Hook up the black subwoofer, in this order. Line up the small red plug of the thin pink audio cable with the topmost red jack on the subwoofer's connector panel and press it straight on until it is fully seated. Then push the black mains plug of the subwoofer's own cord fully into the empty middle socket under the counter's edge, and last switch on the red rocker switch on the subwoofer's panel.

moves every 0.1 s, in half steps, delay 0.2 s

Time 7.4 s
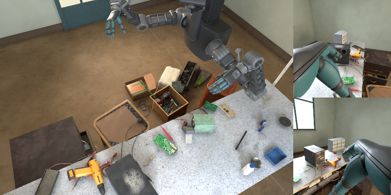C553 R459701527529578444447465423096t515488623i521606624m504606625r487607622e492744617 L592714440439578514547522585096t515512623i521394624m504394625r487393622e676762464

hold
Rm500498500
Ri498500500m500481499r500489501
Ri496500500m500456485r500458494
Ri495500500m502444462r502436467
Rm502458456r503448447
Ri498500500m502481468r502476456
Rr501496478
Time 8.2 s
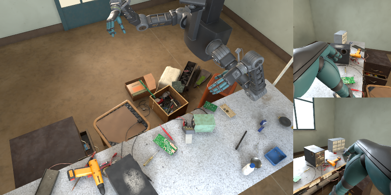C553 R459701527529578444447465423074t515488623i516605624m505548592r489543592e492744617 L592714440439578514547522585096t515512623i521394624m504394625r487393622e676762464

Rm500499493r500499493
Rm500500495r500500495
Lt507496501i500497499m500499500
Lt537474501i501491496m500491499r500496499
Lt558443487i503475486m500478495r499487495
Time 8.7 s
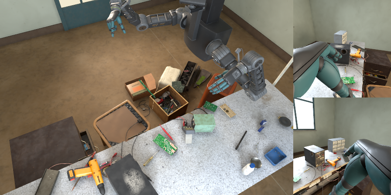C553 R459701527529578444447465423072t515488623i516605624m506544575r490540567e492744617 L592714440439578514547522585096t516511623i521394624m504394625r487393622e676762464

Lt551418467i505469479m500461482r497472485
Lt512411453i505470475m500464479r496469480
Lt487437463i503485485m500480487r496478484
Lt479467480i501494493m500491492r498489489
Li500497496m501496496r499495495
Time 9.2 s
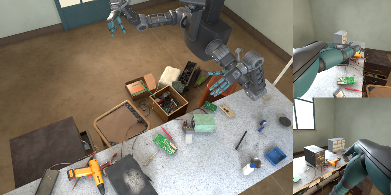C553 R459701527529578444447465423072t515488623i516605624m506544574r490540566e492744617 L592714440439578514547522585039t571409581i526360601m504350606r484360603e676762464

Lt492495498
R500494500 L500494500
R500480500e500480500 L500480500r500500499e500482500
R500464500e500464500 L500466500r500499498e500464502
R500458500e500458502 L500460500t500499499e502458504
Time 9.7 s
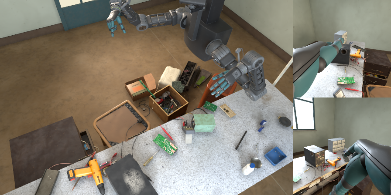C553 R459700527529578444447465423072t515488623i516605624m506544574r490540566e492742616 L592713440439578514547521586029t556397575i526360601m505347602r483355598e676761464

R500470500e500468502 L500468500r500499498e502466502
R500482500 L500480500
hold
hold
hold
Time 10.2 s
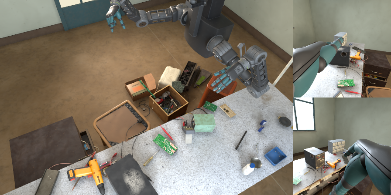C553 R459693527529578444447465423072t515488623i516605624m506544574r490540566e492735617 L592706440439578514547521585028t556396574i526360601m505347602r483358601e676754464

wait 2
B503500504
B509500511
B517500521
B525499532
B533499542
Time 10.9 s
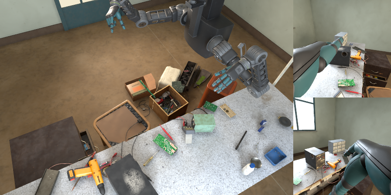C553 R458693524530578445448465422072t515488623i516605624m506544574r490540566e488735612 L593706439439578513546521586028t556396574i526360601m505347602r483358601e676754465

B541498550
B549496558
B555493565
B560489571
B565485576
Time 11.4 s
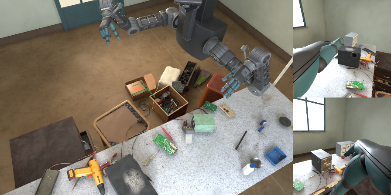C553 R453693490539578451462465414072t515488623i516605624m506544574r490540566e466735580 L600706429437578502530522593028t556396574i526360601m505347602r483358601e678754470

B568482581
B570477584
B570472585
B568467585
B565464584
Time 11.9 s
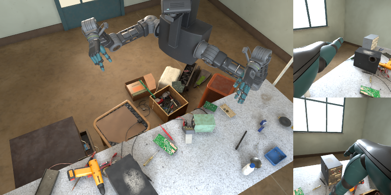C553 R450693440551578464487465407072t515488623i516605624m506544574r490540566e437735530 L609706422439578485504522598028t556396574i526360601m505347602r483358601e671754484

B561462582
B556461578
B549460574
B542461568
B536464562
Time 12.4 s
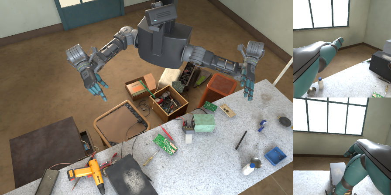C553 R456693398559578480515465408072t515488623i516605624m506544574r490540566e417735482 L613706426446578468475522594028t556396574i526360601m505347602r483358601e655754504

B530467554
B523472545
B517477536
B512483527
B507489517
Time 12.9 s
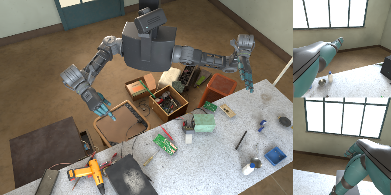C553 R465693377562578492532465412072t515488623i516605624m506544574r490540566e411735454 L613706435453578458457522588028t556396574i526360601m505347602r483358601e641754519

hold
hold
hold
hold
hold
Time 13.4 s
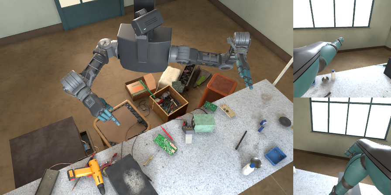C553 R467693374562578494536465414072t515488623i516605624m506544574r490540566e410735450 L613706438455578456454522586028t556396574i526360601m505347602r483358601e638754522

hold
hold
R500506500t500501500i500499500 L496502496500502500500
R496532498502494506500t500512501i499489501 L472514470500516496500
R490564499505486512500t500512501 L443526442500530494500
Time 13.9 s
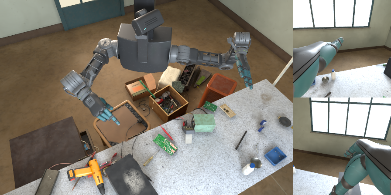C553 R467693374562578494536465414072t515488623i516605624m506544574r490540566e410735450 L613706438455578456454522586028t556396574i526360601m505347602r483358601e638754522

R484580499509482515500t500515501i500485501 L426534428499536492500i501497496
R482584501509482515500t500513500i500486500 L422536428497538492500
R480582504509484515500t500513500i500487500 L420536430495538492500
R478584506509484513500t500513500i500488500 L418538430495536492500
R477580508511484513500t500512500i500487500 L416538433495534492500
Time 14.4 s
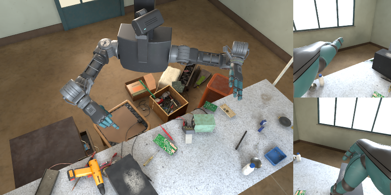C553 R464710375554584506549474417043t515507624i515585625m506544574r490540566e408742451 L597713424450581469480524595028t556396574i527360601m505347602r483358601e640749517

R475580510511484513500t500510500i500488500 L414538433493534493500
R475580512511486511500t500509500i500495500 L414538435493532493500
R475580512511486511500t500502500i500496500 L414540435493530493500
R475580512511486509500t500502500 L414540435491528493500
R473580510511484509500t500502499i500496499 L414540435491526493500
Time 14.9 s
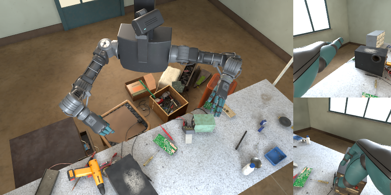C553 R457731378543588520562487422020t515523624i515571625m506543574r490540566e406749454 L576723408448584481511528595028t556396574i527360601m505347602r483358601e641737506

R475582510511486507500t501515496i502485496m500500498r500501498 L415542437492524495500
R477582510511486507500t500505499i500495499m501500500r500500499 L413540437492524495500
R479582510510486505500t501513497i502487497m500500498r500500498 L413542439489522493500e472444422
R481582508510488505500t499493502i498508502m500500501r500500501 L411540439489520491500e463442419
R482584503508490503500i499508502 L409542441489518491500e455444417
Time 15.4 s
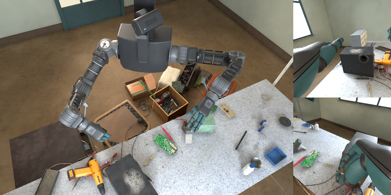C553 R451752381533588533572499431006t516531622i516561623m507543573r490540565e404756456 L554734393450586488534533588028t556396574i527360601m505347602r483358601e637721490

R486586499506490502500m500500502 L409538443489518491500e445438418
R493586493 L409542445489516489500
R501584486500496500500 L407540445487516487500e431454417
R508580479498498500500 L405542447487516485500e423460420
R514576475496500498500 L406540449487514485500
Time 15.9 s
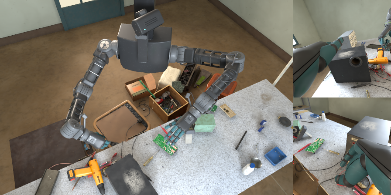C553 R447773381529587540577504436016t515525624i515568625m506543574r490540566e405762458 L531745378456589488551536578028t556396574i527360601m505347602r483358601e623707469

R516570473494502498500 L408540451487512485500
R512564477494504498500 L410538455487512485500
R511558483494504500500 L419534460487512485500
R505552490 L429530468487510487500
R504544494 L442524475489506489500
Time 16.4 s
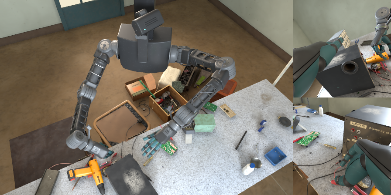C553 R450791375531588537577501436016t515525624i515568625m506543574r490541566e410766458 L508755366467593483565536567028t556396574i527360601m505347602r483358601e602703451

R502538498 L454520480489504491500e454502474
R502524500 L473510486494502495500
hold
R500500500
hold
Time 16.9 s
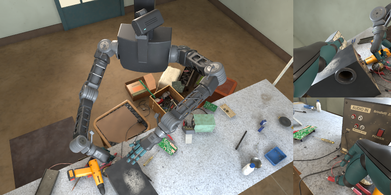C553 R451801374530588536576500435016t515525624i515568625m506543574r490541566e412768458 L497760361473594477571535561028t556396574i527360601m505347602r483358601e592704445

hold
hold
R505520508
R509540513
R512552519500498500500
R511548515
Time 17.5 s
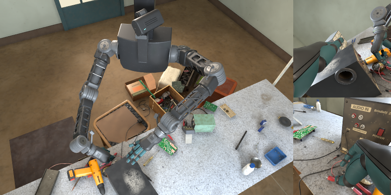C553 R451803375530588536576500435016t515525624i515568625m506543574r490541566e411770460 L497760361473593477571536561028t556396574i527360601m505347602r483358601e592704445

R509544511
R507536507
R504528506
R502520504
hold
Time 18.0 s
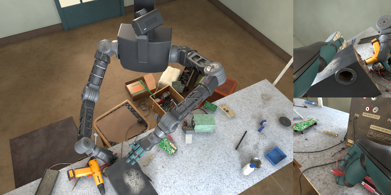C553 R454814378530588536577500436016t515525624i515568625m506543574r490541566e412775462 L497760361473593477571535561028t556396574i527360601m505347602r483358601e592704445

Rt500501500
R502508504t499501500
hold
Rt499505500i500496500
hold
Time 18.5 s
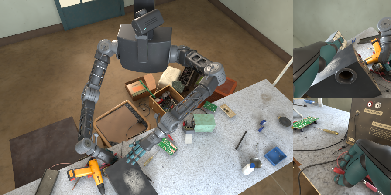C553 R454815378530588536577500436016t516525624i516568625m506543574r490541566e412775462 L497760361473593477571536561028t556396574i527360601m505347602r483358601e592704445

Ri500496500
Rt499505500i500495500
R500508504500500500500
Rt498505500i500495500
Rt498505500i500494500
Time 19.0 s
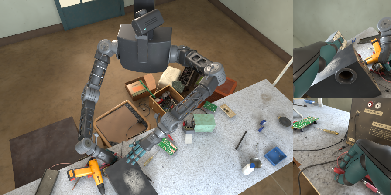C553 R454815378530588536577500436010t517529625i516564626m506543574r490541566e412775462 L497760361473593477571536561028t556396574i527360601m505347602r483358601e592704445

Rt498505500i500494500
Rt498506500i500494500
Rt498507499i501493499
Rt498502499i501493499
Rt499510497i502491497m500500499
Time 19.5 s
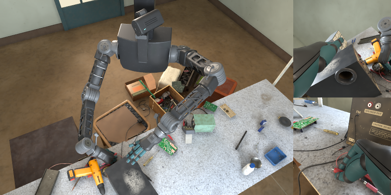C553 R454815378530588536577500436003t517533625i516557626m506543574r490541566e412775462 L497760361473593477571536561028t556396574i527360601m505347602r483358601e592704445

Rt499516495i502485495m500500497r500500497
Rt500522493i503480492
Ri503481492m500500497r500500497
Rm500500497r500500497
Rm500500497
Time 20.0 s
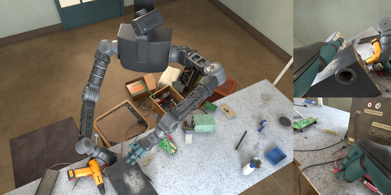C553 R454815378530588536577500436000t517535625i522554626m506543572r490541563e412775462 L497760361473593477571536561028t556396574i527360601m505347602r483358601e592704445

Ri490486494m500500497r500500497
hold
R500508502i494484493m500500497r500501497
R498494502t502520493i504479492m500500497e490496503 L500504500
R498472502 L500506500
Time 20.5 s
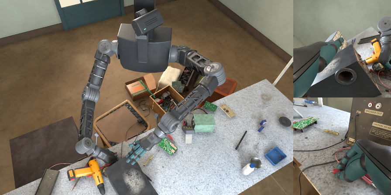C553 R454815378530588536577500436000t515535625i516556626m506544568r490541560e412775462 L497760361473593477571535561028t556396574i527360601m505347602r483358601e592704445

R500450502500510500500t502518494i503481493m500500497r500501498 L500508500
R502440500500520498500t502514496i503486495m500501498 L500508498
R500450500500530500500t502511497i502489496 L502508498
R502464500500534500500r500501499 L502508500
R502474500500538500500t502512497i501488496r500501500 L502508498
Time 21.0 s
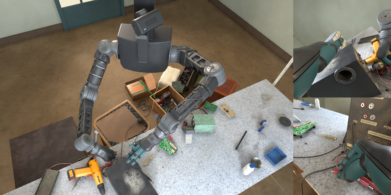C553 R454805378533588533571500429000t514535625i518555627m506544563r490542556e407776466 L497762360473594477571535561028t556396574i527360601m505347602r483358601e592705445

R504476500500538498500 L502510498
R504474500500538498500 L500508498
R504474502500538498500t502511497 L500508498
R504474502500540500500t502512496 L502508498
R504476500500540500500t502514496i501485495 L502508498
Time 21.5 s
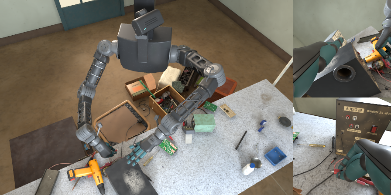C553 R455798377542588520544500410000t514535625i517556627m506545563r490543556e401782473 L497764360473593477571536561028t556396574i527360601m505347602r483358601e592706444

R504476500500538500500t502516495i502483494 L502508498
R504476500500538500500t503517494i503481493 L502508498
R504476502500538500500t502513496i502486495m500501499r500500499 L502508500
R506478502500538500500t502512496i501488495 L502508500
R506478502500538500500t502513496i500486495 L502508500
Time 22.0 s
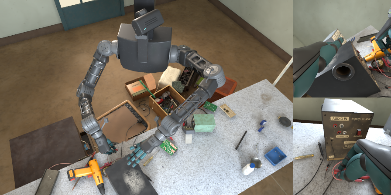C553 R457792377547588505511500401000t514536625i518555627m506545563r490543556e399784477 L498766360473593477571536561028t556396574i527360601m505347602r483358601e592707444

R506474500500538500500t503516495i502484494 L502508498
R506474500500538500500t503511497i502488497 L502508498
R506474500500540500500m500499501r500500501 L502508500
R506476502500540500500i502488496e515498489
R506476502500538500500
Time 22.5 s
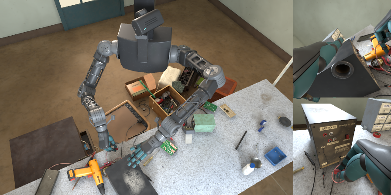C553 R458785377546588489477500403000t514535625i516556627m506545562r490543555e402786476 L498768359473593477571535561028t556396574i527360601m505347602r483358601e592708444

R506484500500526500500
hold
R500500500
hold
L500500500
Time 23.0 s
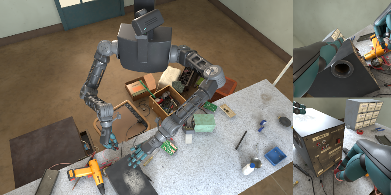C553 R459782376543588479456500410000t514535625i516555627m506545563r490543556e405785474 L498768360473594477571535561028t556396574i527360601m505347602r483358601e592707444

hold
Rt501512496
hold
hold
hold
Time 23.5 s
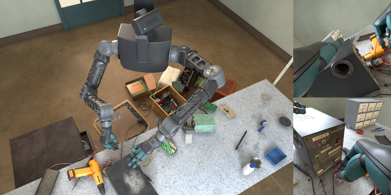C553 R459782376542588479456500410000t514535625i516555627m506545563r490543556e405785474 L498768360473593477571535561028t556396574i527360601m505347602r483358601e592708444

hold
hold
hold
hold
hold
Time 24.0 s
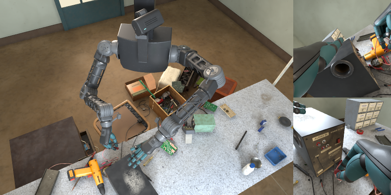C553 R459782376542588479456500410000t514535625i516555626m506545563r490543556e405785474 L498768360473593477571535561028t556396574i527360601m505347602r483358601e592708444

R502500498
R506500498 L506500500 B500501498
R514500497500498500500 L516500501500498498500 B500501494
R524500494500496500500 L528500500500496498500 B500500489
R534500493500494500500 L536500501500494500500 B500499485
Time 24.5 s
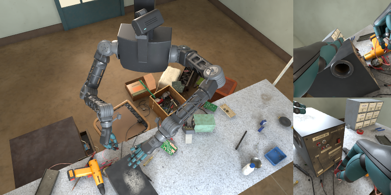C553 R459782376542588479456500410000t514535625i516555626m506545563r490543556e405785474 L498768359473594477571535560028t556396574i527360601m505347602r483358601e593707444

R537498491500492500500 L540500501500492500500 B500500482
R541498489500492500500 L546498502500492500500 B500500480
R543498488500492500500 L548500502500492500500 B500500480
R541500491500492500500 L544502500500494500500 B500500481
R533500491500494500500 L534500501500494500500 B500500484
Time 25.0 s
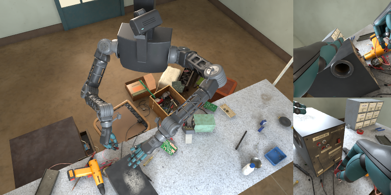C553 R459782376542588479456500410000t514535625i516555626m506545563r490543556e407784476 L499768360473594477571535561028t556396574i527360601m505347602r483358601e593704442

R524500494500496500500 L528500500 B500500488
R514500497 L518500501500496500500 B500500493
R506500500t500512497
L500500500500500500500
hold
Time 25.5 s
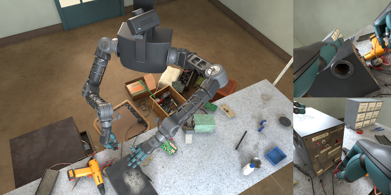C553 R459781376542588479456500410000t514535625i516555626m506545563r490543556e408784478 L498768360473594477571535560028t556396574i527360601m505347602r483358601e593702441

hold
hold
hold
R505494494498516498500 L500510500
R511486487498530496500 L500520500
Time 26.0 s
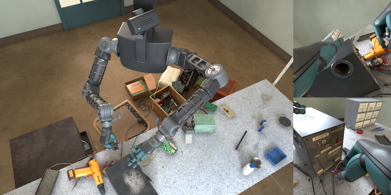C553 R459782376542588479456500410000t512535625i516555626m506545563r490543556e408784478 L498768360473594477572535560028t556396574i527360601m505347602r483358601e593703441

R519482484498538496500t503513496i502488496e520482476 L502528500
R517482483498540496500t503512496e504466470 L502528500
R515482483496540496500e505462467 L498526500
R513484483496540496500t503513496i502487495e524474472 L498526500
R517484485496540496500t503512497i502489496e540480475 L500524500
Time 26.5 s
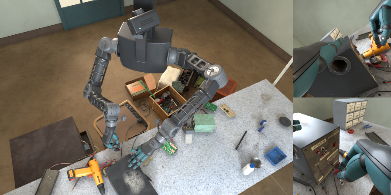C553 R462778373538586466433500426000t513535625i516555626m506545563r490543556e412779472 L499774360473594477572535560028t556396574i527360601m505347602r483358601e591703440

R521484484498538494500 L504528500
R520486478498536496500t502512497 L500526498
R520488474498534496500 L500530500i500498497
R520494478498526498500 L500534502i500499498r499498497
R517498485498516498500 L500534504i499499498m499501501r498499498
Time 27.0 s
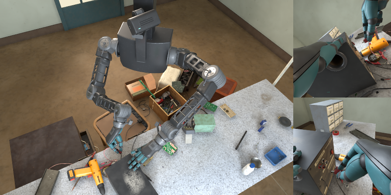C553 R466774367527584453412502452000t513535625i516555626m506545563r490543556e424773465 L498779359472593476571537560030t556396574i527357598m505346601r483356599e588702439

R509502491 L500532506i499500499r498499498
Li498503503m498503504r497500499
Li498504503m498504505r497501500
Li498504503m498505506r497501500
Li498504503m499504505r497502500
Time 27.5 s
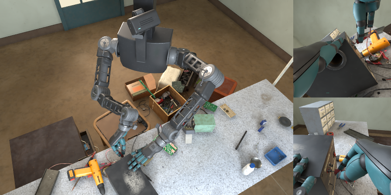C553 R468774364523583449408502461000t513535625i516555626m506545563r490543556e429771463 L498781358469591474571540558032t556396574i528354594m505343598r483353595e585700438

Lm499505506r497501500
R500498500502502502500 Li498503501m499506507r497501499
R502496500509502507500e501472484 Lr498503502
R504496498515502511500e502456476 Li498504504m499508509r499505504
R502496496e498460480 Lr500504504
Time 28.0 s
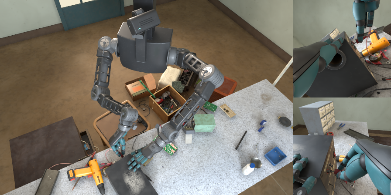C553 R468774364522584450408502462000t513535625i516555626m506545563r490543556e429769462 L498781358470592474571540558033t556396574i527353591m504342597r481352592e585701438

R502498498t503512496e497478490 Li499505506m499510511r500504505
R502500500502500500500e496484494 Li499505506
R504502498e496486494 Li499505507m499510511r501504506
R506500496 Lm499510511
R504502496 Li499505507m499510511r501504506
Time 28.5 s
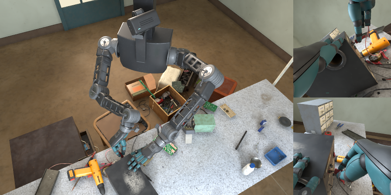C553 R469773363518588456407500462000t513535625i516556626m506545563r490543556e428763459 L498781358470592474571540558032t556396574i527354592m504343598r481353593e585701438

R506502496i502487496 Li499505507m499511511r501505506
R500500502t504513496i502485495 L500500502500500500500i499506507m499511512
R502500504t505515496i503483494 Li499506507r502506507
L500506504i499505506m499511511
Lr501500500
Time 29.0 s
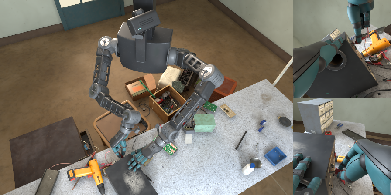C553 R469773362518588456407500462000t513536625i516556627m506545563r490543556e428762459 L498780358468590472570543557028t556396574i526358598m504348603r482357598e585700439

Li500502502m499508508r500498499
Lm499506507
Ri501482493m500501499 Li500501501m499506506r500498499
Rt504515495r500500499 Li500500501m499506506r500500499
Rt504517494i502481492
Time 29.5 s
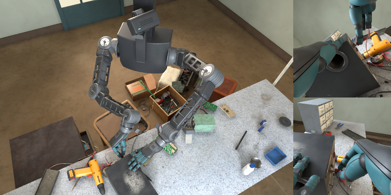C553 R469773362518588456407500462000t513537625i518556627m506545563r490543556e428762459 L498780358468591472570543557027t556396574i526359599m504349604r483355598e585700439

R502504500t504516495i503483494 Lm499506505
Rt504518494i503482493 Lm500505505
R502504502t505520493i504480492 Li501501501r500498497
R502504502i504479491 Lr499498496
R502504500 Li501500500m500504504
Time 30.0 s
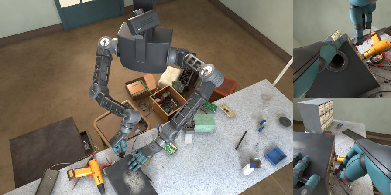C553 R469773363518588456407500462000t513536625i516556627m506546562r490543555e428763459 L498780358468591472570542557028t556396574i526358598m504348604r483357600e585700439

Lr499498496
R502502500 L500510504m499504504r499498496
Li500501500r499498495
Lm499504504
Lr500499497
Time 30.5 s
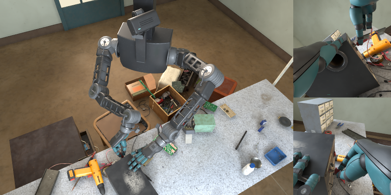C553 R469774363518588456407500462000t514536625i516555626m506546562r490543555e428763459 L498780358468591472570542557029t556396574i527357597m504348603r483356599e585700438

R502502498 Lm500504504r501500500
R504502496 Li500502502r501502504
R505500494 Lr500502503
R507500491e504490496 Lr500500501
R502500500e500502500 L502500500500500500500i500502503m500504505
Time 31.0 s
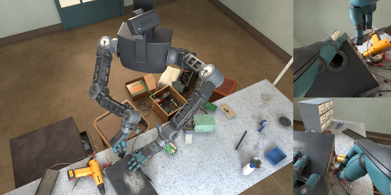C553 R469774363518588456407500462000t513536625i516555626m506546562r490543555e429763459 L498780358468591473570542558029t556396574i527357597m504347602r483355597e586700438

hold
hold
Li500500499m499502502
Li500499499
hold
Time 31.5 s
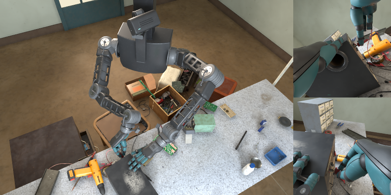C553 R469774363518588456407500462000t513536625i516555626m506546562r490543555e429763459 L498780358468590472570543557028t556396574i527358599m504348604r482355597e586700439

Li500499499m500501501
L500502500
R502498498
hold
R502496498 Lm500501502
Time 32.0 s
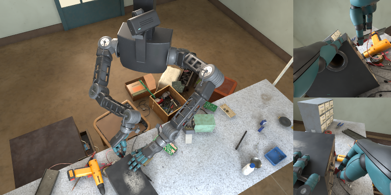C553 R469774363518588456407500462000t513536625i516555626m506546562r490543555e429763459 L498780358468591472570542558029t556396574i527357597m504347603r482355597e586701439

hold
R504498498 Lm500501501
R504500496 Lm500504504
R505498494 Lm500506506
R507498493 Lm500500499
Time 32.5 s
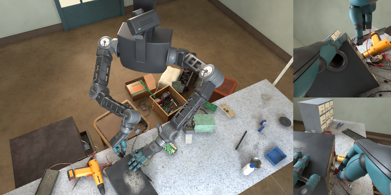C553 R469774363518588456407500462000t513536625i516555626m506546562r490543555e429763459 L498780358468591472570543558029t556396574i527357597m504348604r482355597e586700439

R502500500500500500500 L502500498500500500500
L502500500m500498497
R502500500 Lm500499497
Lm499498496
Lm499498495
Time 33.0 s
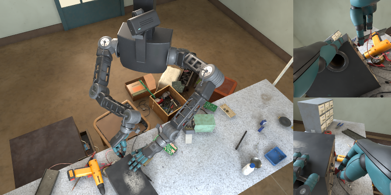C553 R469774362518588456407500463000t513536625i516555626m506546562r490543555e429763459 L498779358467590472570543557028t556396574i527357597m505349605r482355597e586700439

hold
Lm500499496
R502498500 Lm501499499
R500498502
R498498504
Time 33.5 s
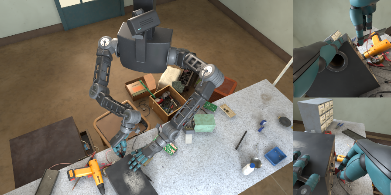C553 R469774363518588456407500463000t513536625i516555626m506546562r490543555e429763459 L498779358468590472570543557029t556396574i527357597m504347600r482355597e586700439

R498498502t505518494i503482494 Lm500500501
R498498500498500500500t504513496i502488496
Rt503511497i501489497
Ri501489496m500499501r500500501
hold
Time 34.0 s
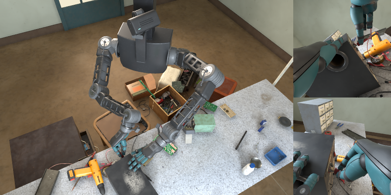C553 R469773363518588455407500462000t514536625i517556627m506546562r490543555e428763459 L498779358468590472570543557029t556396574i527357597m505346602r482355597e586700439

Ri502488496
hold
hold
R502502502
hold
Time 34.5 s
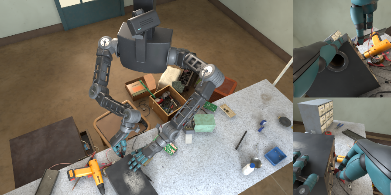C553 R469773363518588455407500462000t515536625i516556627m506545563r490543556e428763459 L498779358468590472570543557029t556396574i527357597m505347602r482355597e586700439

hold
hold
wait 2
R502500498
R502500496
R504500496
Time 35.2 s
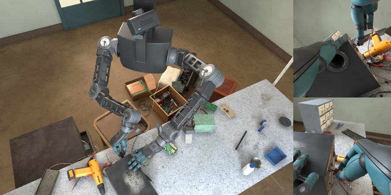C553 R469773363518588455407500462000t515536625i516556627m506545563r490543556e429763459 L498779358468590472570543557029t556396574i527357597m505347602r482355597e586700439

R505500494
R505500492t502513496i502486495e500486494
R500500500t503515495i503483494e498502500
hold
Rm500500499
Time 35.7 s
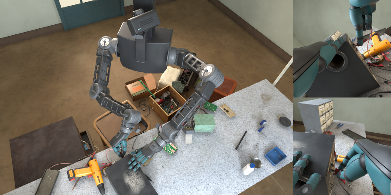C553 R469773362518588455407500463000t512536625i516556627m506545563r490543556e429762458 L498780358468590472570543557029t556396574i527357597m505347602r482355597e586701439

hold
hold
hold
Rt503512496i502486495r500500499
Rt503514495i502484494
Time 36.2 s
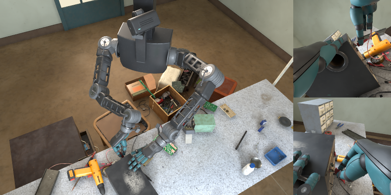C553 R469773363518588455407500462000t513536625i516556627m506545563r490543556e429763459 L498779358468590472570543557029t556396574i527357597m505347602r482355597e586701439

Rt503513496i502485495
R500498500t503511497i502489496
Rm500500501r500500501
Ri502488496
Rt502512497
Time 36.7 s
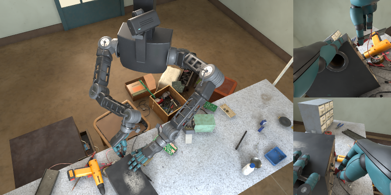C553 R470773363518588455407500462000t514535625i516555626m506545563r490543555e429763459 L498779358468590472570543557029t556396574i527357597m505347602r482355597e586701439

hold
hold
hold
hold
R502500498
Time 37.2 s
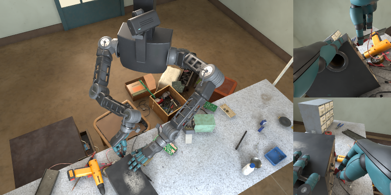C553 R470773363518588455407500462000t514536625i516556627m506545563r490543556e429763459 L498779358468590472570543557029t556396574i527357597m505347602r482355597e586701439

R504500494
R505498494
R505500494e502486494
R505500494e496482494
R504500494e495480492
R505500492t503513496i503486495e498484494
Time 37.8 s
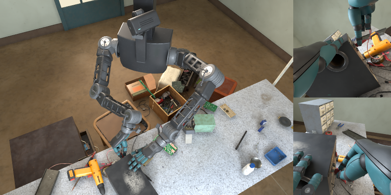C553 R470773362518588455407500463000t513536625i516556627m506545563r490543556e429761458 L498779358468590472570543557029t556396574i527357597m505347602r482355597e586700439

Rt503514495i503485494e500486494
R500500500t504516494i503482493e500506502
Rm500500499e502508502
Rt504516495
R502498500r500500499
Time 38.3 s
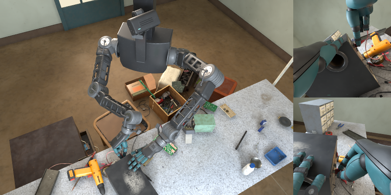C553 R470773361518588455407500463000t513537625i517556626m506545563r490543556e429760457 L498779358468590472570543557029t556396574i527357597m505347602r482355597e586700439

hold
hold
Rt504515495i502484494
Rt503507498i501494498m500499503
Rt502488502i501515502m499499526r500499502
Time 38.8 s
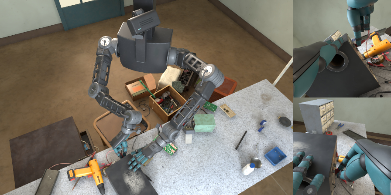C553 R471773361518588455407500462000t513537625i516556626m507545563r490543555e429759457 L498779358468590472570543557029t556396574i527357597m505347602r482355597e586700439

Rt500470502i502534501m498519552r500499505
Rt500460500i506545498m498552557r500500507
Rt501461497i505530498m501563537r500498508
Ri505517497m502546512r500498506
Ri503508498m502520500
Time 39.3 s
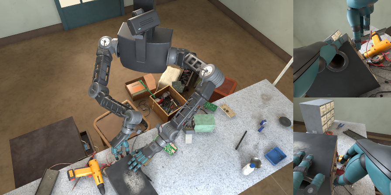C553 R471773361518588455407500462063t513505627i520593627m504574622r490542561e429759457 L498779358468590472570543557029t556396574i527357597m505347602r482355597e586700439

hold
Rt500507501i501497500m500496499
R500502500496498496500t500516502i500489501m500489500 L500502500
R498504502487496493500t500515501i500487501m500488500 L500504500
R496508504481492487500t500511500i500489500m500488500 L500508500
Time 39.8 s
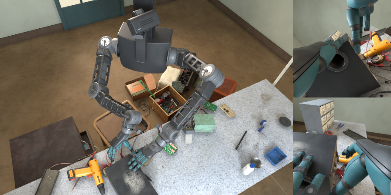C553 R471773361518587455407500462095t515492624i524602625m506603625r490540566e428760458 L498779358468590472570543557029t556396574i527357597m505347602r482355597e586700439

R496510506477490486500t500509500i500490500m500488500 L498508500
R496510506472490482500t500512500i500490500m500488500 L498506500
R496510504468488480500t500512500i500489500m500488500 L498508500
R496512506466488479500t500510500i500489500m500488500 L500508500e502508498
R495512506466488481500t500509500i500488500m500488500 L500510500i500501501e504510498
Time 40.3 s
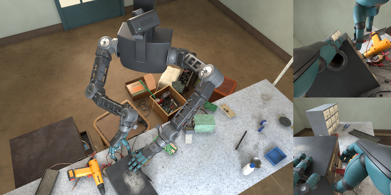C553 R471774362532574441411503455056t515512625i524583626m506583625r490540566e418770464 L498781357467590472570543557030t556396574i527356596m504346601r482355597e585700438

R496512506466488481500t500500499i500498500m500499500 L500512500i500501502m500502502e504510498
R496512504466488481500t500507499i500496499m500496499r500500499 L500512502e500506496
R496514502468488480500t500500499m500499500r500500501 L500514502i500502503e498506496
R496512502470490480500t500507499i500494499m500494499r500500499 L498514502i500503504m499503504e498508496
R496512504473490484500t500501500i500498500m500498500r500500501 L498516502
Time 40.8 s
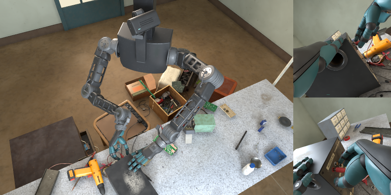C553 R470776362549548427416502445036t515522624i524573625m506573625r490540565e408781475 L498781357466590471569545557031t556396574i527354595m505345600r483354596e585702438

R498510504477492486500t500503500r501500500 L500518502i499504505m499504505r499502502
R496508502481494489500t500500501r500500501 L500520502i499505506m499505506
R498506500485494491500t500503500i500498500m500498500r500500499 L500520504r499503503
R498504500492496495500t500499500i500500501m500500501r499500500 L500520504i499505505r499504504
Rt500499500 Lm499506507r499504505
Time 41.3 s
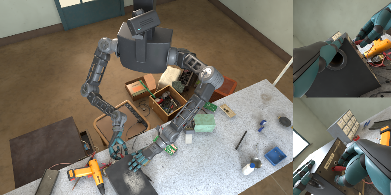C553 R470777363559526423421500439030t515525624i524569625m506570625r490540566e406788482 L498782357465589470569546556032t556396574i527354594m505344599r483353595e585703437

Ri500501500m500501500r500500501 Li499506506
hold
Li499505505m499507508r499505506
Rr501500500 Li500505505r499506506
R502500502t500501500m500499500 Li499505506m499507508
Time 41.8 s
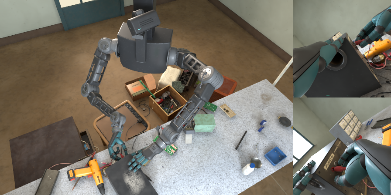C553 R470778362560523424422500438030t515525624i524569625m506569625r490540566e406788483 L498782356465588469569547556032t556396574i527354594m504344599r482353595e585702437

R504498502t500506499i500497499m500497499r500500499 Li499506506m499508508r499506506
R504498504t500501500i501500500m500499500r499500500 Li499506507m499508508
R502498504t500506499i500497500m500497499r500500499 Lm499508508r500506506
Rt500499501i500502501m500501501r500500501 Li499506507m499508508r500506507
Rt501506499i499498500m500497500r500500499 Li499506508m499508509r500506507
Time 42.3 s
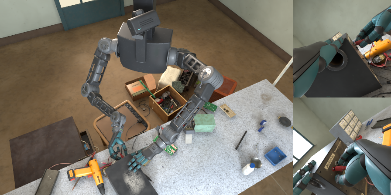C553 R471777363560523424422500438026t515528624i524568625m506568625r490540566e406788483 L497782356465588469569547555030t556396574i527356595m504346601r482355596e585702437

Rt500497501i500499500m500501501r500500501 Li499507508m499508509r500505506
Ri500499500
Rm500501500
hold
hold
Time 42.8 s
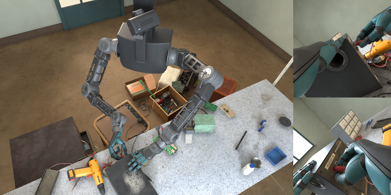C553 R471777363560523424422500438025t515527624i524567625m506567625r490540566e406788483 L497782356464588469569547555030t556396574i527356596m504347602r482355598e585702437

R500502504
Li499507507
hold
hold
Rt500506500i500495500m500495500
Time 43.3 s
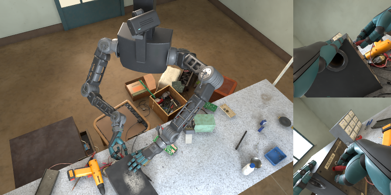C553 R470777363560523424422500438026t515526625i524567625m506567625r490540567e406788483 L497782356464588469569548555029t556396574i527356596m504347602r482356598e585702437

L503524508i499507508
Rt500506500i500495500
Rt500505500i500499500m500495500 Lm499508507
Rt500505500m500495500
Rt500505500m500495500 Li499506507
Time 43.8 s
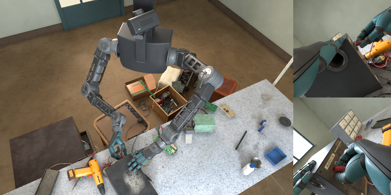C553 R470777363560523424422500438015t515533625i524563626m506562625r490540567e406788483 L497782356464588468568548555029t556396574i527356597m504347602r482356598e585702437

Rt500505500m500495500 Lm499508508r500504504
Rt500505500m500495500 Li499507507m499509509
Rt500505500m500495500 Li498509509
Rt500501500m500494500
Rm500494500 Li499506506r500503504
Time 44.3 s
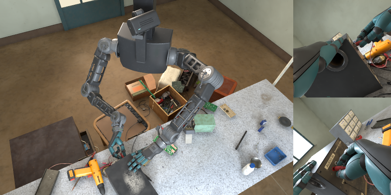C553 R470777363560523424422500438005t515539625i524564626m506554626r490540567e406788483 L497781356464588469568548555029t556396574i527357597m504347602r482356598e585702437

Rm500494499
Rt500510497i499495499m499497498r500500499 Lm500508509r500503503
Rt501519493i499490497m499494495r500500497 Lr500502503
Rt503527489i498487496m499490494 Lm500508508r500503503
Rt502520492i498489497m499492496r500500497 Lm499507508
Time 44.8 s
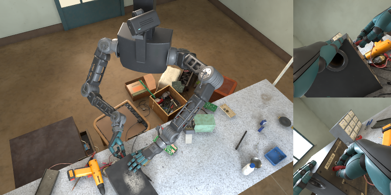C553 R470777363560523424422500438000t515541625i524563626m506549625r490540565e406788483 L497782356464588469568548555029t556396574i527356596m505347602r482355598e585702437

Rt501516494i498491497m499494497r500500497 Lr500504504
Rt501520492i498488497m497492496r500500497 Li498507507r499503503
Rt502522491i498487496m499492495r500500497 Lm499506507
Rt501516494i498490497m499494497r500500497 Lm499507507
hold
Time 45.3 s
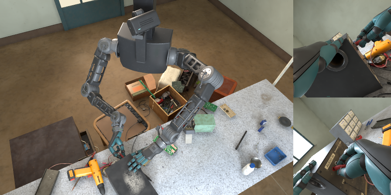C553 R470777363560523424422500438000t515543624i525564626m505548624r490540561e406788483 L497782356464588469568547555030t556396574i527356596m504346602r482355597e585702437

Rm500495497r500501497 Li499507508
R504502502500504500500 Lm500507507
R506500502502510500500 Li499508508m500508507
R510500499502514502500r500501499 Lm500508508r500504504
R510500499502514502500t502518492i498488496m499493496 Li499508508
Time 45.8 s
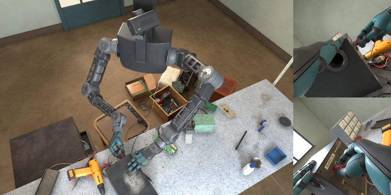C553 R471777363558523422420500440000t515543624i524564626m506548624r490541557e408789482 L497782356464588469568547555030t556396574i527356596m504346602r482355597e585702437

R512500499502514502500t502521491i498487496m499492496r500501499 Lm500508508
R512500499502516502500t503524488i498485495m499490494r500501499
R512500499502516502500t504527486i497483494m500489493
R512500499504514502500t504530484i497481493m499488492 Lr501503504
R508500499502510502500t503532482i496480493m497487492
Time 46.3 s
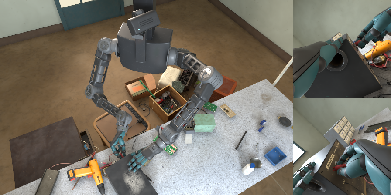C553 R472777362547525415412500452000t516544624i525564626m507547624r490543556e415790480 L497782356464588469568547556029t556396574i527356596m504347602r482355597e585702437

R506500500i497479492 Li499508509m500508509
R506500498500502500500
Lr500503503
Li499508508
Li499507508m501508508
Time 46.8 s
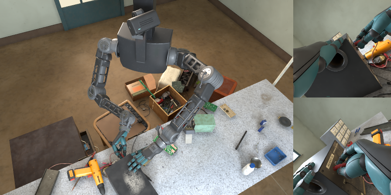C553 R472777362542527413410500457000t516545624i526564626m506546623r490543555e418790479 L497782356464588469568547556030t556396574i527356597m504346602r482355597e585702437

hold
hold
Li499511510r501504504
R507500493 Li499511511
R511500491 Li499510510
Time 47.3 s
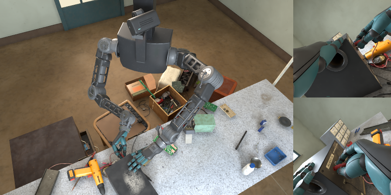C553 R472777362542527413410500457000t516545624i526564626m506546623r490543555e418790479 L497782356464588469568548556030t556396574i527356597m504347602r482355597e585702437

R513498489 Li499507507
R513498489
R513498487 Li500507506
R515498487 Li500508507
R515498485
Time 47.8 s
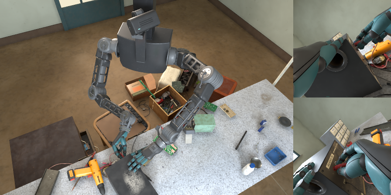C553 R472777362541527413410500457000t516545623i526564626m506546623r490543555e419790479 L497782356464588469568548556029t556396574i526356596m504347602r482355597e585702437

Li500509508r501504505
R517498485
hold
Li500508508
Li500509509
Lr501504504
Li500508509
Lm502508508
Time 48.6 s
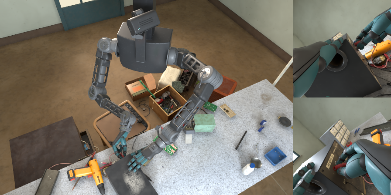C553 R472778362541527413410500457000t516545623i526564626m506546623r490543555e419790479 L497782356464588469568548556029t556396574i526357596m504347602r482355597e585702437

R517498483
Li501508509
hold
hold
R519496482
Li501508508
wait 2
R517496485
R515496487504496502500 Lr501504505
R513494489506496505500
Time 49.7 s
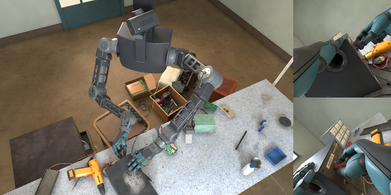C553 R472778362541527413409500457000t516545623i526564626m506546623r490543555e419790479 L497782356464588469568548556029t556396574i527356597m504347602r482355597e585702437

R511494491506496505500
R511494491506498505500
Lr500503504
R511496493 Li500508509
R508498495 Lr500504505
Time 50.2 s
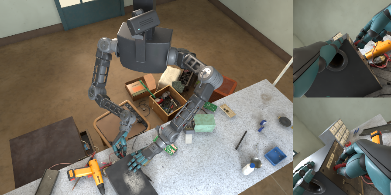C553 R472777362540533414410499457000t516545623i526564626m506546623r490543555e419789478 L497782356464588469568548556029t556396574i528356597m505347602r483355598e585702437

Li499508509r500507507
Li499507508m500508508r500507507
Li499508508r499503503
Lr500504503
Lm500507508r500502502
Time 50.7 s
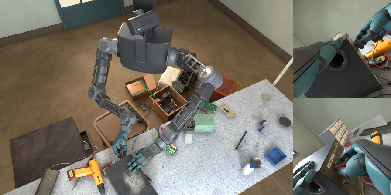C553 R472777362540533415410499457000t516545623i526564626m506546623r490543555e419789478 L497781356464588469568548556029t556396574i527357597m505347602r483356598e585702437

R510498495 Li499507507r500503502
R511498491
R513498489 Li499508507m500507507r500503503
R513498489 Lm500508508
R515498487 Li500509508m501508508r500502503
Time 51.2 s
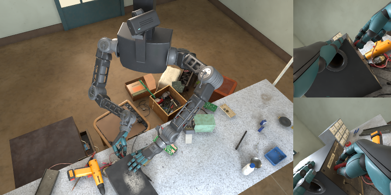C553 R473777362540533415410499457000t516545623i526564626m506546623r490543555e419789477 L497782356464588469568548556030t556396574i526356596m504346602r482355597e585702437

R515498487 Li500509509r500503504
R515498487 Li500508508r501504505
R513498489
R513498489
R515498487
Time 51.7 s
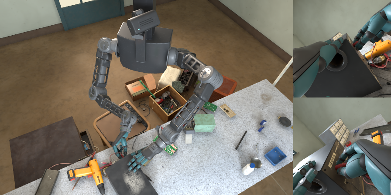C553 R473777361540533415410499457000t516545623i526564626m506546623r490543555e420788477 L497782356464588469568547556029t556396574i527357596m504346602r482355597e585702437

hold
R515498487 Lm501508508
Li500508509
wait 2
R506498498500498500500 Li500509510
R504498500
R502498504
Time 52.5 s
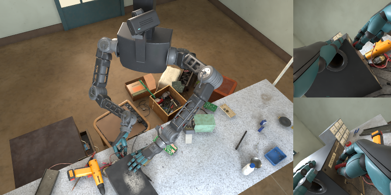C553 R473777361540533414410499457000t516545623i526564626m506546623r490543555e420789477 L497782356464588469568548556029t556396574i526356596m504347602r482355597e585702437

R499498510 Li499509509m500508508
R499498508500498500500
Lr499503503
Li498507507
Li498508507m499507507
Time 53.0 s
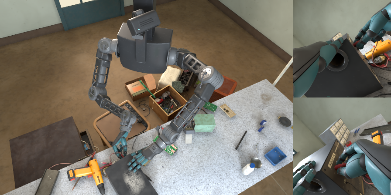C553 R473777361541533415410499456000t516545623i527564626m506546623r490543555e419789478 L497781356464588469568547555029t556396574i528357597m505347602r483356598e585702437

R500502504
Li498508508r499503503
Li498509509
hold
R500502504 Li498508509r499502503
Lm499507507
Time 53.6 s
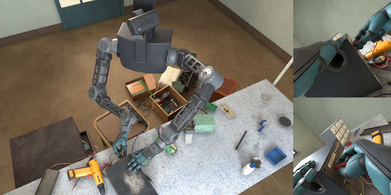C553 R473777361541533415410499456000t516545623i527564626m506546623r490543555e419789478 L497781356464588469568547555029t556396574i527357597m505347602r483356598e585702437

hold
Li498508508m499507508
Li499507508r499503503
Rt503526486i495482494m498492494r500500501 Lm499507508r499504503
Rt501509495i496490497m500503499r500499505 Li499507507r499503503
Rt499489500i497498499m500515501 Li499508508m499506507r500503502
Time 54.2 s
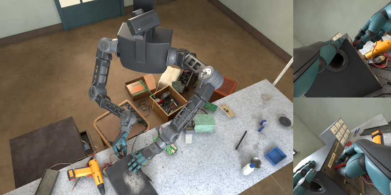C553 R473777361541533415410499456000t516545623i527564626m507546623r490543555e419789478 L497782356464588469569547555030t556396574i527356596m504346602r482355597e585702437

Rt498483501i498501499m500518502r500497507
Rt498481501i498500499m500517503r500498507 Li499508507m500505506
Rt499488501r500499505 Li499509508m500506506r500504504
Rt500497501i498499500m499502501 Lm500507507r500503504
Rt500501500 Li499510509
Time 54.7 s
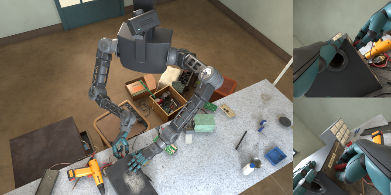C553 R473777361541533415410499456022t515529624i524567625m507565625r490540565e419789478 L497782356464588469568547555030t556396574i527356596m504346602r482355597e585703437

Rt500502500 Lm500506506
Ri500498500 Li498510509m499507507
Ri500497499 Li498509509
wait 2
Lm500507507r501503504
R500498506t500493500i500505499m500507499 L505520510
R490484521t500485500i500515499m500515499 L509500509i499509510r501502503
R477470536500498500500i500517499m500514500 L513476511
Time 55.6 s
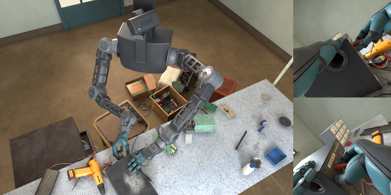C553 R473777361541533415410499456023t515528624i523566625m506565626r490540566e419789478 L497782356464588469568547555029t556396574i527357596m504347602r482355598e585702437

R464466549502488500500i500511500 L519448513i499508509
R458470552502478500500i500502501e421498535 L528430520508498499500i499505505m500503503r500499498
R454478550502468502500e403488544 L548440544515496507500i500496496m500495495r500498497
R456484548504462502500e398478548 L564466575521494514500i501492492m500494494
R458488550504458502500e396468553 L574486596524492520500i501493493m500494494
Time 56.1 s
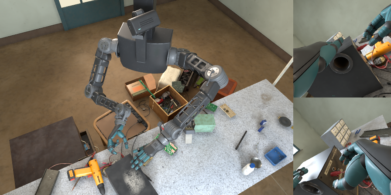C553 R466770372549534420415499447053t515514624i523582625m506580625r490540566e404789485 L502771359466590473569543558021t556396574i525366606m504353609r483357600e601707444

R460490549502456502500 L578496602524490522500i501495495
R465490541496458504500 L584496600522488522500
R474492528492462505500 L586496591518484523500
R491498515484470503500 L581498578512482523500i500500499
R502502506478478502500 L572500566510482523500i500499499
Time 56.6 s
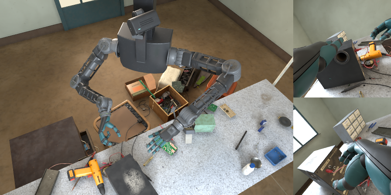C553 R457767384573536442439497421052t515513624i523580626m506580625r490540566e381780498 L522767383453587486555542572029t556396574i527356597m504347602r483355597e627716468

R507506511474480502500 L563504557508480523500i500500499
R498510530472476504500 L551512554506478530500e521654611
R484516555472472504500 L524518550503480534500e502640598
R473524582478468502500 L479522542503484540500e489602561
R470530597486466499500 L442520533503492538500e480580520
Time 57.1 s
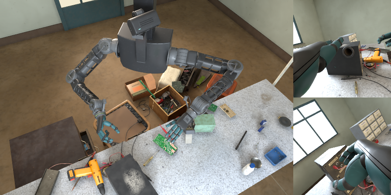C553 R458768389584528453458478412052t515513624i523580626m506580625r490540566e375778507 L538767398437575481531547583029t556396574i527357597m504347602r483355597e637750496

R473532592494470498500 L417508521501500532500
R477534586502474498500 L407502516500504526500
R477540588508474495500 L397494516498508520500
R476552594510474495500 L385492519497512516500
R474566594514474495500 L378494524497516510500
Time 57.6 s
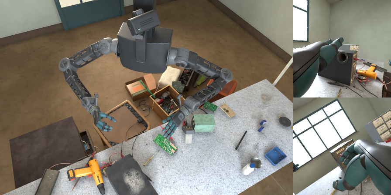C553 R452775413593525474481471406052t515513624i523580626m506580625r490540566e362763525 L520768405419555479514552584029t556396574i527357596m504347602r483355597e627775494

R475576592517474493500 L376498528498516506500
R475584582519476492500 L382514534498516498500
R476592576520478494500 L389532539499516490500
R479596568518478497500 L405558546500516480500
R487596561516480497500 L424578548502514474500
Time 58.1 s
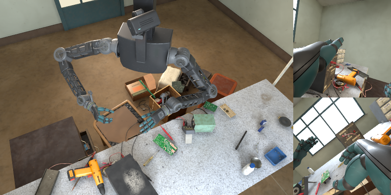C553 R445793437598520497500485401052t515513624i523580626m506580625r490540566e358754533 L489769413414550489522555581029t556396574i527357596m504347602r483355597e605794483

R490590553514482499500 L448594552504512470500
R494582547512482499500 L468602555503510468500
R495568539510484501500 L487608559503508468500
R498556530508488501500 L499608560503508468500
R500536520506492502500 L509606563504508470500
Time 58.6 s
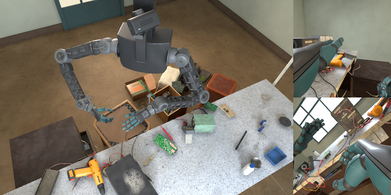C553 R442815452597517515516497401052t515513624i523580626m506580625r490540566e359758532 L475791426428570499543545578029t556396574i527357596m504347602r483355597e598799483

R501516510 L517604565504506470500
L524602568504506470500
L528598570504506470500
L532594574504508470500
L532592576502508470500
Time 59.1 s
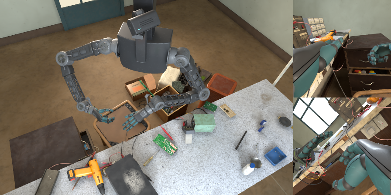C553 R442821456596517521521500402052t515513624i523580626m506580625r490540566e360760531 L479818443449586505557530576029t556396574i527357596m504347602r483355597e602800493

L533588580501510468500
L533586584501510468500
L529582588499512468500
L528580592497512468500
L522568599495514466500e493506541
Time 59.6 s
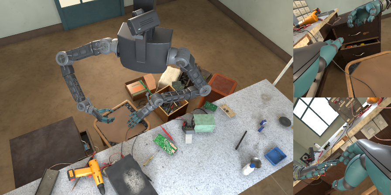C553 R442821455596517521521500402052t515513624i523580626m506580625r490540566e360760531 L489841463475596509569512572029t556396574i527357596m504347602r483355597e605799504

L518558603493514468500
L513556587494512474500
L509562567495508482500
L507564538495504490500
L503562516
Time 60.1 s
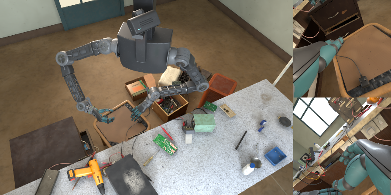C553 R442821456596517521521500402052t515513624i523580626m506580625r490540566e360760531 L495858487501600505577496564029t556396574i527357596m504347602r483355597e603800515

L502542502
L502520500
hold
hold
hold
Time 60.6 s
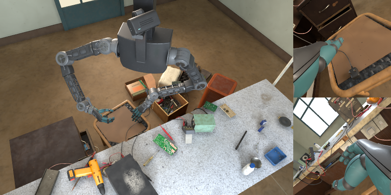C553 R442821455596517520521500402052t515513624i523580626m506580625r490540566e360760531 L496869490503600503578495563029t556396574i527357596m504347602r483355597e602801517

hold
R500500498
R500500496
hold
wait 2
Li500501501
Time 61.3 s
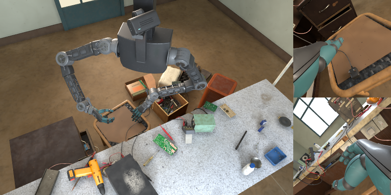C553 R442821455596517521521500402052t515513624i523580626m506580625r490540566e360760531 L496869490503600503578495563029t556396574i527357596m504347602r483355597e602801517

Lt514512507i499506508m500504504r500503504
Lt523538524i499517517m501513512r501528519
Lt510568541i498526521m502530519r504579515
Lt472588545i498526518m502534518r507598477
Lt442583528m501533511r506572449
Li499512506
Lt473527498i500508503
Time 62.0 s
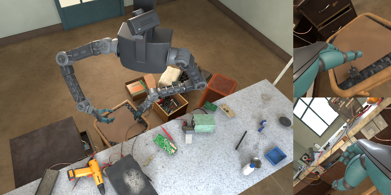C553 R442821455596517520521500402052t515513624i523580626m506580625r490540566e360760531 L496869490503600503578495563076t560472621i524384620m506379623r488449600e602801517

Lt488509497i500506502r500500495
L496508498t494491500i500514502m500509500
L487530493498500502500t495485501i500517501m500513500
L479554488496502502500t498485501i500515501m500512500
L475566486496502502500t499488500i500513500m500512500
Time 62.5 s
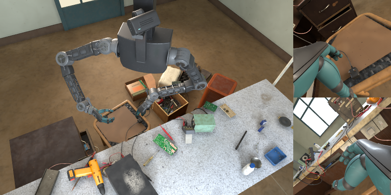C553 R442821455596517520521500402052t515513624i523580626m506580625r490540566e360760531 L495870490503600503578496563091t516506624i524401625m506398625r490460566e600802517

L475566488496502504500t500489500i500506500m500512500e467520493
L483562491t500494500i500505500m500512500e471516494
L492556495498500502500t500495500i500504500m500505500e476512496
L498544498t501500500i500501500m501500500
L500530500t501488499i499506500m500504499r500500498
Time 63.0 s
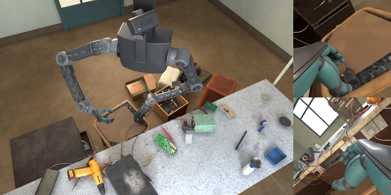C553 R442821455596517520521500402052t515513624i523580626m506580625r490540566e360760531 L490886487501600501579499562057t515488625i524416625m506417625r490460566e592806516

L500516500t500499500i500501500m500501500r500500499
Lt500488498i499508499m500508499r500500498
L500500500t499505500i500499500m500500501r500500501
hold
Lt500498501i501504501m500504501
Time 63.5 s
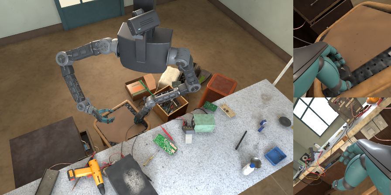C553 R442821455596517520521500402052t515513624i523580626m506580625r490540566e360760531 L489892487500600500578500562043t515480624i523423625m506422625r490460565e591807516

Lt500496500i500505500m500505500
Li500505500m500505500
Lt500496500i500506500m500506500
hold
Lt500497500i500505500m500506500
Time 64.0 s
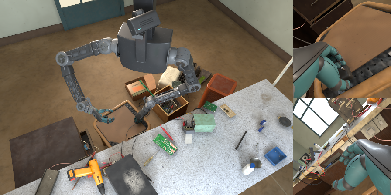C553 R442821455596517520521500402052t515513624i523580626m506580625r490540566e360760531 L489891487500600500578500562039t515480624i523426625m506426625r490460566e591807516

Lt500496499i500502499m500502499
Lt501488498i499504499m500504498r500500497
Lt502481496i499507498m500507497
Lt502481495i499508498m500508497r500500497
Lt501481495i499510498m499510497r500500497
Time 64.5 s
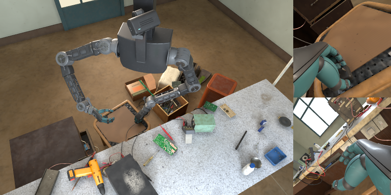C553 R442821455596517520521500402052t515513624i523580626m506580625r490540566e360760531 L490891487500600500578500562034t515478624i524429625m507429625r490460564e591807516

Li499511498
Lr500500497
Lm500510497r500499497
hold
L500494500r500499497
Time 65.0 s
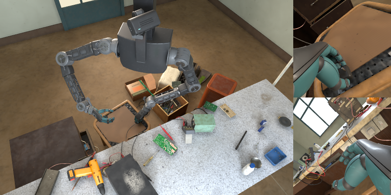C553 R442821455596517520521500402052t515513624i523580626m506580625r490540566e360760531 L490891487500600500578500562033t515477624i524430626m506429625r490459560e591807516

R502502500 L500478500
R504502502 L500458500
R506504502500498500500 L500438498504494504500r500499499
R508504501 L500434496509488507500
R508504499500498500500 L497452492515482511500
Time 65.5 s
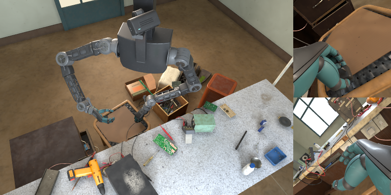C553 R443822455596517521521500402052t515513624i523580626m506580625r490540566e360760531 L489884487499600501578500563033t515477624i524430626m506429625r490458557e594806516

R508504501500498500500 L497472488519476514500
R508504501 L497484488521472516500
R508504501500498500500 L497484488521472516500
R510504503 L497486488521472516500
R510504501500496500500 L497486488524472518500
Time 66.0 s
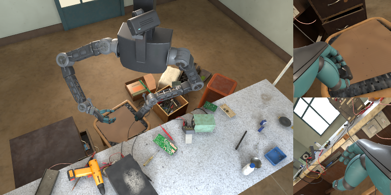C553 R445823455596517522523500403052t515513624i523580626m506580625r490540566e361762530 L488876485486598516563497577033t515477624i524430626m506429625r490457556e596804518

R510506501 L499486490524472518500
R510506501 L501486490521474516500e508494505
R512508503500498500500 L499484490521474516500
R512506503500496500500 L499486492521472516500
R512506501500496500500 L499486490523472516500
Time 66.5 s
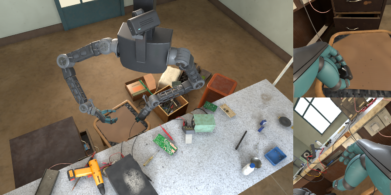C553 R447824456595517525525500403052t515513624i523580626m506580625r490540566e361763528 L487872483466589529544488589033t515477624i524430626m506429625r490457556e598803520

R512506503500496500500 L499484492524472518500
R514508503 L499484490522474518500
R516508501500496500500 L501484492521474516500
R516508503500496500500 L501484492523474516500
R514506503500496500500 L501484492523474516500
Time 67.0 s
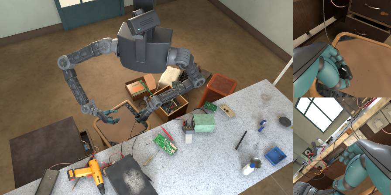C553 R451826457595517528528500404052t515513624i523580626m506580625r490540566e363766526 L486867481446576536525474593033t515477624i524430626m506429625r490457556e598801525

R514508503500496500500 L501486492523474516500
R516510503500496500500 L500486494524472518500
R518510503500496500500 L502484494524472518500
R516508503500496500500 L502484494523474516500
R516508503500496500500 L501484492521474516500
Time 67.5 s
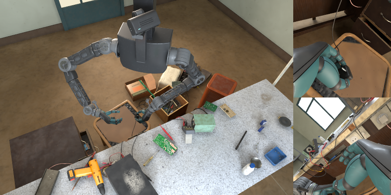C553 R455828457594517531532500405052t515513624i523580626m506580625r490540566e364768524 L486863479427559535508457590033t515477624i524430626m506429625r490457556e598800530

R518508503498496500500e508516497 L501484492522474518500
R518508503498496500500 L502484494524474518500
R516510503500496500500 L504484496526476518500
R516508503500496500500 L504484494524474518500e501492514
R514508501500496500500 L502484494524474518500e499492516
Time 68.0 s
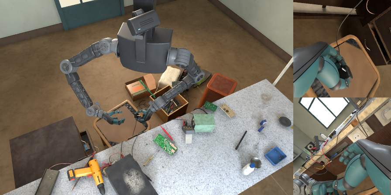C553 R459830458592517534535500406052t515513624i523580626m506580625r490540566e366771523 L486858477412540527497439579033t515477624i524430626m506429625r490457556e598799535

R514508503500496500500 L502484494524474518500
R514508503 L502486496524476518500
R516508503500496500500 L502484496524476518500t503481495r500499499
R514508503 L504484494524476518500
R514506501500496500500 L504484494526476518500
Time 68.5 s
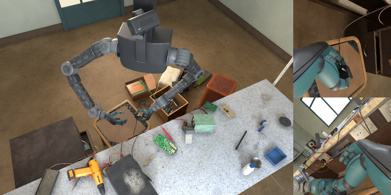C553 R463832459591517537538500407052t515513624i523580626m506580625r490540566e368774520 L486853475403520513492423564033t515477624i524430626m506429625r490457556e597797540

R512506503 L504484496526476518500
R512506501500496500500 L502484498524476520500
R512508503 L504486496524476520500
R512506501500496502500 L504486496524476518500
R512506503 L504484494524476518500
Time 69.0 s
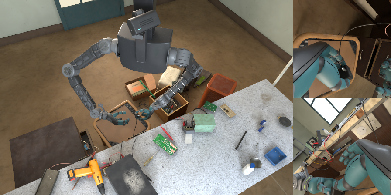C553 R466834459590517540541500409052t515513624i523580626m506580625r490540566e369776518 L487848473400503494495410543033t516477624i524430626m506429625r490456555e595795545

R510504501500498500500 L502484498524476520500
R510506503500498500500 L502484496524476520500
R510504501 L504484498524476520500
R510504501500498500500 L502484496524478520500t501482495
R508506501 L502486498522480518500
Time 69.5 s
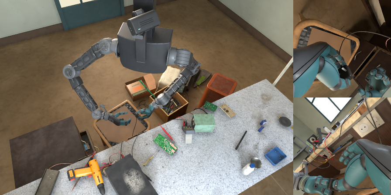C553 R469836460589517542543500410052t515513624i523580626m506580625r490540566e370777517 L488844471404490473504403523033t516477624i524430626m506429625r490456555e592792552

R510506501500496500500 L502488496519482516500
R508504501 L502490498515484515500
R508502499 L502492498511488511500
R504502502 L500496500506494505500
R502502502 L500498500
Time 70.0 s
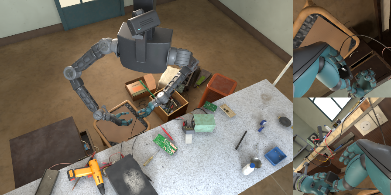C553 R471837460588517544545500410052t515513624i523580626m506580625r490540566e372778515 L489841469412483457515402509033t515477624i524430626m506429625r490456555e589791556

hold
hold
R523506510
R544510521500498500500
R556512528
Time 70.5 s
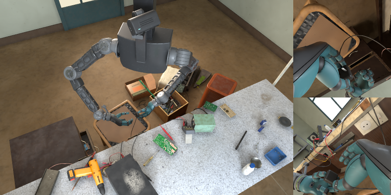C553 R472837461588518544544500410052t515513624i523580626m506580625r490540566e372779515 L488840469412482456516402508033t515477624i524430626m506429625r490456555e589790557

R550510524
R540508519
R527506514
R515502509
hold
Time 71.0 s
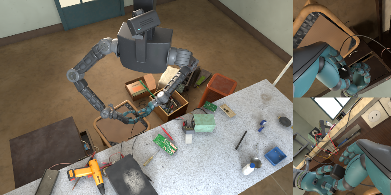C553 R484840467588517545545500411052t515513624i523580626m506580625r490540566e376783515 L489840469412482456516402508033t515477624i524430626m506429625r490456555e589791557

R500500500
hold
Rt500506500i501495500m500495500 Lt500481496m500509498
hold
Ri500495500m500495500
Rt500504500i500495500m500495500
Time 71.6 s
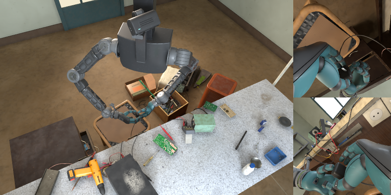C553 R485840467588517545545500411048t515516624i524578626m506578625r490540566e376784515 L489840469412482456516402508033t515477624i524430626m507429626r490456555e589791557

Rt500504500i500494500m500495500
Ri500494500m500495500
Rt500504500i500494500m500495500
Rt500499500i500494500m500495500 Lt503482495
Rt500499500i500494500m500495500
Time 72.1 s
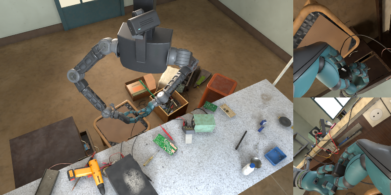C553 R485840467588517545545500411034t515521624i524570626m506570625r490540566e376784515 L489840469412482456516402508033t514477624i524430626m507429626r490456555e589791557

Rt500507499i499497499m500497499
Rt502522494i499492497m500493496r500500498
Rt503534489i498487495m499487494r500500497
Rt503535488i498484495m499485494
Ri497482494m499484493r500500497
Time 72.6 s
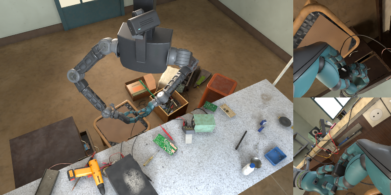C553 R485840467588517545545500411029t515523624i524567625m506568625r490540565e376784515 L489840469412482456516402508033t515477624i524430626m507429626r490456555e589791557

Rr500500497
Ri498482494
Rm500484494r500500497
Lt501486497i499508498m499507498
Lt501495499i500503499m500502499
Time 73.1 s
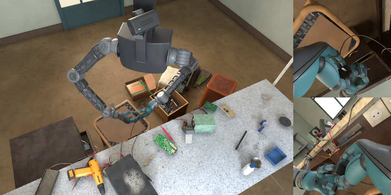C553 R485840467588517545545500411028t515524624i524567625m506567625r490540560e376784515 L488840469412482456516402508033t515477624i524430626m507429626r490456555e589791557

Rr500501498 Lt500501500i500499500m500499500
Lt500503500i500497500m500497500
Lt500505500i500495500m500495500
Rr500501499 Lt500511500i500488499m500489499r500502504
Lt500508500i500491499m500492499r500501505
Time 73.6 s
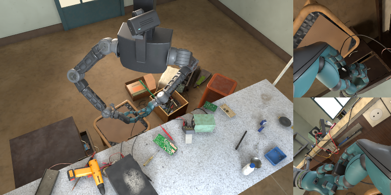C553 R485840467588517545545500411028t515524624i524566625m506567625r490541557e376784515 L489840469412482456516402508038t515480624i524427626m507427626r490456555e589791557

Li500495500r500501505
Rr500501499 Lm499500500r500501506
hold
Lr500501504
Lt500499500r500501502
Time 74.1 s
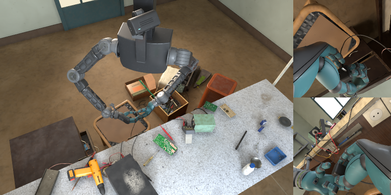C553 R485840467588517545545500411028t515524624i524566625m506567625r490543556e376784515 L489840469412482456516402508055t515488624i524418625m506418625r490459563e589790557

Lr500501502
hold
hold
L519504509
L538508519
L559514533500498500500
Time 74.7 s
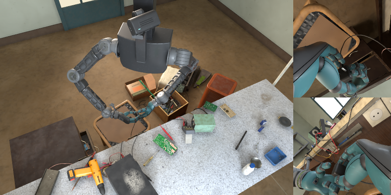C553 R484840467588517545545500411028t515524624i524566625m506567625r490543556e376784515 L489840470412482456516402508054t515488624i524418625m506419625r490460566e590790556

L565516539498494500500
Re499492486 L546512528
Re495480468 L519506511500498500500
Re495474458 L498500498
Re496474456
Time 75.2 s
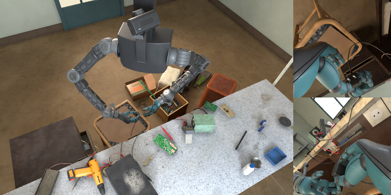C553 R485840467588517545545500411028t515524624i524566625m506567625r490543556e375782512 L501843476413482454515402509054t515488624i524418625m506419625r490460566e608783549

Re499474458
Rt505533487e500472456
Re502472456
Re504472455
R496500498e505476463 L502504506498496502500
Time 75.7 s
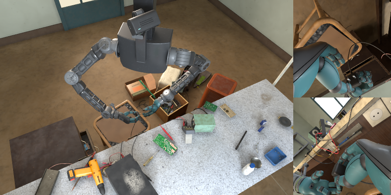C553 R485840467588517544545500411028t516524624i524567625m506567625r490543556e375775502 L501843476413482454516402509054t515488624i524418625m506419625r490460566e607783549

R488500497500506498500e497486488 L516516529496484504500e547494442
R481500491498514498500 L532532552494472504500e547494436
R475502488498520496500 L535538565495464506500e520502468
R469502486500526496500 L530538568495462506500
R470502480500532496500 L523536562493462507500
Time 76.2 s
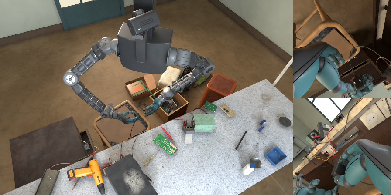C553 R482840465592516537537498407028t516524624i524567625m506567625r490543556e374772501 L506848484423478441517402514054t515488624i524418625m506419625r490460566e615782539

R478502474500538496500 L521532557493464507500
R488502471498540494500 L520530549495470506500
R494504470498540494500 L517524541495474506500
R496504470500540494500 L515520531496478504500
R496504470500540494500 L510516523496484502500
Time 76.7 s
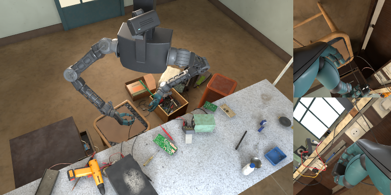C553 R477840457599513506507497400028t516524624i524567625m506567625r490543556e372779515 L513856497444470423517405525054t515488624i524418625m506419625r490460566e606786547

R496502470500540496500 L505508514498490502500
R496502470498540496500
R498502470498540494500 L500500500
R498504470498540494500t503533488e535538531
R497504468500540494500
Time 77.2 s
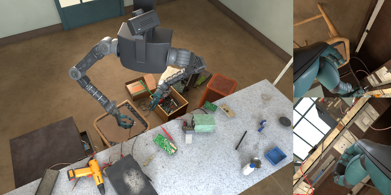C553 R475841448596509472473496404028t516524624i524567625m506567625r490543556e378789527 L514858500451468419517405528054t515488624i524418625m506419625r490460566e602788549

R497504468500540496500
R498504470500540494500
R498504470498540494500
R498504470498540496500
R501502466500540496500
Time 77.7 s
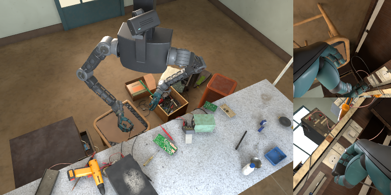C553 R473842439581504441442497419028t515524624i524567625m506567625r490543556e389799533 L514858500451468419517405527054t515488624i524418625m506419625r490460566e602787549

R505502459500540494500e568540498
R514502449498540494500e577540486
R525500436498534496500
R538500427500528496500
R538498429500520498500
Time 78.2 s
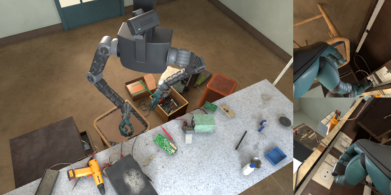C553 R475843427557500418418499443028t515524624i524567625m506567625r490543556e407809532 L514858500451468419517405527054t515488624i524418625m506419625r490460566e602787549

R535498439500516498500
R524498452500512500500
R519500464502508500500
R511500481
R504500494
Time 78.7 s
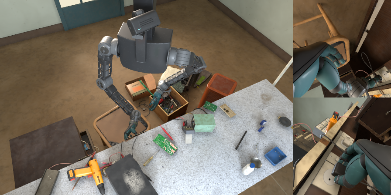C553 R482843412546500411411500454028t515524624i524567625m506567625r490543556e424812523 L514858500451468419517405527054t515488624i524418625m506419625r490460566e602787549

R498502500500500500500
hold
hold
R504498494
R507498487502500500500
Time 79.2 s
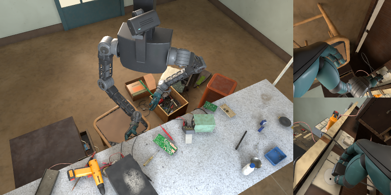C553 R482843411545500411411500455028t515524624i524567625m506567625r490543556e425812522 L514858500451468419517405527054t515488624i524418625m506419625r490460566e602787549

R507498483
R507498483502500502500
R507498483
R505498488
R503500492
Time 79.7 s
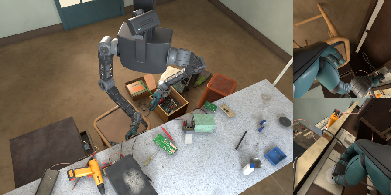C553 R484842408545501411411500455028t515524624i524567625m506567625r490543556e427812520 L514858500451468419517405527054t515488624i524418625m506419625r490460566e602787549

R502500498
hold
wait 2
R502500496
R504500494
R505500492
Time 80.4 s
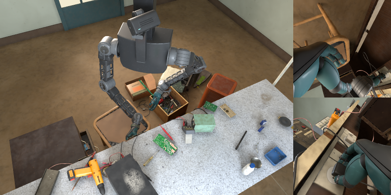C553 R484842407545501411411500455028t515524624i524567625m506567625r490543556e428812519 L514858500451468419517405527054t515488624i524418625m506419625r490460566e602787549

R505500492
R503500492e501496488
R505498490
R507498487
R507500489
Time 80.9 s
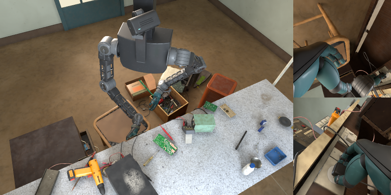C553 R485843405545501411411500455028t516524624i524567625m506567625r490543556e429812516 L514858500451468419517405527054t515488624i524418625m506419625r490460566e602787549

R507498489
R509498487
R511498483
R511498483 L504500496
R502498500
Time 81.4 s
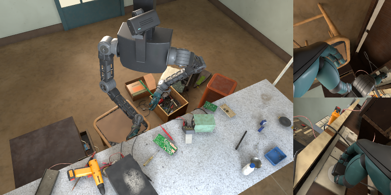C553 R485843404545501411411500455028t516524624i524567625m506567625r490543556e430812515 L514858501451468419517405527054t515488624i524418625m506419625r490460566e602787549

hold
hold
hold
Rt501533488
hold
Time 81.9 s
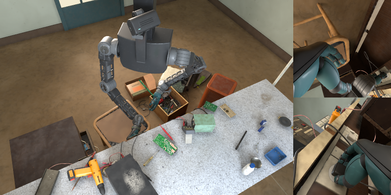C553 R486843403545501411411500455028t516524624i524567625m506567625r490543556e430812515 L514858500451468419517405528054t515488624i524418625m506419625r490460566e602787549

R500498502t504541482i497478492m499480491
R504498498t505546477i496475490m499477489
R505498494
R509498487t505546477
R511498483t505546477
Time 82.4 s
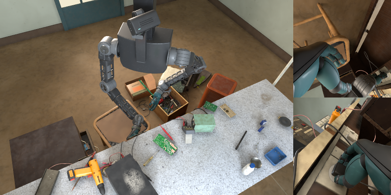C553 R486843403545501411411500455027t516525624i523567625m507567625r490543556e430812515 L514858500451468419517405527054t515488624i524418625m506419625r490460566e602787549

R513498481
R512498479
R514496477
R514496475
R516496473
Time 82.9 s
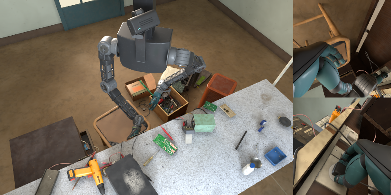C553 R486843402545501411411500455027t516525624i523567625m508567625r490543556e432811514 L514858501451468419517405527054t515488624i524418625m506419625r490460566e602787549

L505498490
R516494473
R518494470
R518492470
hold
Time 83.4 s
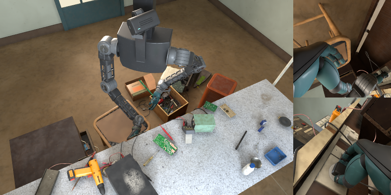C553 R486843402545502411411500455027t516525624i523567625m508567625r490543556e432811513 L513858502451468419517405527054t515488624i524418625m506419625r490460566e602787549

R514494477
hold
hold
R505496490
R505494492
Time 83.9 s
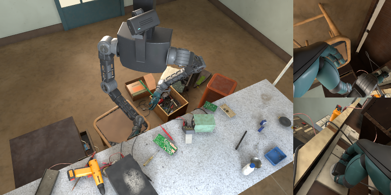C553 R487843401545502411411500455027t516525624i523567625m508567625r490543556e433811513 L513858501451468419517405527054t515488624i524418625m506419625r490460566e602787549

R504494496
R500494502
R500496504
hold
hold
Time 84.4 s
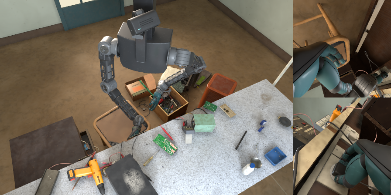C553 R487842401545501411411500455027t515525624i522567625m507567625r490543556e431812514 L514858500451468419517405528054t515488624i524418625m506419625r490460566e602787549

hold
R500500502500500500500
hold
hold
hold
R500500500
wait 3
Rt504535487i499482494m498483493
Rt501511498i500495499m499495499
Rt500499500i500501500m500501500
Rt500497500i499503500m501503500
Rt500495500i499505500m501505500
Rt500489500i500513500m500512500r500498505
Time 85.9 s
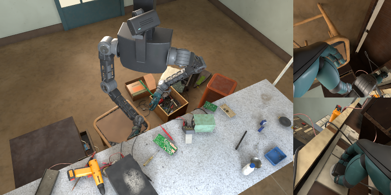C553 R487843401545501411411500455031t516522624i523568626m507568625r490543556e431811514 L514858500451468419517405527054t515488624i524418625m506419625r490460566e602787549

Rt500492500i501510500m499510500r500499505
Rt500496500i501505500m499505500r500500506
Rt500501500r500499506
hold
hold
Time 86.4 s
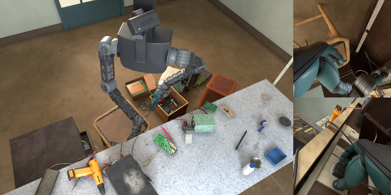C553 R487842401545501411411500455051t515513624i523579626m507579625r490542561e431811514 L514858500451468419517405527054t515488624i524418625m506419625r490460566e602787549

Rr500500501
Rr500500501
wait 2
R490498521
R479496542
R467498565
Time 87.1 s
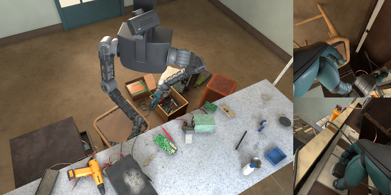C553 R486842402545501411411500455049t515515624i523579626m507578625r490540566e430812515 L514858500451468419517405528054t515488624i524418625m506419625r490460566e602787549

R460500577
R457502586
R457502586e441492559
R460500577
R465500565
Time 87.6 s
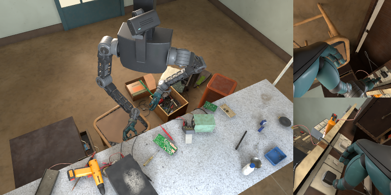C553 R477842422545502411411500455049t515515624i523579626m507578625r490540566e418812531 L514858500451468419517405527054t515488624i524418625m506419625r490460566e602787549

R479500540
hold
hold
hold
hold
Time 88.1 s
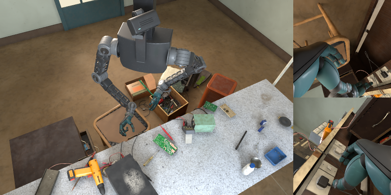C553 R472842431545502411411500455049t515515624i523579626m507578625r490540566e411810537 L514858500451468419517405527054t515488624i524418625m506419625r490460566e602787549

hold
hold
R500500500
hold
hold
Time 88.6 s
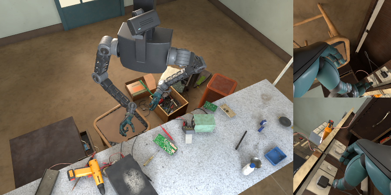C553 R472842431545501411411500455049t515515624i523579626m507578625r490540566e412810537 L514858500451468419517405527054t515488624i524418625m506419625r490460566e602787549

hold
Rt504503501i501504500m500501500
Rt529517498i502519498m500511502r500499507
Rt549539486i502540491m500536500r498508533
Rt549559468i502555476m499557489r495550553
Rt521567456m498559477r492594532
Rt491555462m498539477r493595498
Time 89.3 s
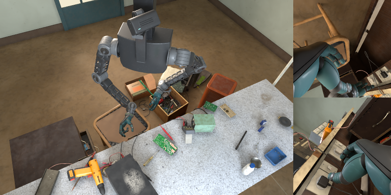C553 R472842431545501411411500455051t554538619i525607622m507602628r490541587e412810537 L514858500451468419517405527054t515488624i524418625m506419625r490460566e602787549

Rt485532477i500508492r498559477
Rt494510491i499500500m499504496
Rt498494504i494479517m499480514r501496503
Rt494479513i491444528m499432520r502457521
Rt482465513i492420522m501401489r505412505
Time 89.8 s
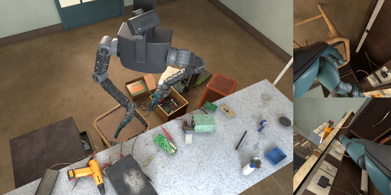C553 R472842431545501411411500455029t560602575i526639602m504651604r482643599e412810537 L514858500451468419517405527054t515488624i524418625m506419625r490460566e602787549

Rt470456503i497431508m502418459r507410467
Rt470462497i500460497m503459452r506442447
Rt480475494i501485497
Rt491489497i501492498
Rt497497497i500497499r500500496
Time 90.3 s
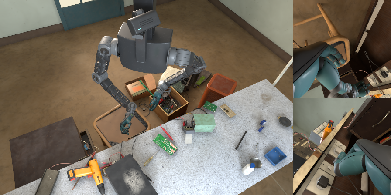C553 R472842431545501411411500455000t529552586i517552626m506545579r490541574e412810537 L514858500451468419517405527054t515488624i524418625m506419625r490460566e602787549

R494492500496498502500
R484480499489496509500t499499498i500499500m500500499
R474464496483492513500t498499498
R467452493477490518500
R465442487474488520500i499500500
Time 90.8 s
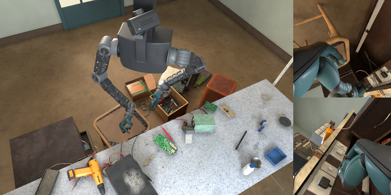C553 R470839431547499412412495453000t523545581i517548624m506544575r490540566e408809537 L514858500451468419517405527054t515488624i524418625m506419625r490460566e602787549

R464436483472488522500i500501500
R468430477472486524500e443470470
R470430470472486524500
R471428464472486526500
R475428460472488526500i499502501
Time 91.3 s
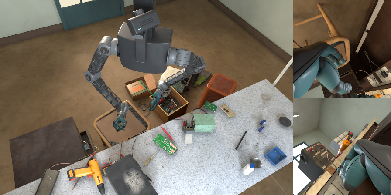C553 R462823427557490419421467448000t521544580i518546624m506544574r490540566e394802531 L514858500451468419517405527054t515488624i524418625m506419625r490460566e602787549

R477426458472488526500
R478426456474488528500
R478424450474490530500
R478424446476492530500
R479424441476494530500e470460452
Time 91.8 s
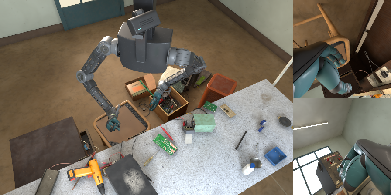C553 R456805417569488428438438452000t521544580i517548624m506544574r490540566e385794522 L514858500451468419517405527054t515488624i524418625m506419625r490460566e602787549

R479424439479496532500
R479424436479498534500
R476428430483500536500
R476432424485502537500
R475438420487506537500
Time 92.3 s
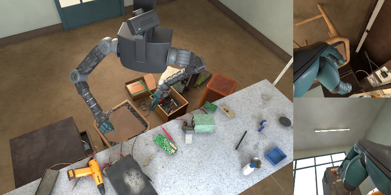C553 R451786402574494433461415464000t521544580i517548625m506544574r490540566e378784510 L514858500451468419517405527054t515488624i524418625m506419625r490460566e602787549

R475448416491508537500
R475464410497512536500
R476486408503514538500
R481514409509516535500e512470449
R493532414512514529500
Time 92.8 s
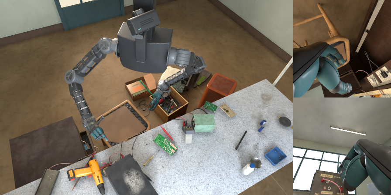C553 R444773380568513428489404472000t521544580i517548625m506544574r490540566e378775497 L514858500451468419517405527054t515488624i524418625m506419625r490460566e602787549

R511538419510510519500
R530530427507506511500
R539520437
R534510451
R527508462
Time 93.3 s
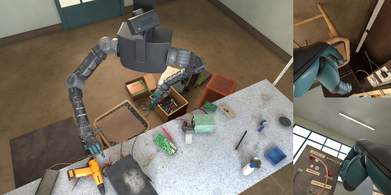C553 R446781359558531425505406466000t521544580i517548625m506544574r490540566e388772482 L514858500451468419517405527054t515488624i524418625m506419625r490460566e602787549

R518504474
hold
R502500498
hold
hold
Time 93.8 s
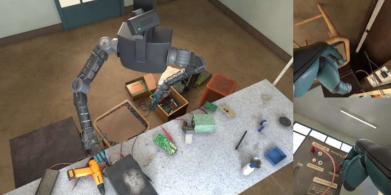C553 R451782352558531425505406465000t521544580i517548625m506544574r490540566e394772477 L514858500451468419517405527054t515488624i524418625m506419625r490460566e602787549

R502500498
R504502496
R507502493
R507502491
R507500489
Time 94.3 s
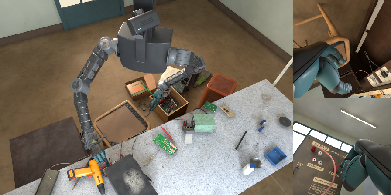C553 R451783351558531424505406465000t521544580i517548625m506544574r490540566e395772476 L514858500451468419517405527054t515488624i524418625m506419625r490460566e602787549

R507500489
R507500491
R507502491
R505502492
R507500491
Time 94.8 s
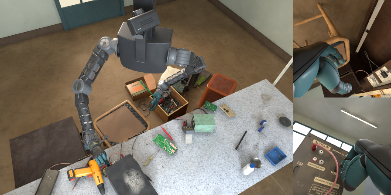C553 R453783349558531425505406465000t521544580i517548625m506544574r490540566e397771474 L514858500451468419517405527054t515488624i524418625m506419625r490460566e602787549

R507500491
R509498489
R507500489
R502500498
Ri499505502
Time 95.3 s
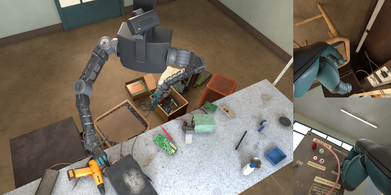C553 R454783347558531424505406465000t521544580i518543623m506544574r490540566e400771472 L514858500451468419517405527054t515488624i524418625m506419625r490460566e602787549

Ri499506502
R502496500i499506502
Ri499508502
Ri499506502
Ri499507502
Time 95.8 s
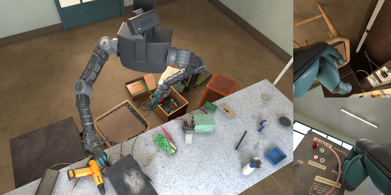C553 R454783347558531425505406465000t521544580i518544623m506544574r490540566e399771473 L514858500451468419517405527054t515488624i524418625m506419625r490460566e602787549

R495498508
R482498524i499508502
R467496543i499507502
R455492560i499503501
R448480572i500501501
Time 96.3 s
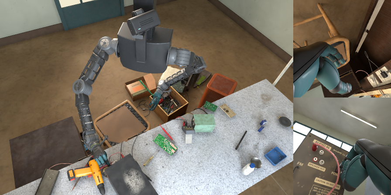C553 R452782350558531424505406465000t521544580i517547624m506544574r490540566e394772477 L514858500451468419517405528054t515488624i524418625m506419625r490460566e602787549

R442468577i500499500
R446462575
R449462568
R457466560
R464472551
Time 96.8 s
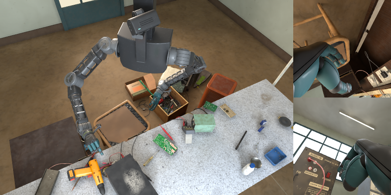C553 R439775369557531424505406465000t521544580i517548625m506544574r490540566e376771496 L514858500451468419517405527054t515488624i524418625m506419625r490460566e602787549

R477482534
R489490515
hold
hold
hold
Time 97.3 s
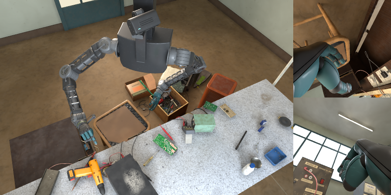C553 R433770378558531424505406465000t521544580i517548625m506544574r490540566e370768503 L514858500451468419517405527054t515488624i524418625m506419625r490460566e602787549

hold
hold
hold
hold
hold
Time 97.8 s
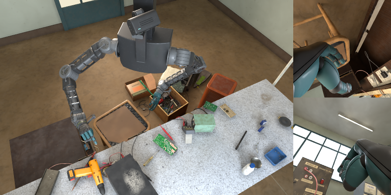C553 R433770378558531425505406465000t521544580i517548625m506544574r490540566e370768503 L514858500451468419517405527054t515488624i524418625m506419625r490460566e602787549

hold
hold
hold
hold
hold
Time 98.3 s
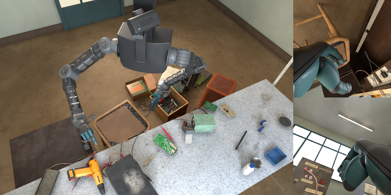C553 R433770378558531425505406465000t521544580i517548625m506544574r490540566e370768503 L514858500451468419517405527054t515488624i524418625m506419625r490460566e602787549

done
